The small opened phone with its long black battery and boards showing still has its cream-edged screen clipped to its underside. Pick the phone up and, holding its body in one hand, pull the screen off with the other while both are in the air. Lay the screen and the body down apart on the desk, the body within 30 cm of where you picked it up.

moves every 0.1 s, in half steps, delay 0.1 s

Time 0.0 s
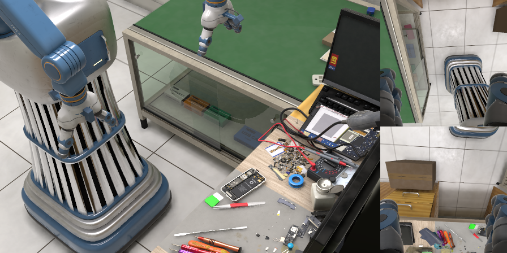C545 R417732480500600500565500576114t500428616i515570617m485570617e370629516 L500733571500600500435500424115t500572616i515429617m485429617e458629613

hold
R500502500 L499502502
R500510500e500512500 L499510502e500512500
R499522502e499522502 L500522500e500524500
R499532502e499532502 L500532500e500534500
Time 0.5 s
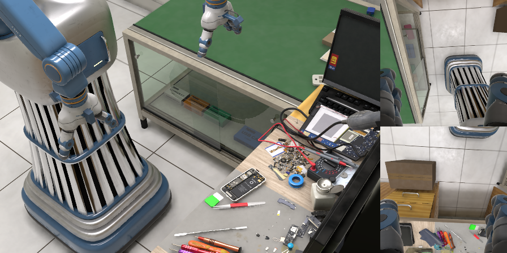C545 R417734480500600500565500576114t500428616i515570617m485570617e370630516 L500735571500600500435500424115t500572616i515429617m485429617e458630613

R500538500e500538500 L500538500e500538500
R500548500e503544497 L499548502e503544497
R500546500e503544497 L500546500e503544497
R500540500e500540500 L500540500e500540500
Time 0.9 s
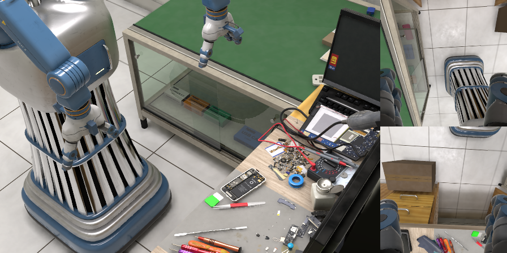C545 R417744480500600500565500576114t500428616i515570617m485570617e370638516 L500745571500600500435500424115t500572616i515429617m485429617e458639612

R499538502e500538500 L499538502e499538502
R499538502e500538500 L499538502e500538500
R500536500e500538500 L500536500e500538500
R500538500e500538500 L500538500e500538500
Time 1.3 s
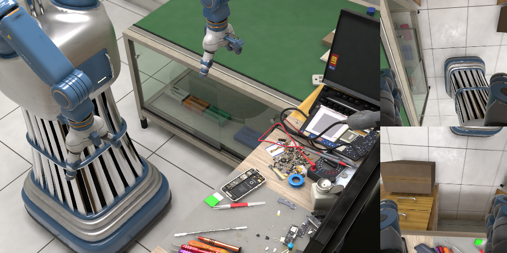C545 R417752480500600500565500576114t500428616i515570617m485570617e370647515 L500753571500600500435500424115t500572616i515429617m485429617e459648612

R499538502e500538500 L500536500e500538500
R499538502e500538500 L499538502e500540500
R500536500e499538502 L500536500e499538502
R500536500e499538502 L500538500e500540500
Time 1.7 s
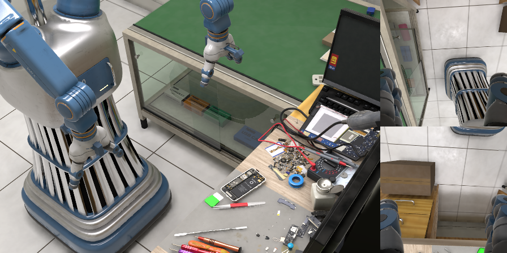C545 R417762480500600500565500576114t500428616i515570617m485570617e370656515 L500763571500600500435500424115t500572616i515429617m485429617e459656612

R500538500e500538500 L500538500e500540500
R499538502e500538500 L499538502e500538500
R499538502e500538500 L499538502e500538500
R500538500e500540500 L500538500e500538500
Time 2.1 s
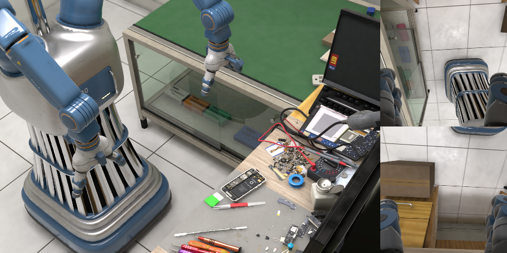C545 R417769480500600500565500576114t500428616i515570617m485570617e370665515 L500770571500600500435500424115t500572616i515429617m485429617e459665612

R500538500e500540500 L500538500e500540500
R500538500e500540500 L500538500e499538502
R499534502e499538502 L499534502e499536502
R499526502e496534505 L499526502e496532505
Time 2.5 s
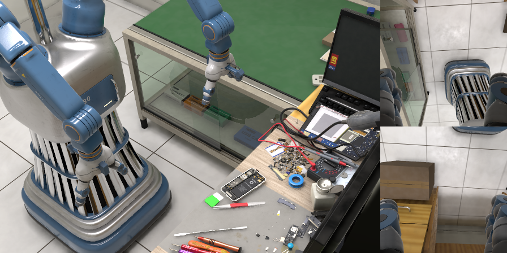C545 R417779480500600500565500576114t500428616i515570617m485570617e370674515 L500780571500600500435500424115t500572616i515429617m485429617e459674612

R500516500e497522503 L498516499e497522503
R500506500 L498506499
hold
hold
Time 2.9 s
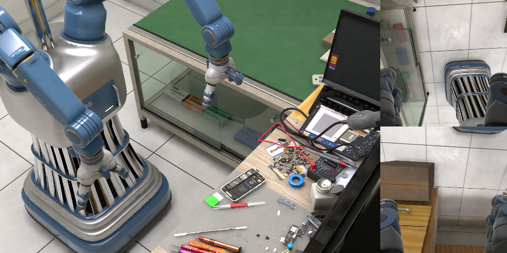C545 R417782480500600500565500576114t500428616i515570617m485570617e370679516 L500783571500600500435500424115t500572616i515429617m485429617e458679613

hold
hold
R510500503500506494500t500501500i500497500m500497500 L498496499496504499500t500498500i500503500m500503500
R523502507501514490500t500508500i500492500m500492500 L498490496490508499500t500492500i500509500m500509500
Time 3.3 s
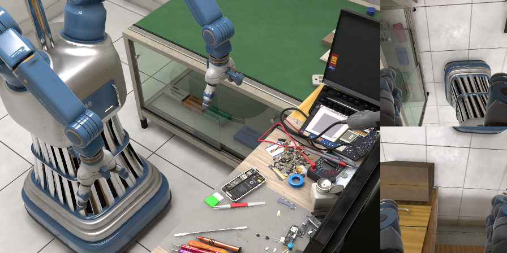C545 R417782480501600500566500575114t500428616i515570617m485570617e370679516 L500783571500600500434500424115t500572616i515429617m485429617e458679613

R538500508500520484500t500512500i500488500m500488500 L498482496484510497500t500488500i500512500m500512500
R546500510498526480500t500511499i500489499m500489499 L498478493480514496500t500489500i500511500m500511500
R548502512500530479500t500510499i500490499m500490499 L498476490479516497500t500489499i500511499m500511499
R551502512500530479500t500511500i500489500m500489500 L498476490479516497500t500489500i500511500m500511500
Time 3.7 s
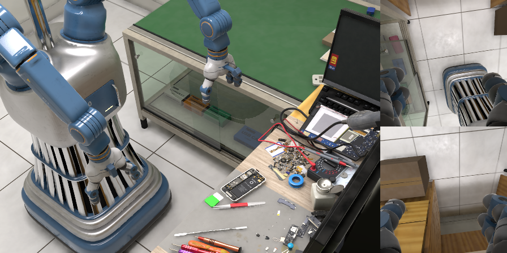C545 R425783481511599499576492565098t500439616i515559618m485559618e371679516 L500780570502599489429493430098t500562616i515441618m485441618e458676619

R553502511498528477500t500512500i500488500m500488500 L498478490479516497500t500498500i500501500m500501500
R551502512498528477500t500512500i500488500m500488500 L498478490477516499500t500491500i500507500m500507500
R549502513500530479500t500508500i500493500m500493500 L498478490477516499500t500497500i500504500m500504500
R552500513498530477500t500505500i500496500m500496500 L497478492479516497500t500496500
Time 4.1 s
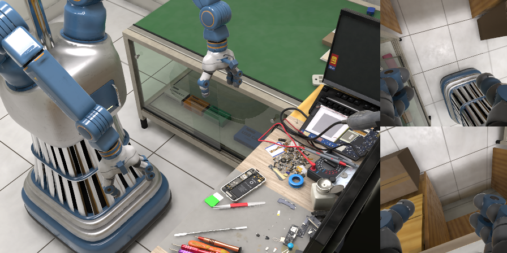C545 R438783484528596493587477544070t500452616i515546617m485546617e374679518 L499774567500595470420483443080t500552616i515449618m485449618e460674628

R551500512498528477500t500501500 L497478492479516497500t500495500i500504500m500504500
R551500512500528479500t500502500i500498500m500498500 L498476490479516497500t500488499i500509500m500509500
R551502512500528479500t500510498i500492499m500492499 L498476490479514497500t500499500i500501500m500501500
R551502512498528477500t500502500i500498500m500498500 L499478492479514497500t500503500
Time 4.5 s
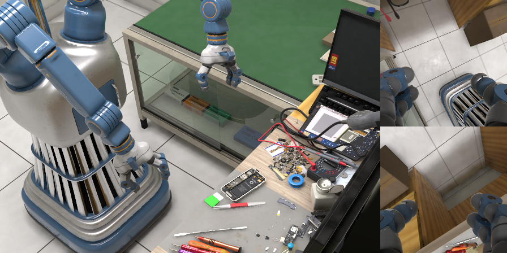C545 R450784487541590485590463524065t500456616i515543618m485543618e379679521 L499769565498589455413476457067t500545616i515455618m485455618e462674637

R551502512498530477500t500504500i500496500m500496500 L499478492479516497500
R552500513498530477500t500498500i500501500m500501500 L498478490477516499500
R552500513498528477500 L498478490477516499500i500498500m500498500
R552502513498528477500 L498478490479516497500
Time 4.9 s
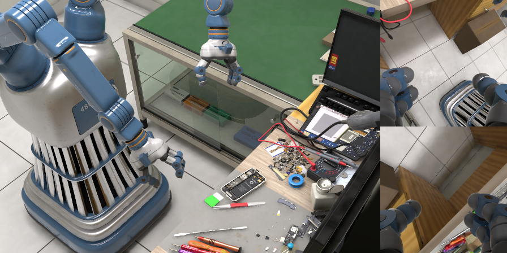C545 R461784489552581473585448504058t500459616i515540617m485540617e389681527 L499764563493581441408472472073t500549616i515453618m485453618e464677646

R552502513500530479500t500499500 L498478490479516497500
R555500513500530479500 L498478490479516497500
R556500514498528477500 L499478492479516497500
R556502514498528477500 L498478490479516497500
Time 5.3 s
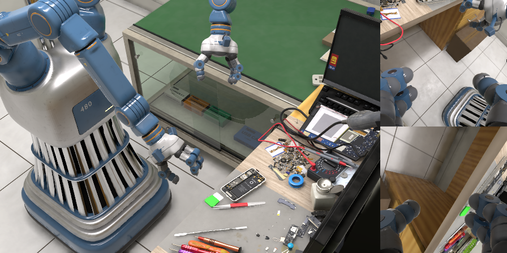C545 R474785492557572461574434486060t500458616i515541617m485541617e400684537 L498759561487571430405471489074t500549616i515452618m485452618e467682654

R556502514498530477500 L498476490477516499500
R556502514498530480500 L498476490477516499500
R558502512498528480500 L498478490479516497500
R558502510497528479500 L498478490479516497500
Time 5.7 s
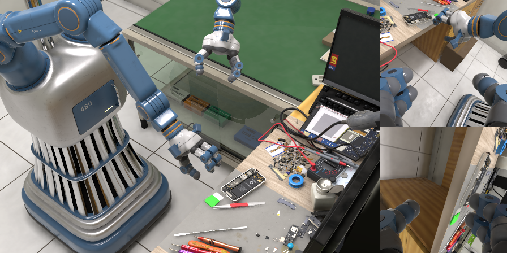C545 R487785495557562447557423472060t500458616i515541617m485541617e411692551 L498754559478558422404472506074t500549616i515452618m485452618e470689659

R556504503498528480500e541570572 L498478490479514497500
R552504494499524483500e535582567 L499478492479514497500
R539506488500516487500e526578556 L497482492483512499500
R529504488499510492500e513560534 L498488496487508500500
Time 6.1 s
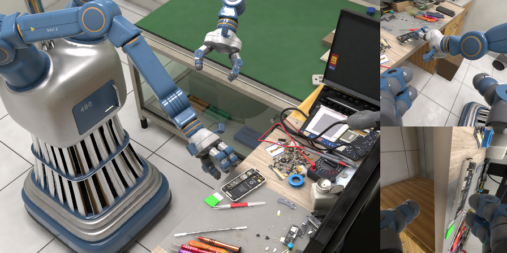C545 R498786494554554436540416463060t500458616i515541617m485541617e421708567 L498750557470546416405476520074t500549616i515452618m485452618e473697662

R523502488498508493500e506544508 L498490496490508499500
R523506488500506494500e499524476 L500490494491508498500
R523508483500506494500 L498490493490506499500
R522506474500508494500 L497488495490506499500
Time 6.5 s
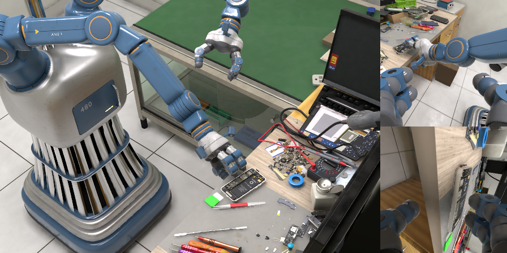C545 R504787491553551433533414461060t500458616i515541617m485541617e423718568 L498747555466540415406479528074t500549616i515452618m485452618e474702663

R517504477 L498492499493506499500
L500496500496504499500
hold
hold
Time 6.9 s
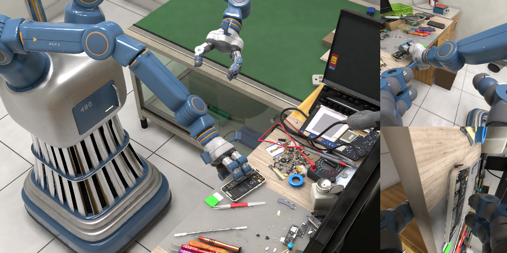C545 R507788488552550431530413460060t500458616i515541617m485541617e421721559 L497746555463536414407481532074t500549616i515452618m485452618e475704663

R500500500
hold
R500502500
R501506496
R503512490
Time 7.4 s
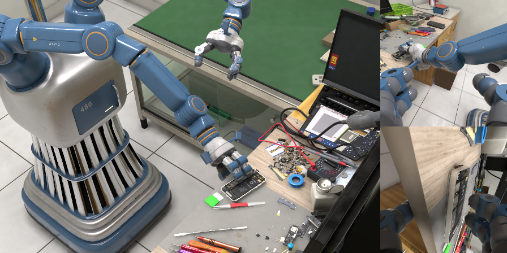C545 R507789488552550431531413460060t500458616i515541617m485541617e421721559 L497746555463536414407481532074t500549616i515452618m485452618e475705663

R507516482
R509516484
R506516490
R504516495
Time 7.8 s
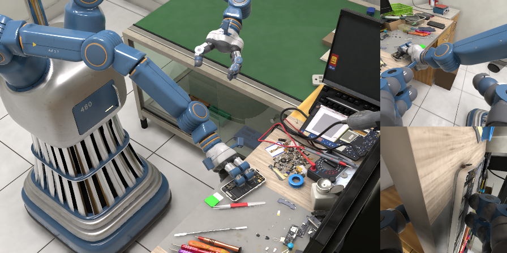C545 R508792485552550431530413460060t500458616i515541617m485541617e420727554 L497746555463536414407480532074t500549616i515452618m485452618e475705663

R501520498
R497522500i500498500
R493518505m501497500
R491516508i501495500m501495500
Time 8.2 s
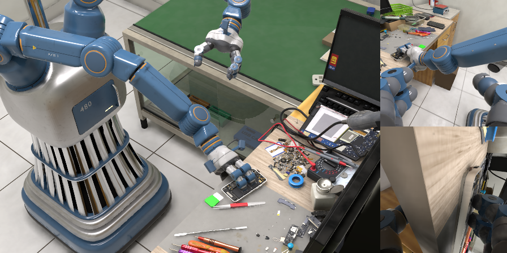C545 R509793484553549430529413461064t500458616i515545617m484544617e420731553 L497746555463536414407481532074t500549616i515452618m485452618e475705663

R487514512i501492500m501493500
R486512517i501490500m501491500
R484512518i500488500m500489500
R484512518i500487499m500487499
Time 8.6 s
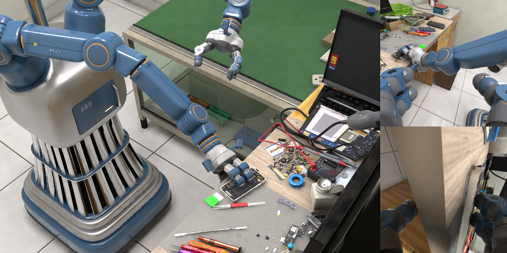C545 R507794486553549430530413461067t500458616i515547618m485547617e421728557 L497746555463536414407481532074t500549616i515452618m485452618e475705663

R483512517i500487499m500487499
R483514517i500486499m500486499
R483514517i500486498
R483516520i500486498m500486498
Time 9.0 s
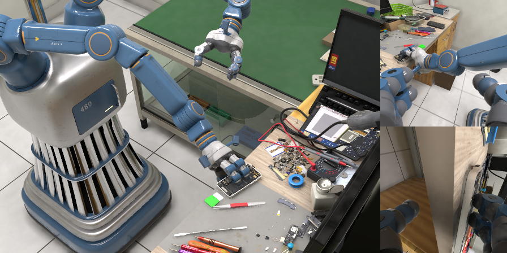C545 R505793489553549430529413461065t500458616i515545618m485545618e422725563 L497746555463536414407481532074t500549616i515452618m485452618e475705663

R482518518i500486498m500486498
R483518517i500486498e505506531
R486516514i500485497m500486497
Rm500485497
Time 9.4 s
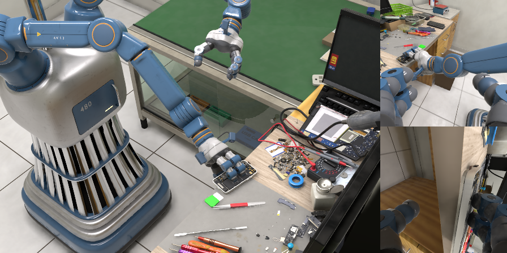C545 R503793492553548430529412462063t500458616i515543618m485543618e423724570 L497746555463536414407481532074t500549616i515452618m485452618e475705663

R490518505i500485497
hold
Ri499486497m500486497
hold
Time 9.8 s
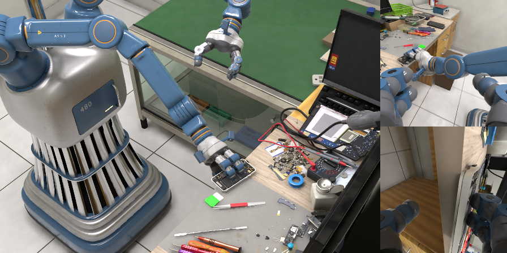C545 R502793493553548430529412462061t500458616i516542617m485542618e423724572 L497746555463536414407481532074t500549616i515452618m485452618e475705663

R493512502i499486497
R496500499i499486497
R497492497502502501500t500501500i499496500m500496500
R496488499498502499500t500504500i500499500
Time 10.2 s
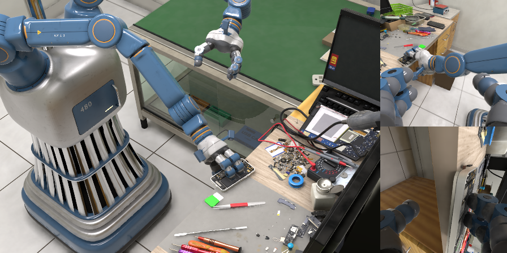C545 R502792493553549430530413461056t500458616i515536616m485536617e423723571 L497746555463536414407481532074t500549616i515452618m485452618e475705663

R493486496494500495500
R485484490488500490500t500506499i500499500m500499500
R476486485483502489500t500506499i500497500m500497500
R474488481485500487500t500502500i500498500m500498500
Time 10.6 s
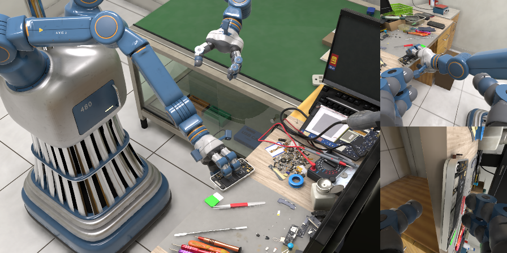C545 R500789491554541427525409467051t500462615i515536617m485536617e423724576 L497746555463536414407480532074t500549616i515452618m485452618e475705663

R473490479485500487500t500506501i500494501m500493501
R477492483485500490500t500510501i500489501m500489501
R483496489488500492500t500503500i500498500m500497500
R491498495494500495500t500510496i500491497m500491497
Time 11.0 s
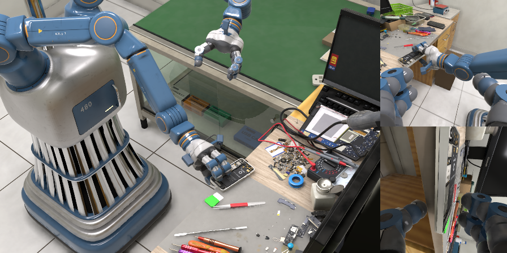C545 R495787488557529423518404477041t500467616i515531618m485531618e423723574 L497746555463536414407480532074t500549616i515452618m485452618e475705663

Rt500504500i500496500m500495500
Rt500504499i500496499m500496499
R500498500t500507498i500494498m500493498
R500498500t500502501i500497500m500497500
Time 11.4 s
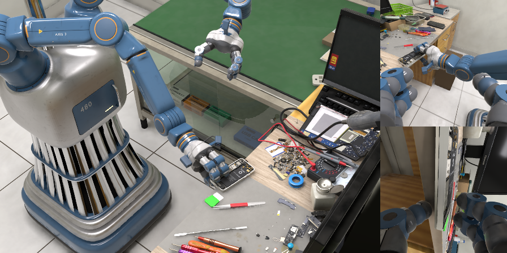C545 R494787487558526423516403479028t500474615i515525617m485524617e423724574 L497746555463536414407480532074t500549616i515452618m485452618e475705663

Rt500502502m500497501
Rt500501502i500499502m500498501
Rt500503501i500497501m500496501
Rt500505500i500496500m500495500
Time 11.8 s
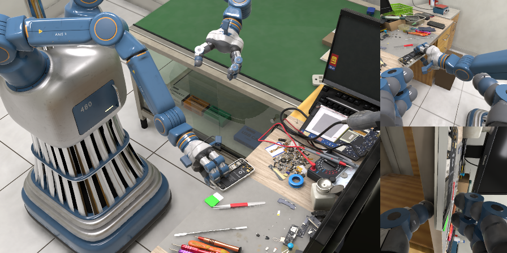C545 R494787487558526423516403479022t500477616i515522617m485521617e423724574 L497746555463536414407480532074t500549616i515452618m485452618e475705663

Rt500505500i500495500m500495500
Rt500506500i500495500m500494500
Rt500506499i500495500m500494501
Rt500507499i500495500m500493502
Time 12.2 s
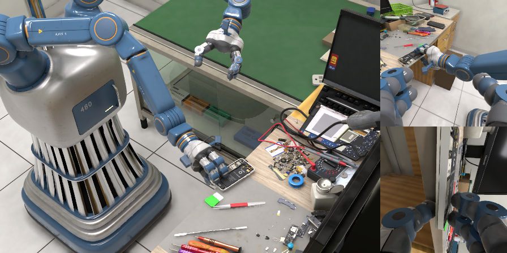C545 R494787487558526423516404479013t500481617i515518618m485516618e423724574 L497746555463536414407480532074t500549616i515452618m485452618e475705663

Rt500507499i500494502
Rt500507500i500493503m499499498
Rt500501499i500492501
Rt500506496i500492497m499494497
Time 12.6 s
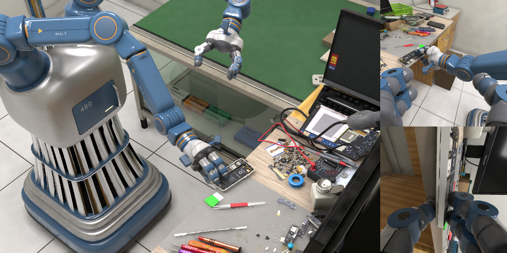C545 R494787488558527423516404479007t500484618i515514620m485514621e423723575 L497746555463536414407481532074t500549616i515452618m485452618e475705663

Rt500513492i500489492m500488496
Rt500520486i500485488m500483493
Rt500522485i500483487m500483491
Rt500521485m499483490
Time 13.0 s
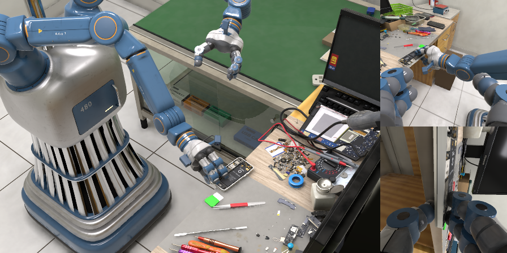C545 R494787487558526423516404479005t500484617i515512620m486511620e423723575 L497746555463536414407481532074t500549616i515452618m485452618e475705663

hold
R503500497498500499500 L498500499
R501496498494500495500 L497500495
R499488502489498491500t500520486 L493500489
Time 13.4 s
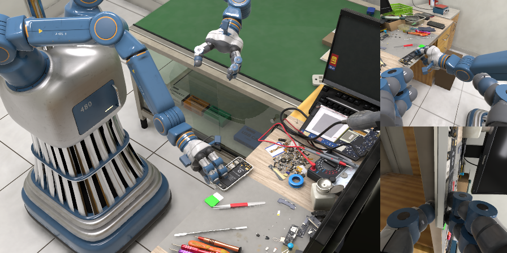C545 R494787487558525422515403481004t500485617i516512619m486511620e423724575 L497746555463536414407481532074t500549616i515452618m485452618e475705663

R494472508484496491500 L487500484
R484460513480492496500 L482500482
R480452514479490503500t500516488i499483488m498481489 L480500483
R477454515479488509500 L482500482
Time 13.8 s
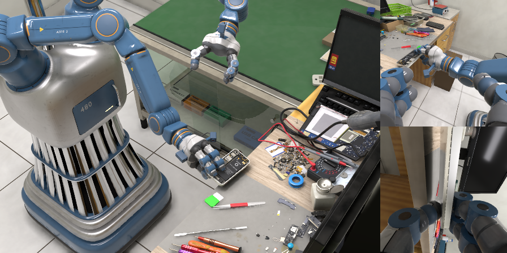C545 R491780489562512423512401494002t500488615i516512619m486512621e423724578 L494746551463536414407480532074t500549616i515452618m485452618e476704661

R476460513478484513500 L483502480
R474466512479484516500t500515489m498480487 L483502480
R475470510479484516500 L483500480
R475472510476482516500 L482500482
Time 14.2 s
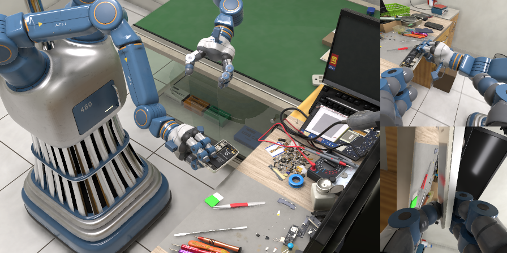C545 R486772492570507429523403512001t500488615i516512619m486512621e423718584 L490747547463536414407480532074t500549616i515452618m485452618e476704659

R474476509476482516500 L482500482
R474476509477482517500 L483500480
R472474511477482517500 L483500480
R472474511477482517500t500515490i500482487e498502514 L482500482
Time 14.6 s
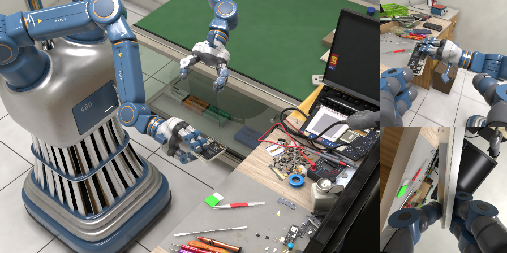C545 R481767494578505437531410531001t500488615i516512619m486512621e422716587 L487747543463536414407480532074t500549616i515452618m485452618e476704656

R475474510477482517500 L482500482
R475474510476482516500 L483500480
R474474509476482516500 L483500480
R474472509477482517500 L482500482
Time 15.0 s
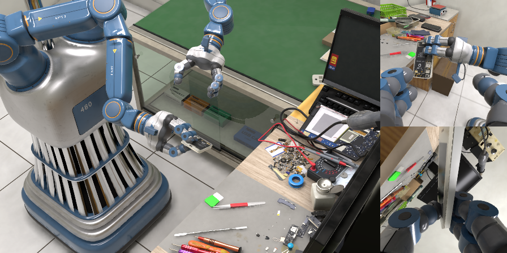C545 R474761497586506449538424553002t500488615i516512619m486512621e422716590 L483747538463536414407480532074t500549616i515452618m485452618e477704654

R474472509477482517500 L482500482
R474474509476482516500 L483502480
R475474510476482516500e501512508 L484506476
R475472510477482517500 L485510471
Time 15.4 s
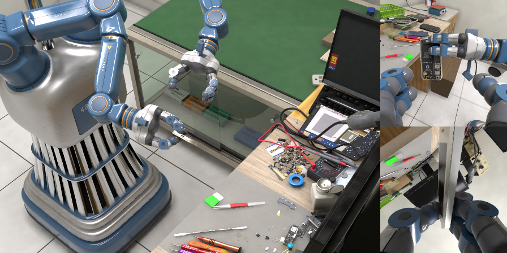C545 R468755499591510460538441571002t500488615i516512619m486512621e422716591 L479748533463536414407480532074t500549616i515452618m485452618e477704651

R474472509477482517500t500514490i499481487m497479487 L484514463
R475476508479484516500 L481518455
R481482507482486511500 L479520451
R486486507488490508500 L477520449
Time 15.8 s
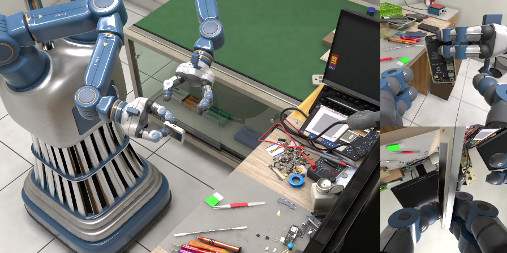C545 R463750501594517470535459584002t500488615i516512619m486512621e422718591 L475751524463536414407480532074t500549616i515452618m485452618e478707643

R493492502 L477520449
R497496500499498502500 L478518452
R500498500 L483518459
L484516466
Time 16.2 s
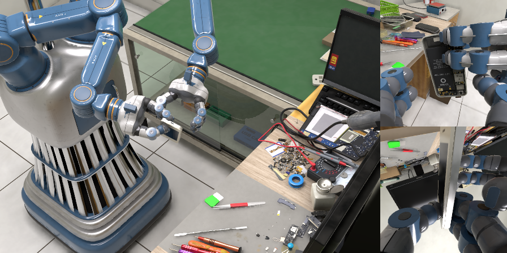C545 R462749502594518472533463587002t500488615i515512619m486512621e422718591 L470756513463536414407480532074t500549616i515452618m485452618e478711633

L488510474
Rt501513491i500481486 L490506484
L495502493
hold
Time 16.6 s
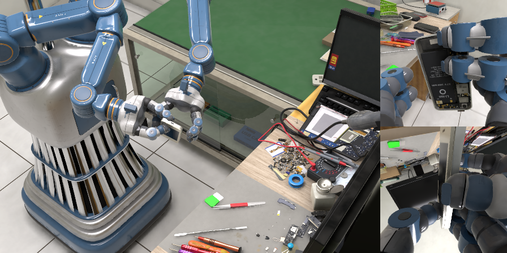C545 R462749502594518472533463587002t500488615i516512619m486512621e422718590 L468758508463536414407480532074t500549616i515452618m485452618e478714627

hold
L497498500503502508500t500497500i500502500m500502500
L494500500507504516500
L493502499507504519500t500499500
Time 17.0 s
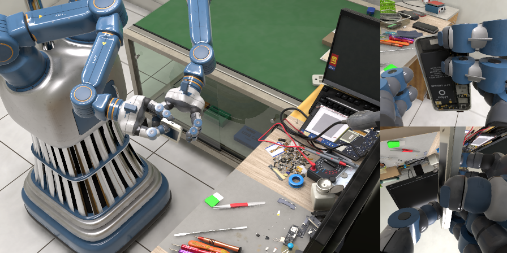C545 R462749502594518472533463587002t500488615i516512619m486512621e422718590 L468758508460536415409476533073t500548616i515453618m485453618e478714626

L493500499506504518500t500497500i500503500m500503500e501514493
Rt501513492m496479486 L494500500504502511500t500492499i500506499m500506499
Lt500500499i500501500m500501500
Lt500502500
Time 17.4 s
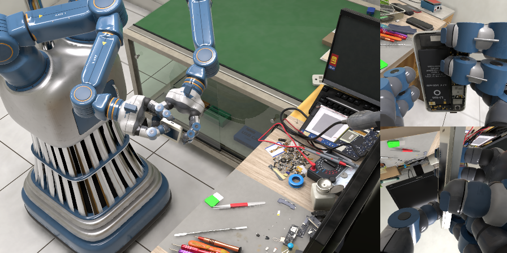C545 R462748502594518472533463587002t500488615i515512619m486512621e422718590 L466759508455534418412465533065t500544616i515456617m485456617e478715625

L500498500t500498500i500503500m500503500
Lt500490500i500509500m500509500
Lt500488500i500512500m500512500
Lt500497500i500502500m500502500
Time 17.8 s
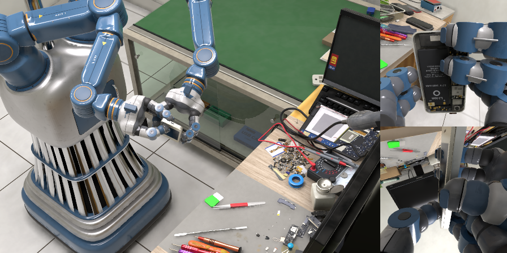C545 R462749502594519472533463587002t500487615i515512619m486512620e422718590 L466759508455534418412465534058t500541616i515460618m485460618e478715625

Lt500494499i500505499m500505499
Lt500486496i500511497m500511497
Lt500480493i500516495m500516495
Lt500482493
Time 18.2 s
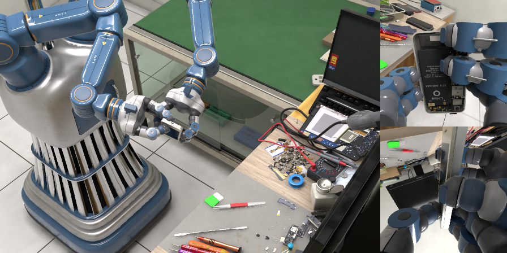C545 R462749502594518472533463587002t500487615i515512619m485512620e422718590 L466759508455534417412465534054t500539616i515462617m485462617e478715625

Rt501513492i500480485 Lt500480493i500518495m500518495
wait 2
Rt500507496i500489493m498489494
Rt500501500i500499500m500499500
Rt500499500i500501499m500504499
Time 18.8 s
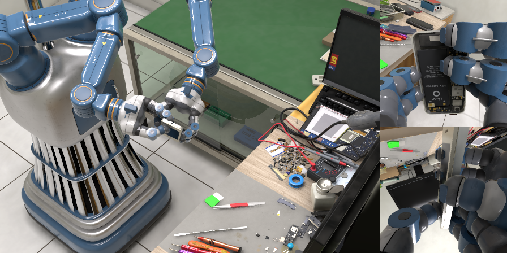C545 R462749502594518472533463587002t500487615i515513619m485512621e422718590 L466759508455534417412465534052t500537615i515463617m485463617e478715625

Rt500498500i500502499m500503498
Rt500498500i500503499m500504498
Rt500497500i500503499m500503498
Rt500492500i501508499m499507498
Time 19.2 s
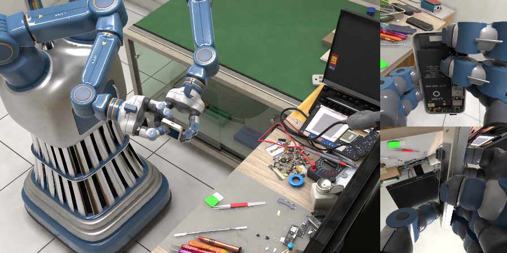C545 R462749502594518472533463587007t500485616i515516619m486515619e422718590 L466759508455534418412465534052t500537615i515463617m485463617e478715625

Ri501507498m499505498
Ri501507498
Rm500502500
R495498503t500495500i501508499m500505500e500510506
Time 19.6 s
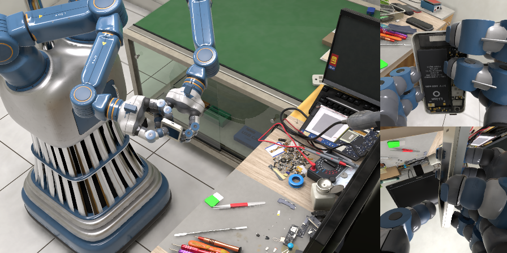C545 R462749501594518472533463587019t500479616i515521617m485520617e422718590 L466759508455534418412465534052t500537615i515463617m485463617e478716625

R484496507t500490500i501514499m500510500e499504504
R468494510498500499500t500485500i501520499m500515500e499498504
R456492512t500482500i501525498m500518500e499498504
R458492512503498500500t500481500i502528497m500520500 L499496502497502500500
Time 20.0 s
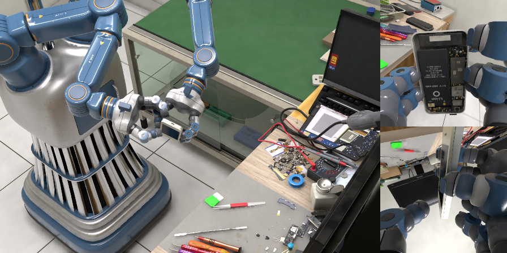C545 R457748503594518472533463587042t500468616i515535615m485529617e422718591 L466759508455534417412465533052t500537615i515463617m485463617e478716625

R471496507512496502500t500481500i502528495m500521500 L499498504494506500500
R476498503519492503500t500480500i501527494m500521500 L498498509492510501500
R475498505526488504500t500480500i500516500m500520500 L495498509487514502500
R474498506532486506500t500481500i499510504m500520500 L494498510485516503500
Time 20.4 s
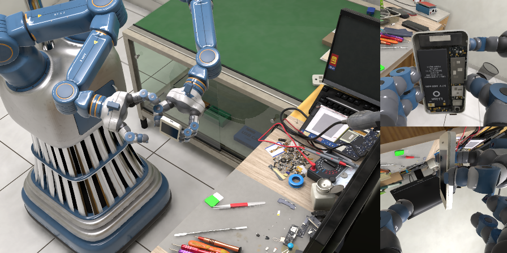C545 R450747505595522479529454584090t500446616i516565612m485552618e422715588 L466758509450530419415467540052t500537615i515463617m485463617e478718625

R477502509532486506500m500516500 L495498512486516501500
R480506512533486504500i499500504e495462454 L495498512486516501500
R482506511534486503500t500496499m500503499e489450446 L492498512485516503500
R487506510534486503500e486452446 L492498512485518503500
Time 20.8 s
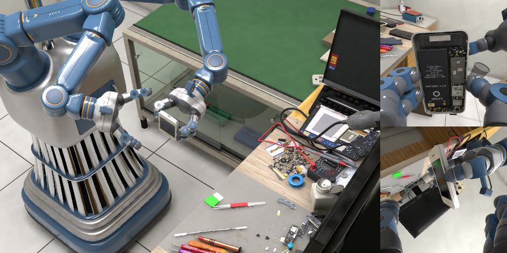C545 R445748507596529495523435573114t500430616i515572616m485571618e421708579 L465758511440520423421471554052t500537615i515463617m485463617e479726625

R489508509533486502500e484458447 L494498510485518503500
R492510509533486502500e482458448 L494496510483516501500
R494510508533488502500e479464445 L494498510483516501500
R497508510534488500500e477470446 L494498510485516503500
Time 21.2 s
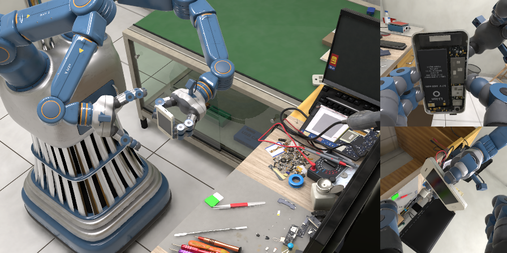C545 R443750509595529512517419556114t500428616i515571617m485570617e418698567 L464758514430510429429478567052t500537615i515463617m485463617e478733623

R499510510534488500500e477474446 L494496510485516503500
R502510507533488499500e476480445 L494496510485518503500
R505508507533488499500e474484444 L492498512485518503500
R508510506531488498500e476490445 L491500511486516501500
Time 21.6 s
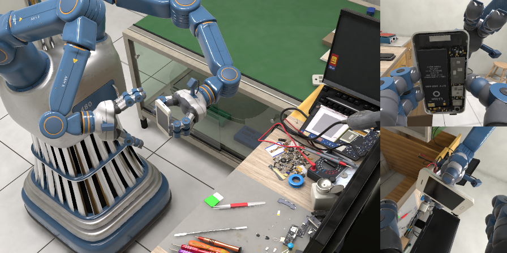C545 R444752511593522528512407534114t500428616i515571617m485570617e413692555 L462758516421500439439485578052t500537615i515463617m485463617e476738619

R509508508529488496500e476494448 L492496509486516501500
R512506508529490496500e476498454 L494496510485516503500
R516506509527492496500e478500458 L494498510485516503500
R519504508521494497500e482500466 L494498510486516501500
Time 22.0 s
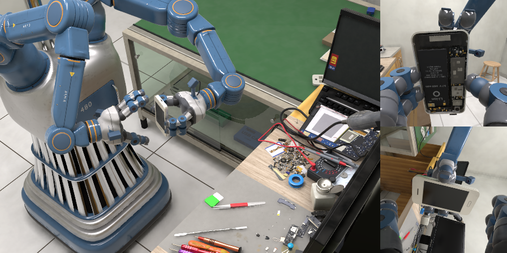C545 R446754512591511539507401512114t500428616i515571617m485570617e407691543 L461758518414493449450494586052t500537615i515463617m485463617e473742613

R518504507514496496500e488500477 L494498508489512501500
R512502505507498498500e492500488 L496498505493508502500
R504500501503500500500
hold
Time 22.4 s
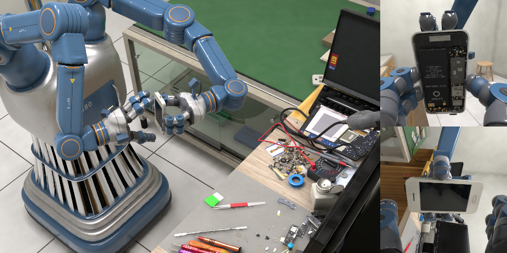C545 R450755513590506543505400503114t500428616i515571617m485570617e404691538 L460758520410488457457499590052t500537615i515463617m485463617e470745608

R499498502
hold
Rt500499500i500501500m500502500
Rt500493496i500506497m500507497
Rt500487491i500513492m500514492
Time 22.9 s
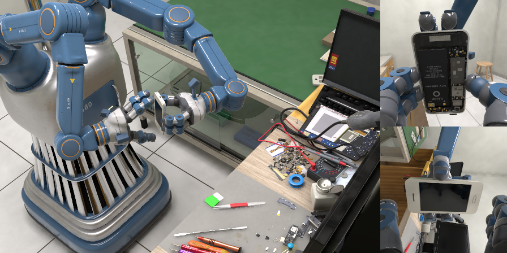C545 R450755513590506543505400503114t500428615i515572617m485572617e404691538 L460758520410488457457499590052t500537615i515463617m485463617e470745607

Rt500483487i500517488m500516488
Rt500485488i500515488m500514489
Ri500510491m500511491
hold
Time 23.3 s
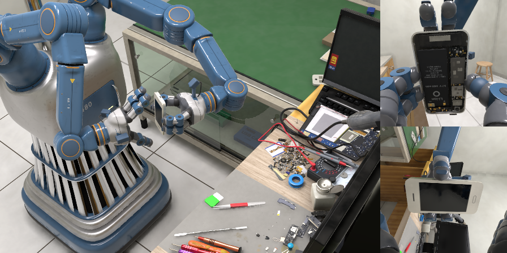C545 R450755513590506542505400503114t500412603i515587606m485586607e404691538 L460758520410488457457499590052t500537615i515463617m485463617e470745607

hold
hold
R510498506500500503500t500506506i500498502m500496503e494490500
R524498512499500504500t500510509i500492506m500491507e490482499
R525498514t500503503i500500499m500499501e490484499
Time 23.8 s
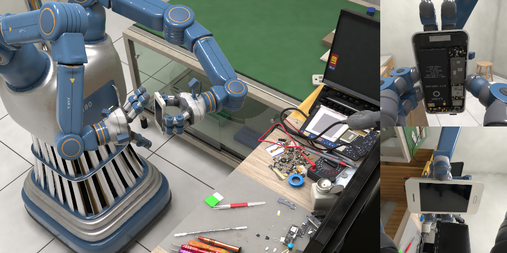C545 R451755514590506543506400502114t500409601i515588606m485589605e403690538 L460758520410488457457499590052t500537615i515463617m485463617e470745607

R519500511t500501501i500503497m500504496e493490496
R515500507t500504504i500500499m500501499e493492496
R510500506t500505504i500496503m500495503e494494495
R505500504502500501500
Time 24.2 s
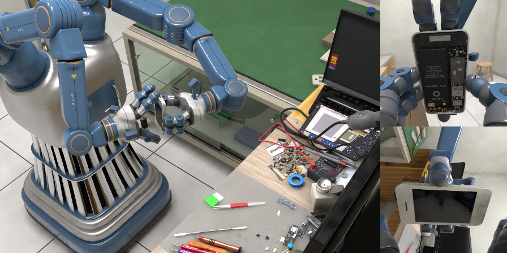C545 R456755516590508542507400503114t500414606i515586607m485585608e402687537 L460758520410488457457499590052t500537615i515463617m485463617e470745607

Rt500504503i500495504
Rt500501500i500499500m500498500
Rt500502502i500498502m500490504
Rt500507504i500493504m500485503
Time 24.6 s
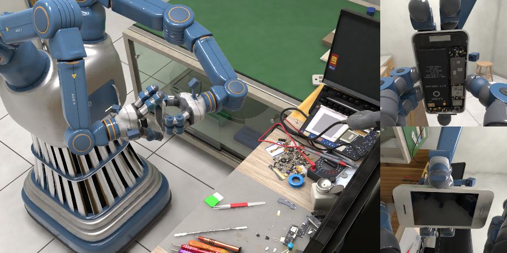C545 R456755517590508543507400502114t500420610i515581611m485577614e401687537 L460758520410488457457499590052t500537615i515463617m485463617e470745607

Rt500511506i500488507m500484502
Rt500512505i500488506m500497500
Rt500510503i500489504m500505499
Rt500503501i500489501
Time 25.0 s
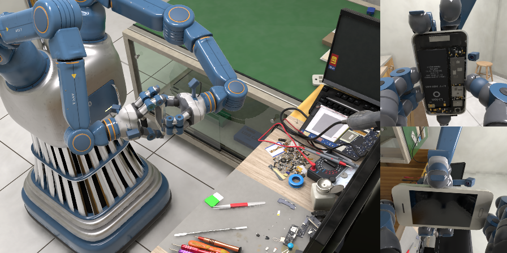C545 R456755517590508543507400502114t500426614i515574615m485564618e401687537 L460758520410488457457499590052t500537615i514462617m484463617e470745607

Ri500489501m500501500
Rt500505502i500498501m500494501
Rt500508503i500499502
Rt500510503i500498502m500494501
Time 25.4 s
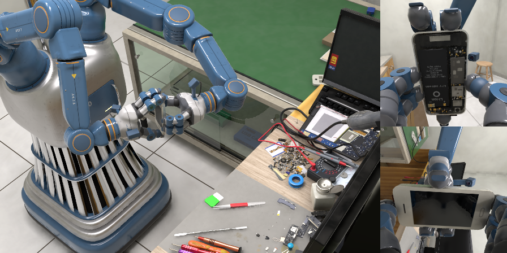C545 R456755517590508543508400502114t500430615i515565617m485568618e401687537 L460758520410488457457499590052t500537615i515463617m484463617e470745607

Ri500495502
Ri500494502m500495501
Rt500508503m500494502
Rt500509503i500493503m500493502
Li502518494m502517495
Rt500510503i500492502m500492502
hold
Rt500512503i500491502m500491502
R499498502
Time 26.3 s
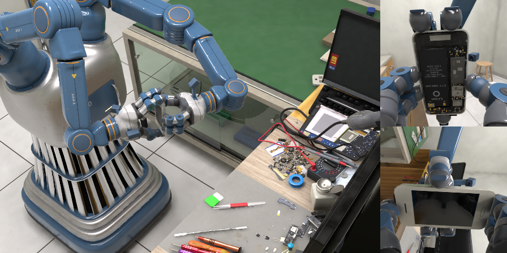C545 R456755517590508543508400503111t500433616i515566618m485566618e401687537 L460758520410488457457499590052t500537615i516463617m485463617e470745607

R499498502500500500500t500514504i500490503m500490503
hold
Rt500507502i500495502m500495502
Rt500499500i500499500m500499500
Ri500501500m500501500
Rt500498500i500502500m500502500
Ri500502500m500502500
Rt500500501i500503500m500503500
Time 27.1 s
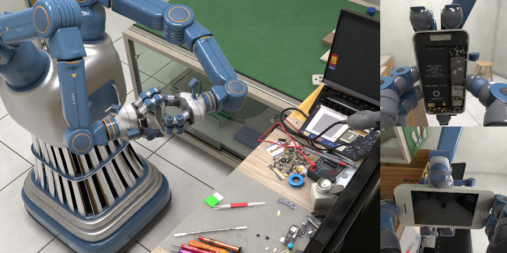C545 R456755517590508543508400503114t500430615i515568617m485568617e401687537 L460758520410488457457499590052t500537615i516463617m486463617e470745607

Rt500494498i500505498m500505498
Rt500493497i500505498m500505498 Li499517495m500518495
Rt500493496
Rt500498499
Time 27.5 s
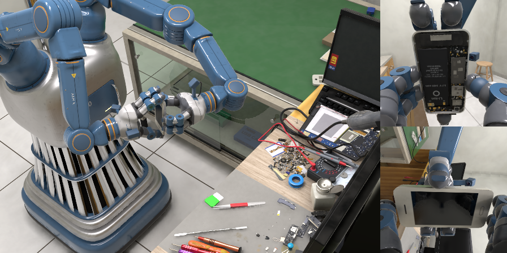C545 R456755517590508543508400503114t500427615i515571617m485572617e401687537 L460758520410488457457499590052t500537615i516463617m486463617e470745607

hold
Rt500501501
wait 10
R500498500497500497500
R500498497494500498500
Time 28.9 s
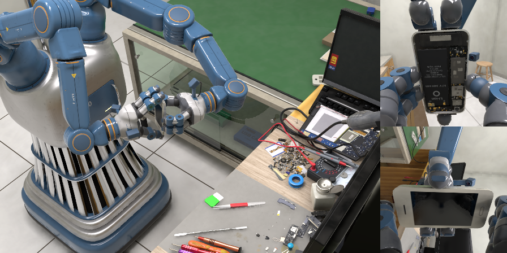C545 R456755517590508543507400503114t500424613i515574616m485574616e401687537 L460758520410488457457499590052t500537615i515463617m485463617e470745607

hold
hold
Rt500505503i500495502m500495502
Rt500511503i500489502m500490502
Rt500514502i500487501m500487501
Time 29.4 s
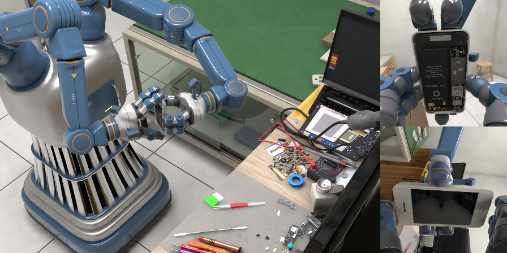C545 R456755516590508542507400505114t500425614i515573616m485574616e401687537 L460758520410488457457499590052t500537615i515463617m485463617e470745607

Rt500507501i500489500m500489500
Rt500503502i500498501m500498501
Rt500512506i500492504m500493504
Rt500522507i500485505m500486505
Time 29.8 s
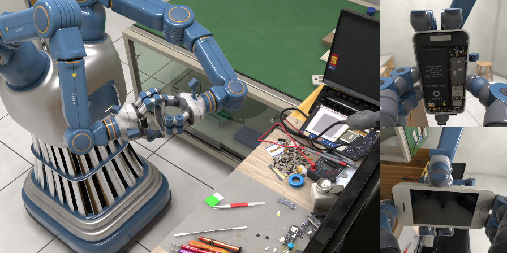C545 R456755516590508542507400505112t500431615i515565616m485565616e401687537 L460758520410488457457499590052t500537615i515463617m485463617e470745607

Rt500524506i500481505m500482505
Rt500523505i500480504m500481504 Lt500481494m499518495
Rt500523504
Rm500482503
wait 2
R499500502
R496498499
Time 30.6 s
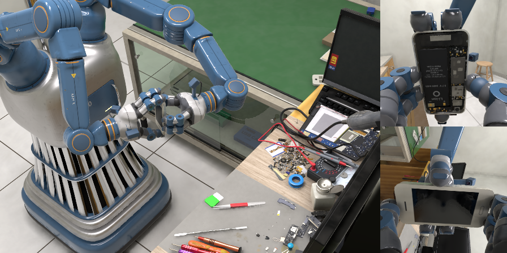C545 R456755516590508542507400505110t500433617i515565618m485565618e401687537 L461757520410488457457499590052t500538615i515463617m485463617e470745607

R494498498
R493498496
R490498497
R488498495
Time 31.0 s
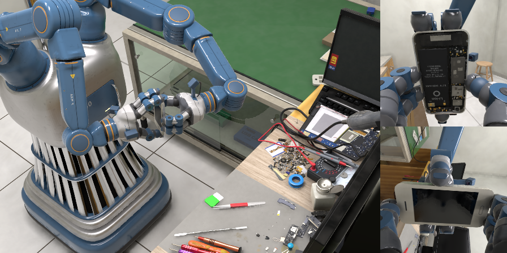C545 R455755516590508543507400505109t500433617i515565618m485565618e401687536 L460757519410488457457499590052t500538615i515463617m485463617e470745607

R488498495
R487498494e486496486
R487498494e482494482
R485502495t500512499i500487500m500488500e485496484 Li502518494m502516495
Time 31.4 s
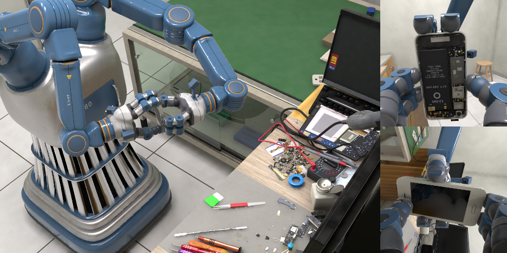C545 R453754515590508542506400505088t500447620i515558620m485557620e399686535 L460758520410489457457499590052t500538616i514463617m483463617e470745607

R484504494t500508499i500488500m500489500 L500492500
R485504495t500506498i500489499m500490499
Rt500481496i501505497m500506497 Li501513496m506517495
Rt500490496i501498496m501499496
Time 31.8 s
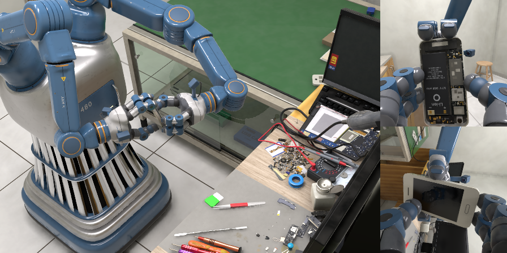C545 R450754513590507542506400505068t500459620i514551620m484549620e396685533 L460758520410489457457499590049t500537615i514466617m481463617e470745607

Rt500487497i501502497m501504497
R497504500t500492498i501503498m501505498
Rm500506499
R500498500500500500500i501503499m500505499
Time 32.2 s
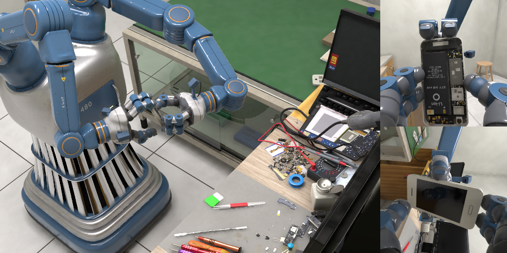C545 R450754513590508542506400505087t500445617i515556617m485555617e397685532 L460757520410489457457499590049t500537615i515467617m482463617e470745607

Rt500496500i501503500m500504500 Li499512495m506518494
Rt500492500i500508501m500508501
Rt500488499i500513501m500512501
Rt500487497i500516497m500515497
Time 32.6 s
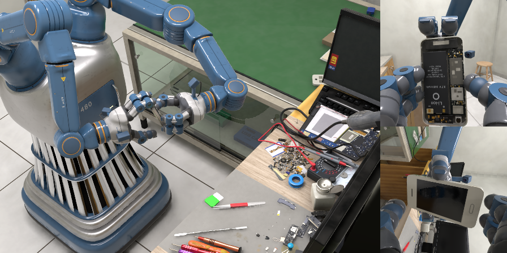C545 R450754513590508542506400505103t500437617i516563617m485563617e396685532 L460757520410488457457499590049t500537615i516467617m484462617e470745607

Rt500486495i500512496m500512496
hold
hold
Li497512496m505519494
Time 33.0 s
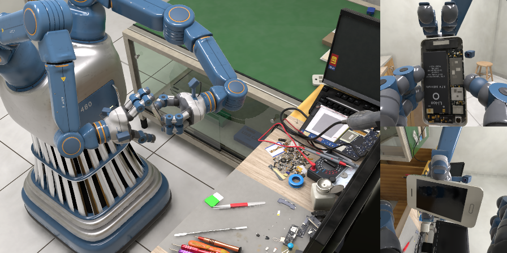C545 R450754513590508542506400505114t500422612i516576614m485576614e396685532 L460757520410488457457499590049t500537615i516467617m484462617e470745607

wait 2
R500500503501500498500
R502502504504502493500
R503504503506504487500e491514477 Li496512496m506519494
R506506502511504481500e483522462
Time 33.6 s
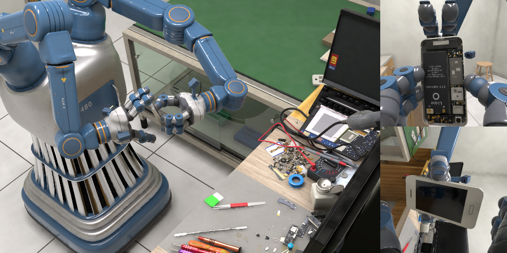C545 R451754514591505542504400504114t500421611i516577613m485577613e397686532 L460757520410488457457499590049t500537615i516467617m484462617e470745607

R507506504512506476500e484532457
R508508506514506475500e485538459
R508506506515506473500e485542459
R506506505514506475500e486546461
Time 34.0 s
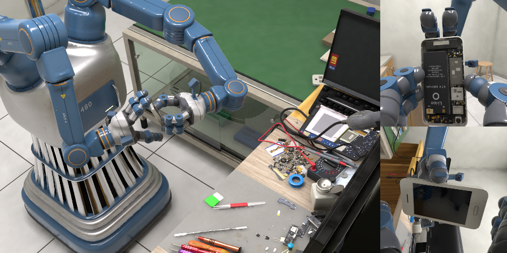C545 R453756515591486538487401495114t500421611i516577613m485577613e393692523 L460757520410488457457499590049t500537615i515467617m484462617e470745607

R506506505514506478500e487546466
R506506505511504481500e491538474
R503504503506504487500e493526484
hold
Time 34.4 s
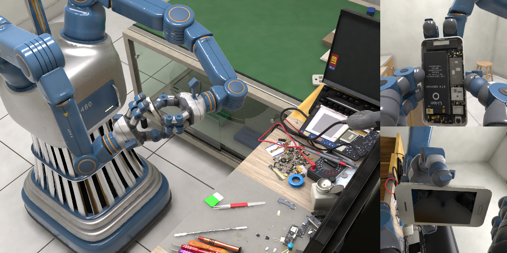C545 R454757516589466532469406486114t500421611i516577613m485577613e390702515 L460757520410488457457499590049t500537615i515467617m484462617e470745607

R500498500501500498500
hold
R499500502
hold
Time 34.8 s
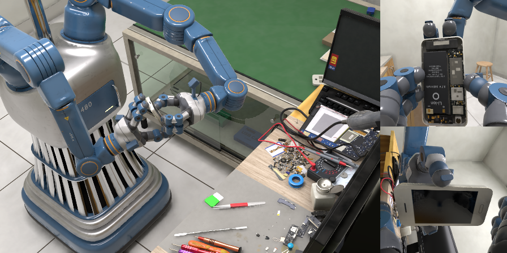C545 R454758516588463530466407485114t500421611i516577613m485577613e390704515 L460757520410488457457499590049t500537615i515467617m484462617e470745607

hold
hold
R499500502
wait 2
R502498501498502499500
R504496501496502499500t500501501i500499501m500499501e492498494
R504496501e491498492
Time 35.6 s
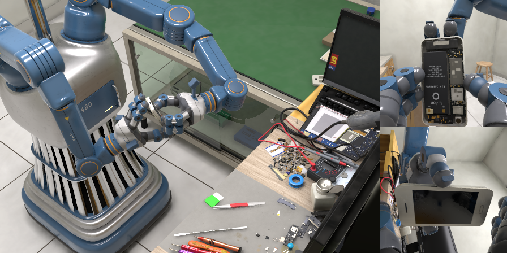C545 R455758516588463530466407486114t500421611i516577613m485577613e390704515 L460757520410488457457499590049t500537615i515467617m484462617e470745607

hold
hold
Rt500507504i500497502m500493504 Lm507519494
Rt500513504i500492503m500487503
Rt500515503i500487503m500483502
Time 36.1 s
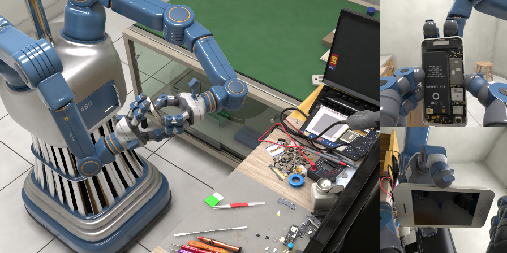C545 R455758516588464530466407487114t500422612i516576614m485576614e389703514 L460757520410488457457499590049t500537615i515467617m484462617e470745607

Rt500509501i500488502m500488501
Rt500499500i500488500m500502500
Rt500510504i500495503m500493503
Rt500520505i500489504m500485504
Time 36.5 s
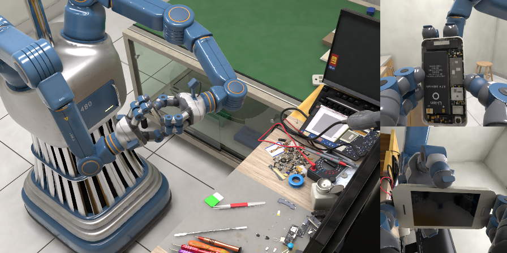C545 R455757516588463530466407487114t500430614i516566616m485567616e389703514 L460758520410488457457499590049t500537615i515467617m486462617e470745607

Rt500529505i499483505m500479504 Li498511496m504519494
Ri499481505
Ri500480504m500479503
hold
hold
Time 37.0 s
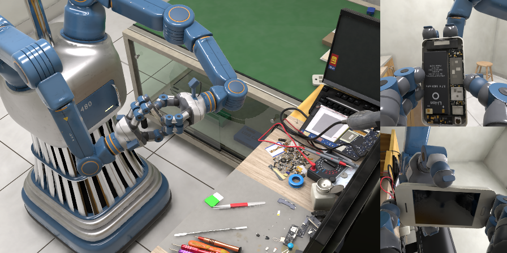C545 R455758516588464530466407487109t500434616i516566617m485566617e389703514 L460757520410488457457499590049t500537615i515467617m486462617e470745607

hold
hold
R500496500 Li500511496m503519494
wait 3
Lt500490497i500506498m501510497
Lt500501500i499500500m500501500
Li500499500m500499500
Lt500502500i500498500m500499500
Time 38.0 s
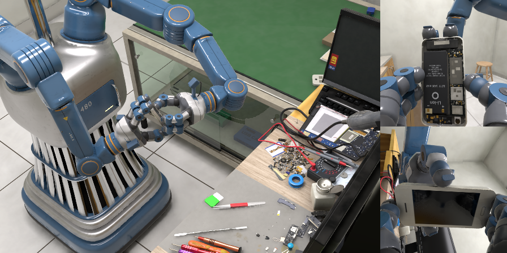C545 R455757516588464530466407487109t500434616i516566617m485566617e389703514 L460757520410488457457499590051t500538616i515467617m486461617e470745607

Lt500502500i500497500m500499500
Lt500503500i500496500m500498500
Lt500507500i500491500m500494500
Lt500506500m499494500
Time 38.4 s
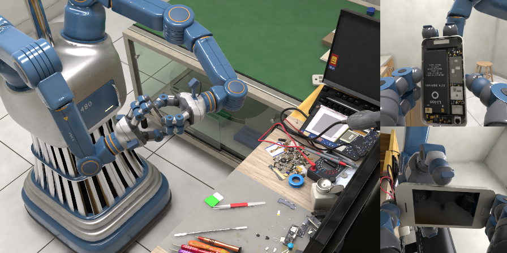C545 R455757516588464530466407487109t500434616i516566617m485566617e389703514 L460757520410488457457499590056t500540616i515464617m486459618e470745607

Li500493500m499497500
Lm499500500
R500498500499500502500
R500498500496498507500e491490498
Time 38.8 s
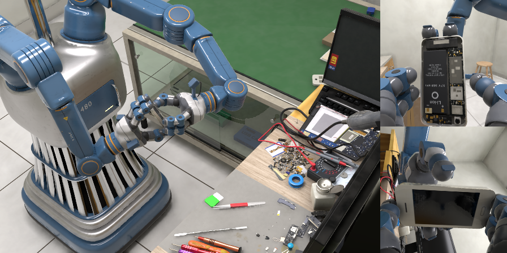C545 R455757516588464530466407487109t500434616i516566617m485566617e389703514 L460757520410488457457499590067t500545616i515457617m485455618e470745607

R499496502494496513500e480476496
R500496503492496519500
R502494501489496522500
R502494501489494522500
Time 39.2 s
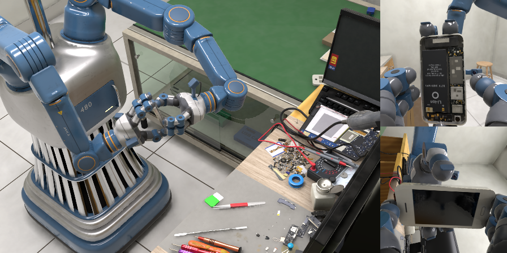C545 R455757516591476534478403491109t500434616i516566617m485566617e386698514 L460757520410488457457499590067t500545616i515456617m485455618e470745607

R502494501491494523500
R502494501491496523500
R502494501489496522500
R502496501489494522500
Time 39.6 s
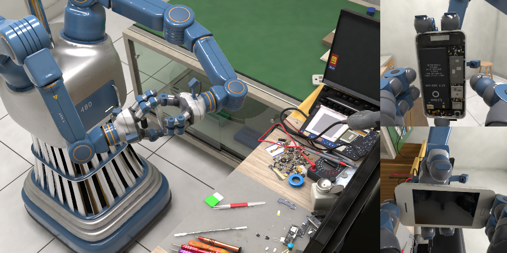C545 R456756516592495539495400498109t500434616i516566617m485566617e385689518 L460757520410488457457499590067t500545616i515456617m485455618e470745607

R502494501490496521500
R502494501493498518500
R500496503497498510500
hold
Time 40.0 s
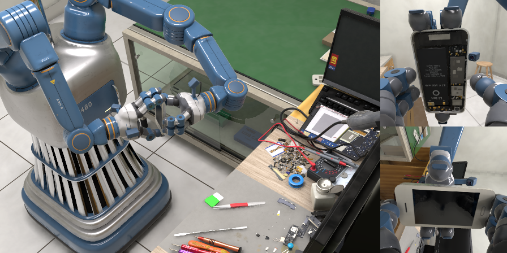C545 R456755516591510541509400504109t500434616i516566617m485566617e384681523 L460757520410488457457499590067t500545616i515456617m485455618e470745607

hold
L502498501
L506496502500498500500t500497500i500503500m500503499
Lt500491500i500508500m500508499
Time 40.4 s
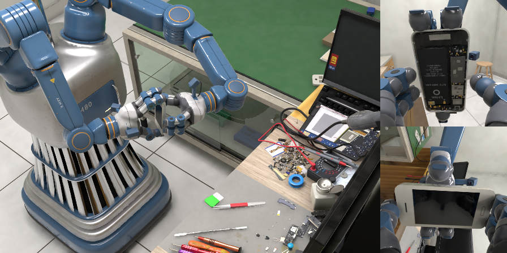C545 R456755516590511541510401505109t500434616i516566617m485566617e383681523 L461757520410488457457499590067t500545616i515456617m485456618e470745607

R500500500 Lt500488500i500512500m500512500
Lt500495500i500503500m500504500
Lt500496499i500503499m500503499
Lt500488497i501509498m500509498
Lt500481494i501516496m500515496
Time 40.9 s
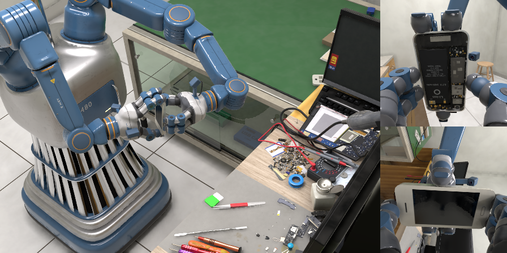C545 R456755516590511541510401505109t500434616i516566617m485566617e383681523 L461757520411488456456499590053t500538616i515462617m485462617e471745608

Lt500482494
Lt500480493i500518495m500517496
Ri499480503m500478503
hold
Lm500517495
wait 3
L499498502
hold
hold
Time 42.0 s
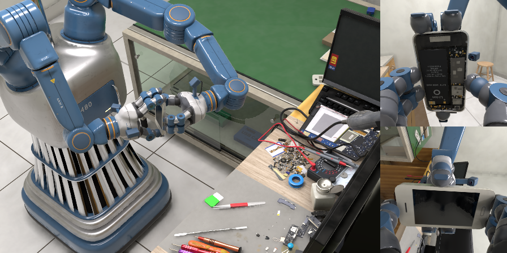C545 R456755516590511541510401505109t500434616i515566617m485566617e383681523 L461757520411488456456499590052t500538615i515463617m485463617e471745608

Lt500490497i500509498m500509498
Lt500499500i500501500m500501500
Lt500501500i500499500m500499500
Lt500501500i500499500m500499500
Lt500502500i500498500m500498500
Lt500502500i500498500m500498500
Lt500504500i500496500m500496500
hold
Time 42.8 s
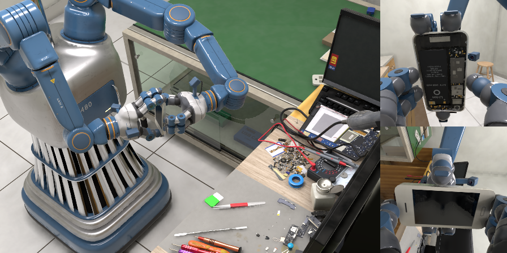C545 R456755516590511541510401505109t500434616i515566617m485566617e383681523 L461757520411488456456499590058t500541616i515460617m485460617e471745608

Li500498500m500498500
hold
L500498500500502500500i501500500
L498498499500508500500
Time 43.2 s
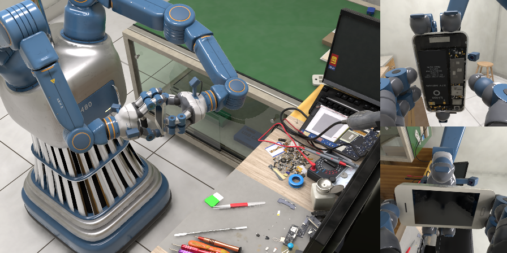C545 R456755516590511541510401505109t500434616i515566617m485566617e384681523 L461757520411488457456499590064t500544616i515457617m485457617e471745608

L497500500500510500500
L497500500
hold
hold
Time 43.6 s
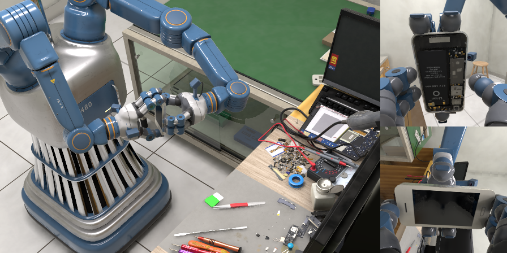C545 R456755516590511541510401505109t500434616i515566617m485566617e384681523 L461757520409488461461499592064t500544616i515457617m485457617e468745603

Lt500497500i500503500m500503500
Lt500492500i500508500m500508500
Ri501481504m501478504 Lt500495500i500504500m500504500
Lt500495499i500504499m500504499
Lt500489497i500509498m500509498
Lt500482494i500515496m500515496
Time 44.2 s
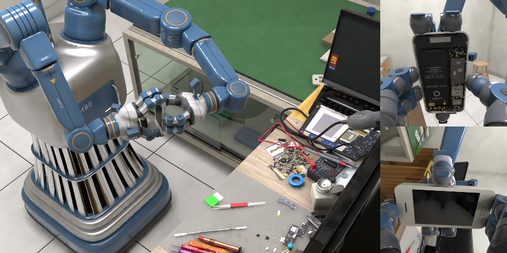C545 R456755516590511541510401505109t500434616i516566617m485566617e384681523 L461757520409488461461499592056t500539616i515461617m485461617e468745603

Lt500482494i500515496m500515496
Lt500481493i500517495m500518495
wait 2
R496498499
R493498499
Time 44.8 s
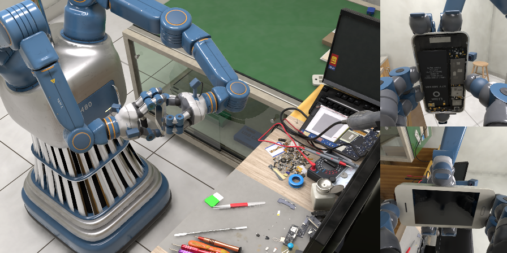C545 R456755516590511541510401505109t500434616i516566617m485566617e384681523 L461757520409488461461499592052t500537615i515462617m485462617e468745603

R491498498
R490498497
R490498497
R490498497
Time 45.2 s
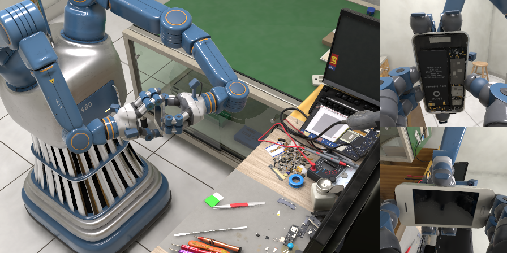C545 R455755516590511541510401505109t500434616i516566617m485566617e383681523 L460757519409488461461499592052t500537615i516462617m485462617e468745603

R490498497
hold
hold
R490498497
R487498494
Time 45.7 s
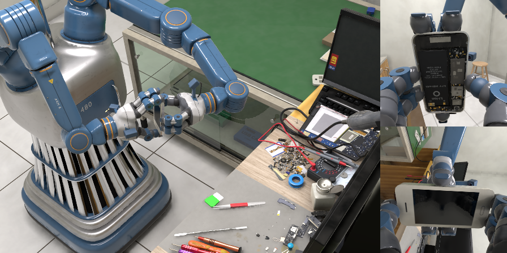C545 R455755516590511541510401505109t500434616i516566618m485566617e383681523 L460757519408488462461499592052t500537615i516462617m485462617e468745603

R485498493
R491498498
hold
hold
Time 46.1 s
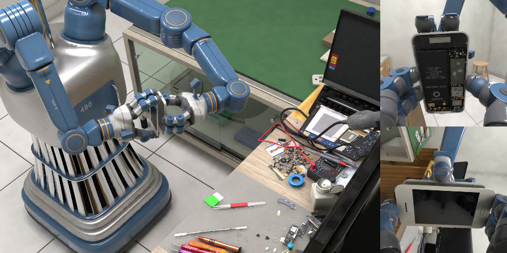C545 R453754515590511541510401505109t500434616i516566617m485566617e382680522 L461757520409488461461499592052t500537615i515462617m484462617e468745603

hold
R488498495499500502500 L513500503500498500500
R478496489497502503500 L527502505503492500500
R477496481492506506500 L533502502510482498500
R482498474488510511500 L537502497514476496500
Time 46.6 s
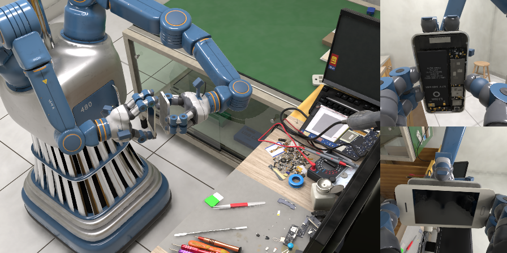C545 R450754513591513541511401506109t500434616i516566617m485566617e380679522 L464757520410489458458498591052t500537615i515462617m484462617e468745603

R496498468486512514500 L538502496514472496500
R510502461484516515500 L536502491515468497500
R524506460480518517500 L536502491517468496500
R532506459479520519500 L535502493517468496500
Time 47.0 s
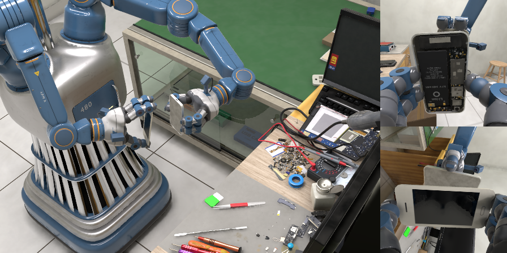C545 R449754506592526530522404514109t500434616i516566617m485566617e378675525 L472758519420496440440490579052t500537615i515462617m484462617e474741615

R533506458479520519500t500524503i499480503 L533502492517468496500
R533506458478520520500 L535502490517470496500
R533506458479520522500 L535502490517470496500
R535506456479522522500 L533502492517468496500
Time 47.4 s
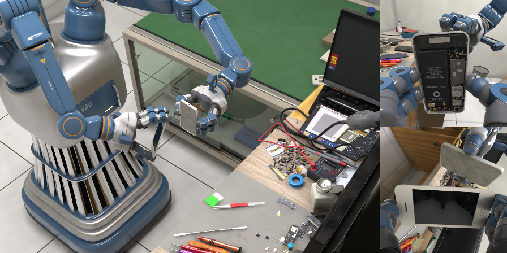C545 R457756497590543511539411525109t500434616i516566617m485566617e381672530 L480759517437508423423483561052t500537615i515462617m484462617e478736625

R535508456478522520500 L533502492517468496500
R533508458478520520500e537506531 L532502490515470495500
R533508458478520520500 L533502489515470495500
R535508459479522519500 L535502490515468497500
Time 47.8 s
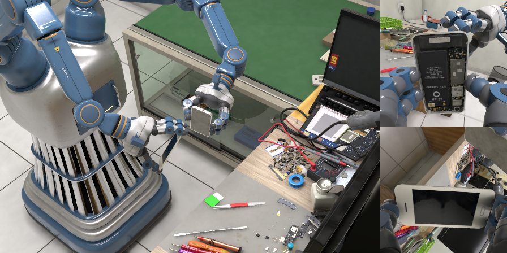C545 R465758487582556489557424531109t500434616i516566617m485566617e387672536 L487760514458520412410479539052t500537615i515462617m484462617e480729630

R535506456479522519500 L533502492515468497500
R535508456478520520500 L532502490517470496500
R535508459478520520500 L532502490517470496500
R534508460479520519500e539536512 L532502490517470496500
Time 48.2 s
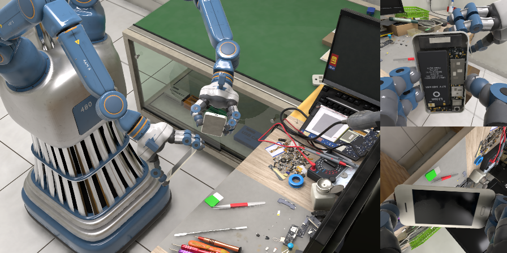C545 R472760477569564467572439533109t500434616i516566617m485566617e395676541 L495761512480532407403479513052t500537615i515462617m484462617e479720631

R528506464483518517500e549542529 L528502492514474496500
R524506468486514514500 L522500493511478496500
R525504471484514513500 L521500494511480496500
R527506465483516514500 L525502492513476498500
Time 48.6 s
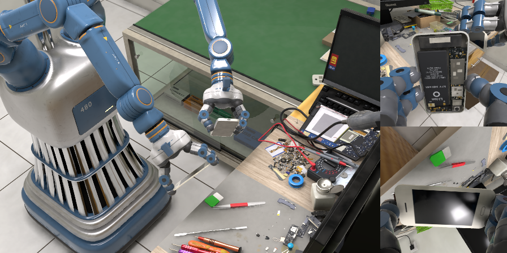C545 R479761469555567450583453530109t500434616i516566617m485566617e406686547 L501761510500542409402481491052t500537615i515462617m484462617e477711627

R532506462480518517500 L529504491515472497500
R533514465480518517500 L532502488517470496500
R529524469481516516500 L533500489517468496500
R521538476484514513500 L533502489517468496500
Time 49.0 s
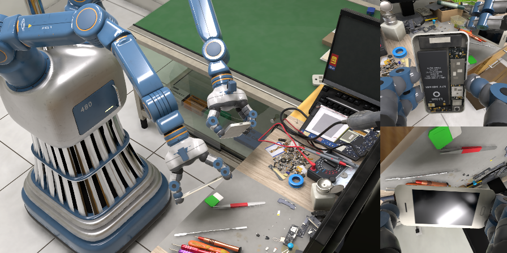C545 R486763461539565435592469524109t500434616i516566617m485566617e419711557 L508762508519552416406485470052t500537615i515462617m484462617e472700618

R516548485488512508500 L533504489517470496500
R512550489492508506500 L535502490517468496500
R506548492493506505500 L533500492517468496500
R503534497 L526498491515474495500
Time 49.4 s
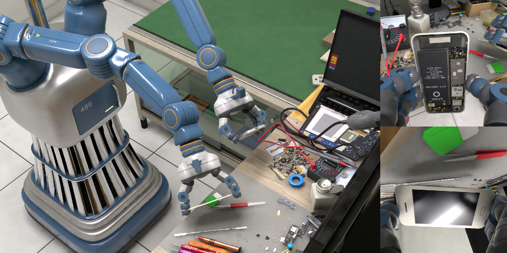C545 R490773457528562426596479519109t500434616i516566617m485566617e419731550 L516764505539560430416493447052t500537615i515462617m484462617e458691599

R500518500t500520503i500483503m499481503 L519496493511480496500
R502504501t500508502i500493502m500492502 L510496495507488498500
Rt500499500i500501500m500501500
hold
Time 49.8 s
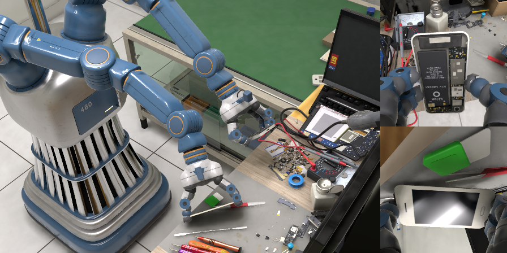C545 R490779456526561425596480517110t500433616i516566617m485566617e417735547 L520763503550564442424499434052t500537615i515462617m484462617e444693584

Rt500499500i500502500m500502500
Rt500499501i500502501m500502501 L499498502
Rt500497500i500504500m500504500
Rt500494498i500505498m500505498
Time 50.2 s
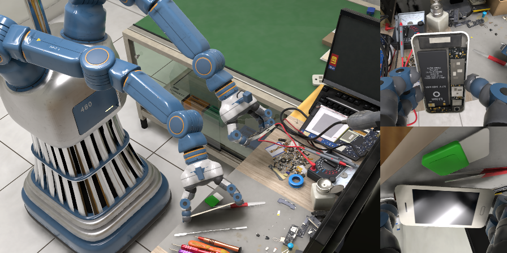C545 R490779456526561425596480518114t500431615i516569617m485569617e417735547 L520763503550565443425500434052t500537615i515462617m484462617e444693583

Rt500495498i500503498m500503498
Rm500502499
hold
hold
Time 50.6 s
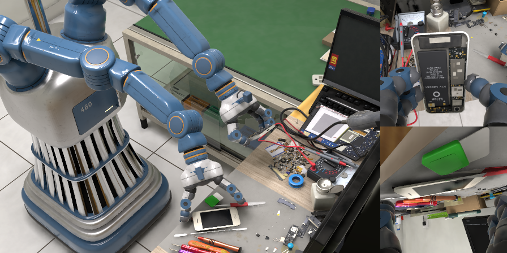C545 R490779456526561425596480518114t500425614i516573615m485574616e417735547 L520763503550565443425500434052t500537615i515462617m484462617e444693583

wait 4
R496492507
R491484513500498500500
R484468515500492500500
R473458514500486500500 L498500499
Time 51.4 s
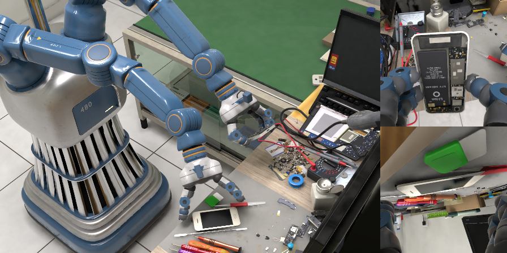C545 R490777458527561425596480518114t500425614i516573615m485574616e419733551 L520763503550565443425500434052t500537615i515462617m484462617e444693583

R464456511500482500500 L495506488
R461454506500480500500 L490514475
R457450501502476501500e468362478 L484522460
R454450498500472503500e435344437 L480530449
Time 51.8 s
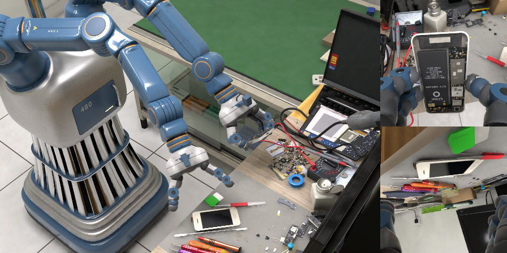C545 R483767460537560429593479531114t500425614i516573615m485574616e421714560 L519765501550565443425500434052t500537615i515462617m484462617e442696581

R453450499500470503500 L483532452
R457448501502472501500 L486530461498500499500
R469450500500476500500 L491528474
R477462499500480500500 L495526485
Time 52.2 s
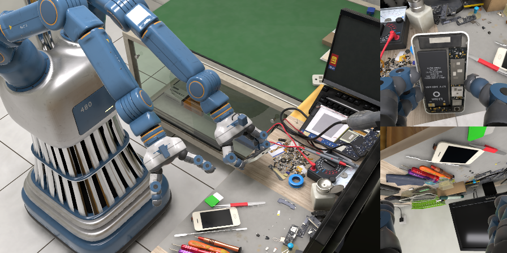C545 R472756459550561438585480549114t500425614i516573615m485574616e401683542 L516772490550565443425500434052t500537615i515462617m484462617e438708573

R487478500 L498520493
L500512497
R502498501500498500500
hold
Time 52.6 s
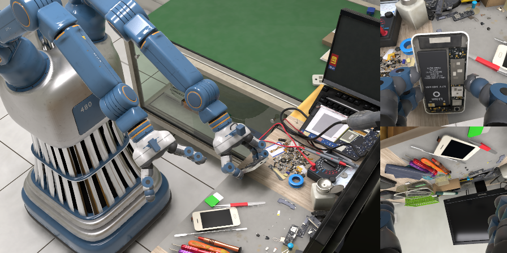C545 R469751459555561443580480556114t500425614i516573615m485574616e392677535 L515777488550564442425500434052t500537615i515462617m484462617e438714572

hold
hold
L500500500
L501502498t500485496i500514497m501514496
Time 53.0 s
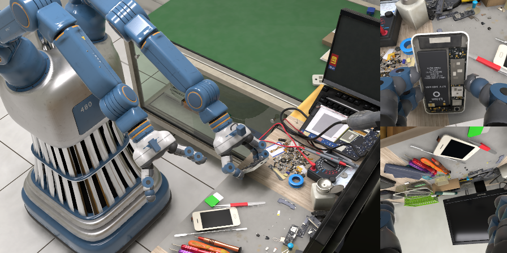C545 R469751459556561443580480557114t500425614i516573615m485574616e391677535 L515777488550564442425500434052t500537615i515462617m484462617e438714572

L503506497t500488498i500512498m501512497
L503508497t500490498i500510498m501510497
R499500502 L504510495t500491498i500509498m500509498
L504510495t500492498i500508498m500508498
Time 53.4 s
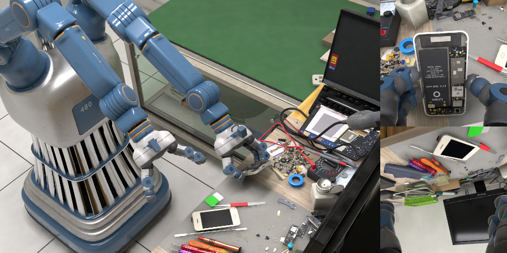C545 R469751459556561443580480557114t500425614i516573615m485574616e391677535 L516778487550564442425500434053t500538615i515462617m485463617e439716572

L504512495t500492499i500507498m500507499
L504512495t500493499
L507508495i500504499
L504504495t500496499m501506499
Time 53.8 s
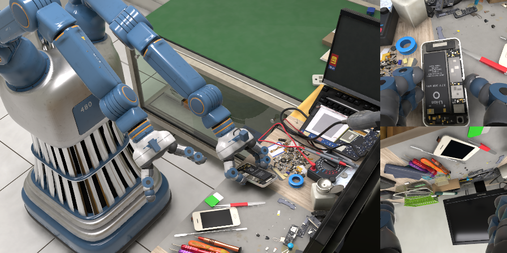C545 R469751459556561443580480557114t500425614i516573615m485574616e391677534 L517781486550565443425500434050t500537616i516467616m483462617e440722572

Lt500499500i500499501m501502500
L500500500t500501500i500498501m501500500
L500500500t500502500i500497500m500499500
L500500500t500502500i500496500m500498500
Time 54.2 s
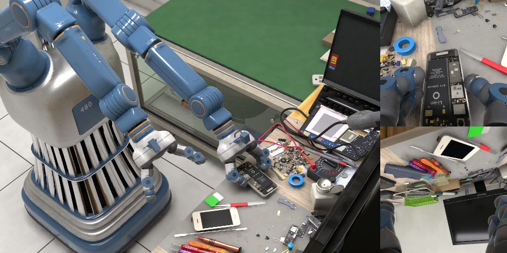C545 R469751459556561443580480557114t500425614i516573615m485574616e391677534 L517781485550564442425500434051t500538616i516467617m484461617e440724572

Lt500503500i500496500m500497500
Lt500506500i500492500m500493500
Lt500508500i500490501m500490500
Lm501490500
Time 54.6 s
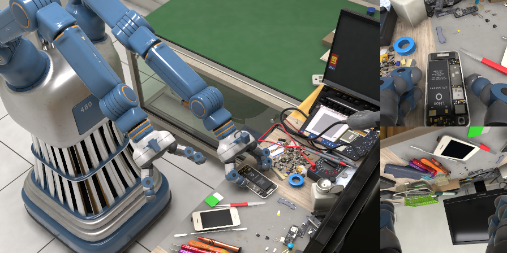C545 R469751459556561443580480557114t500425614i516573615m485574616e391677534 L517781485550564442425500434055t500540616i516464617m484460617e440725572

Lm501491500
Lm500496500
Lm500502500
L499496502m500504500
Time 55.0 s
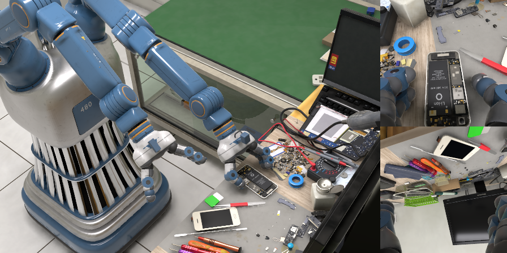C545 R469751459556561443580480557114t500425614i516573615m485574616e391677534 L517781485550564442425500434072t500547616i516455617m485449617e441725572

L496492507m500504500
L491484513i500499500m500503500
L489466528
L491448545
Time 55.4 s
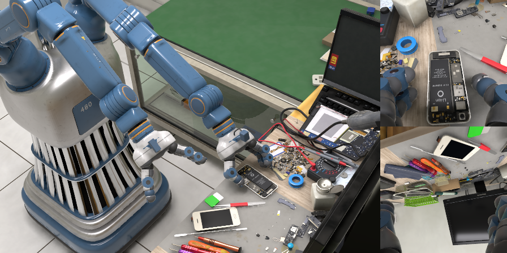C545 R469751459556561443580480557114t500425614i516573615m485574616e391677534 L517780487550564442425500434071t500547616i516455617m485453617e440719572

L493438554
L493436557
L498432561
L504430564
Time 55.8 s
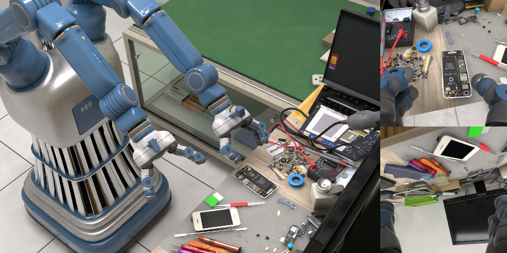C545 R469751459556561443580480557114t500425614i516573615m485574616e391677534 L515767498550564442425500434070t500547616i516454617m485454617e440696579

L504442554
L503460539
L502478520
hold
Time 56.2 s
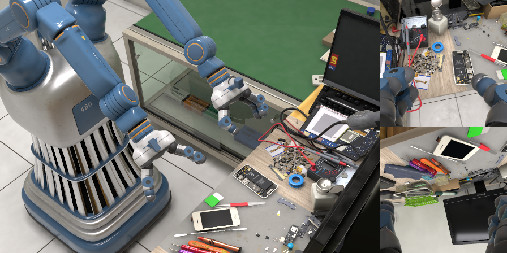C545 R469751459556561443580480557114t500425614i516573615m485574616e391677534 L515755508550564442425500434070t500547616i516454617m485454617e442682590

hold
hold
hold
hold
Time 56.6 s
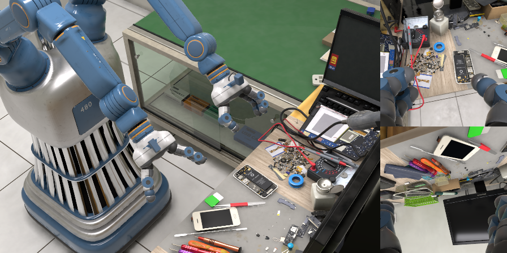C545 R469751459556561443580480557114t500425614i516573615m485574616e391677534 L515754510550564442425500434070t500547616i516454617m485454617e441681590

hold
hold
hold
hold
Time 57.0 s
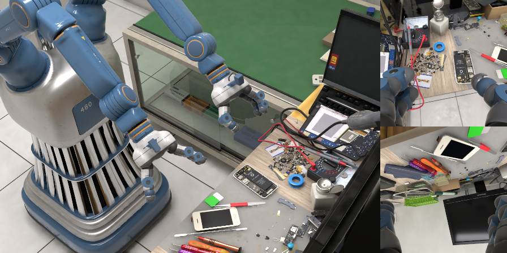C545 R469751459556561443580480557114t500425614i516573615m485574616e391677534 L515754510550564442425500434070t500547616i516454617m485454617e441681590

hold
hold
hold
hold
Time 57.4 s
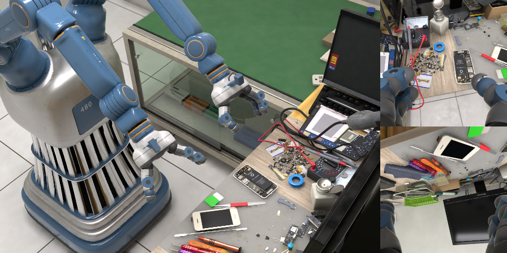C545 R469751459556561443580480557114t500425614i516573615m485574616e391677534 L515754510550564442425500434070t500547616i516454617m485454617e441681590

done
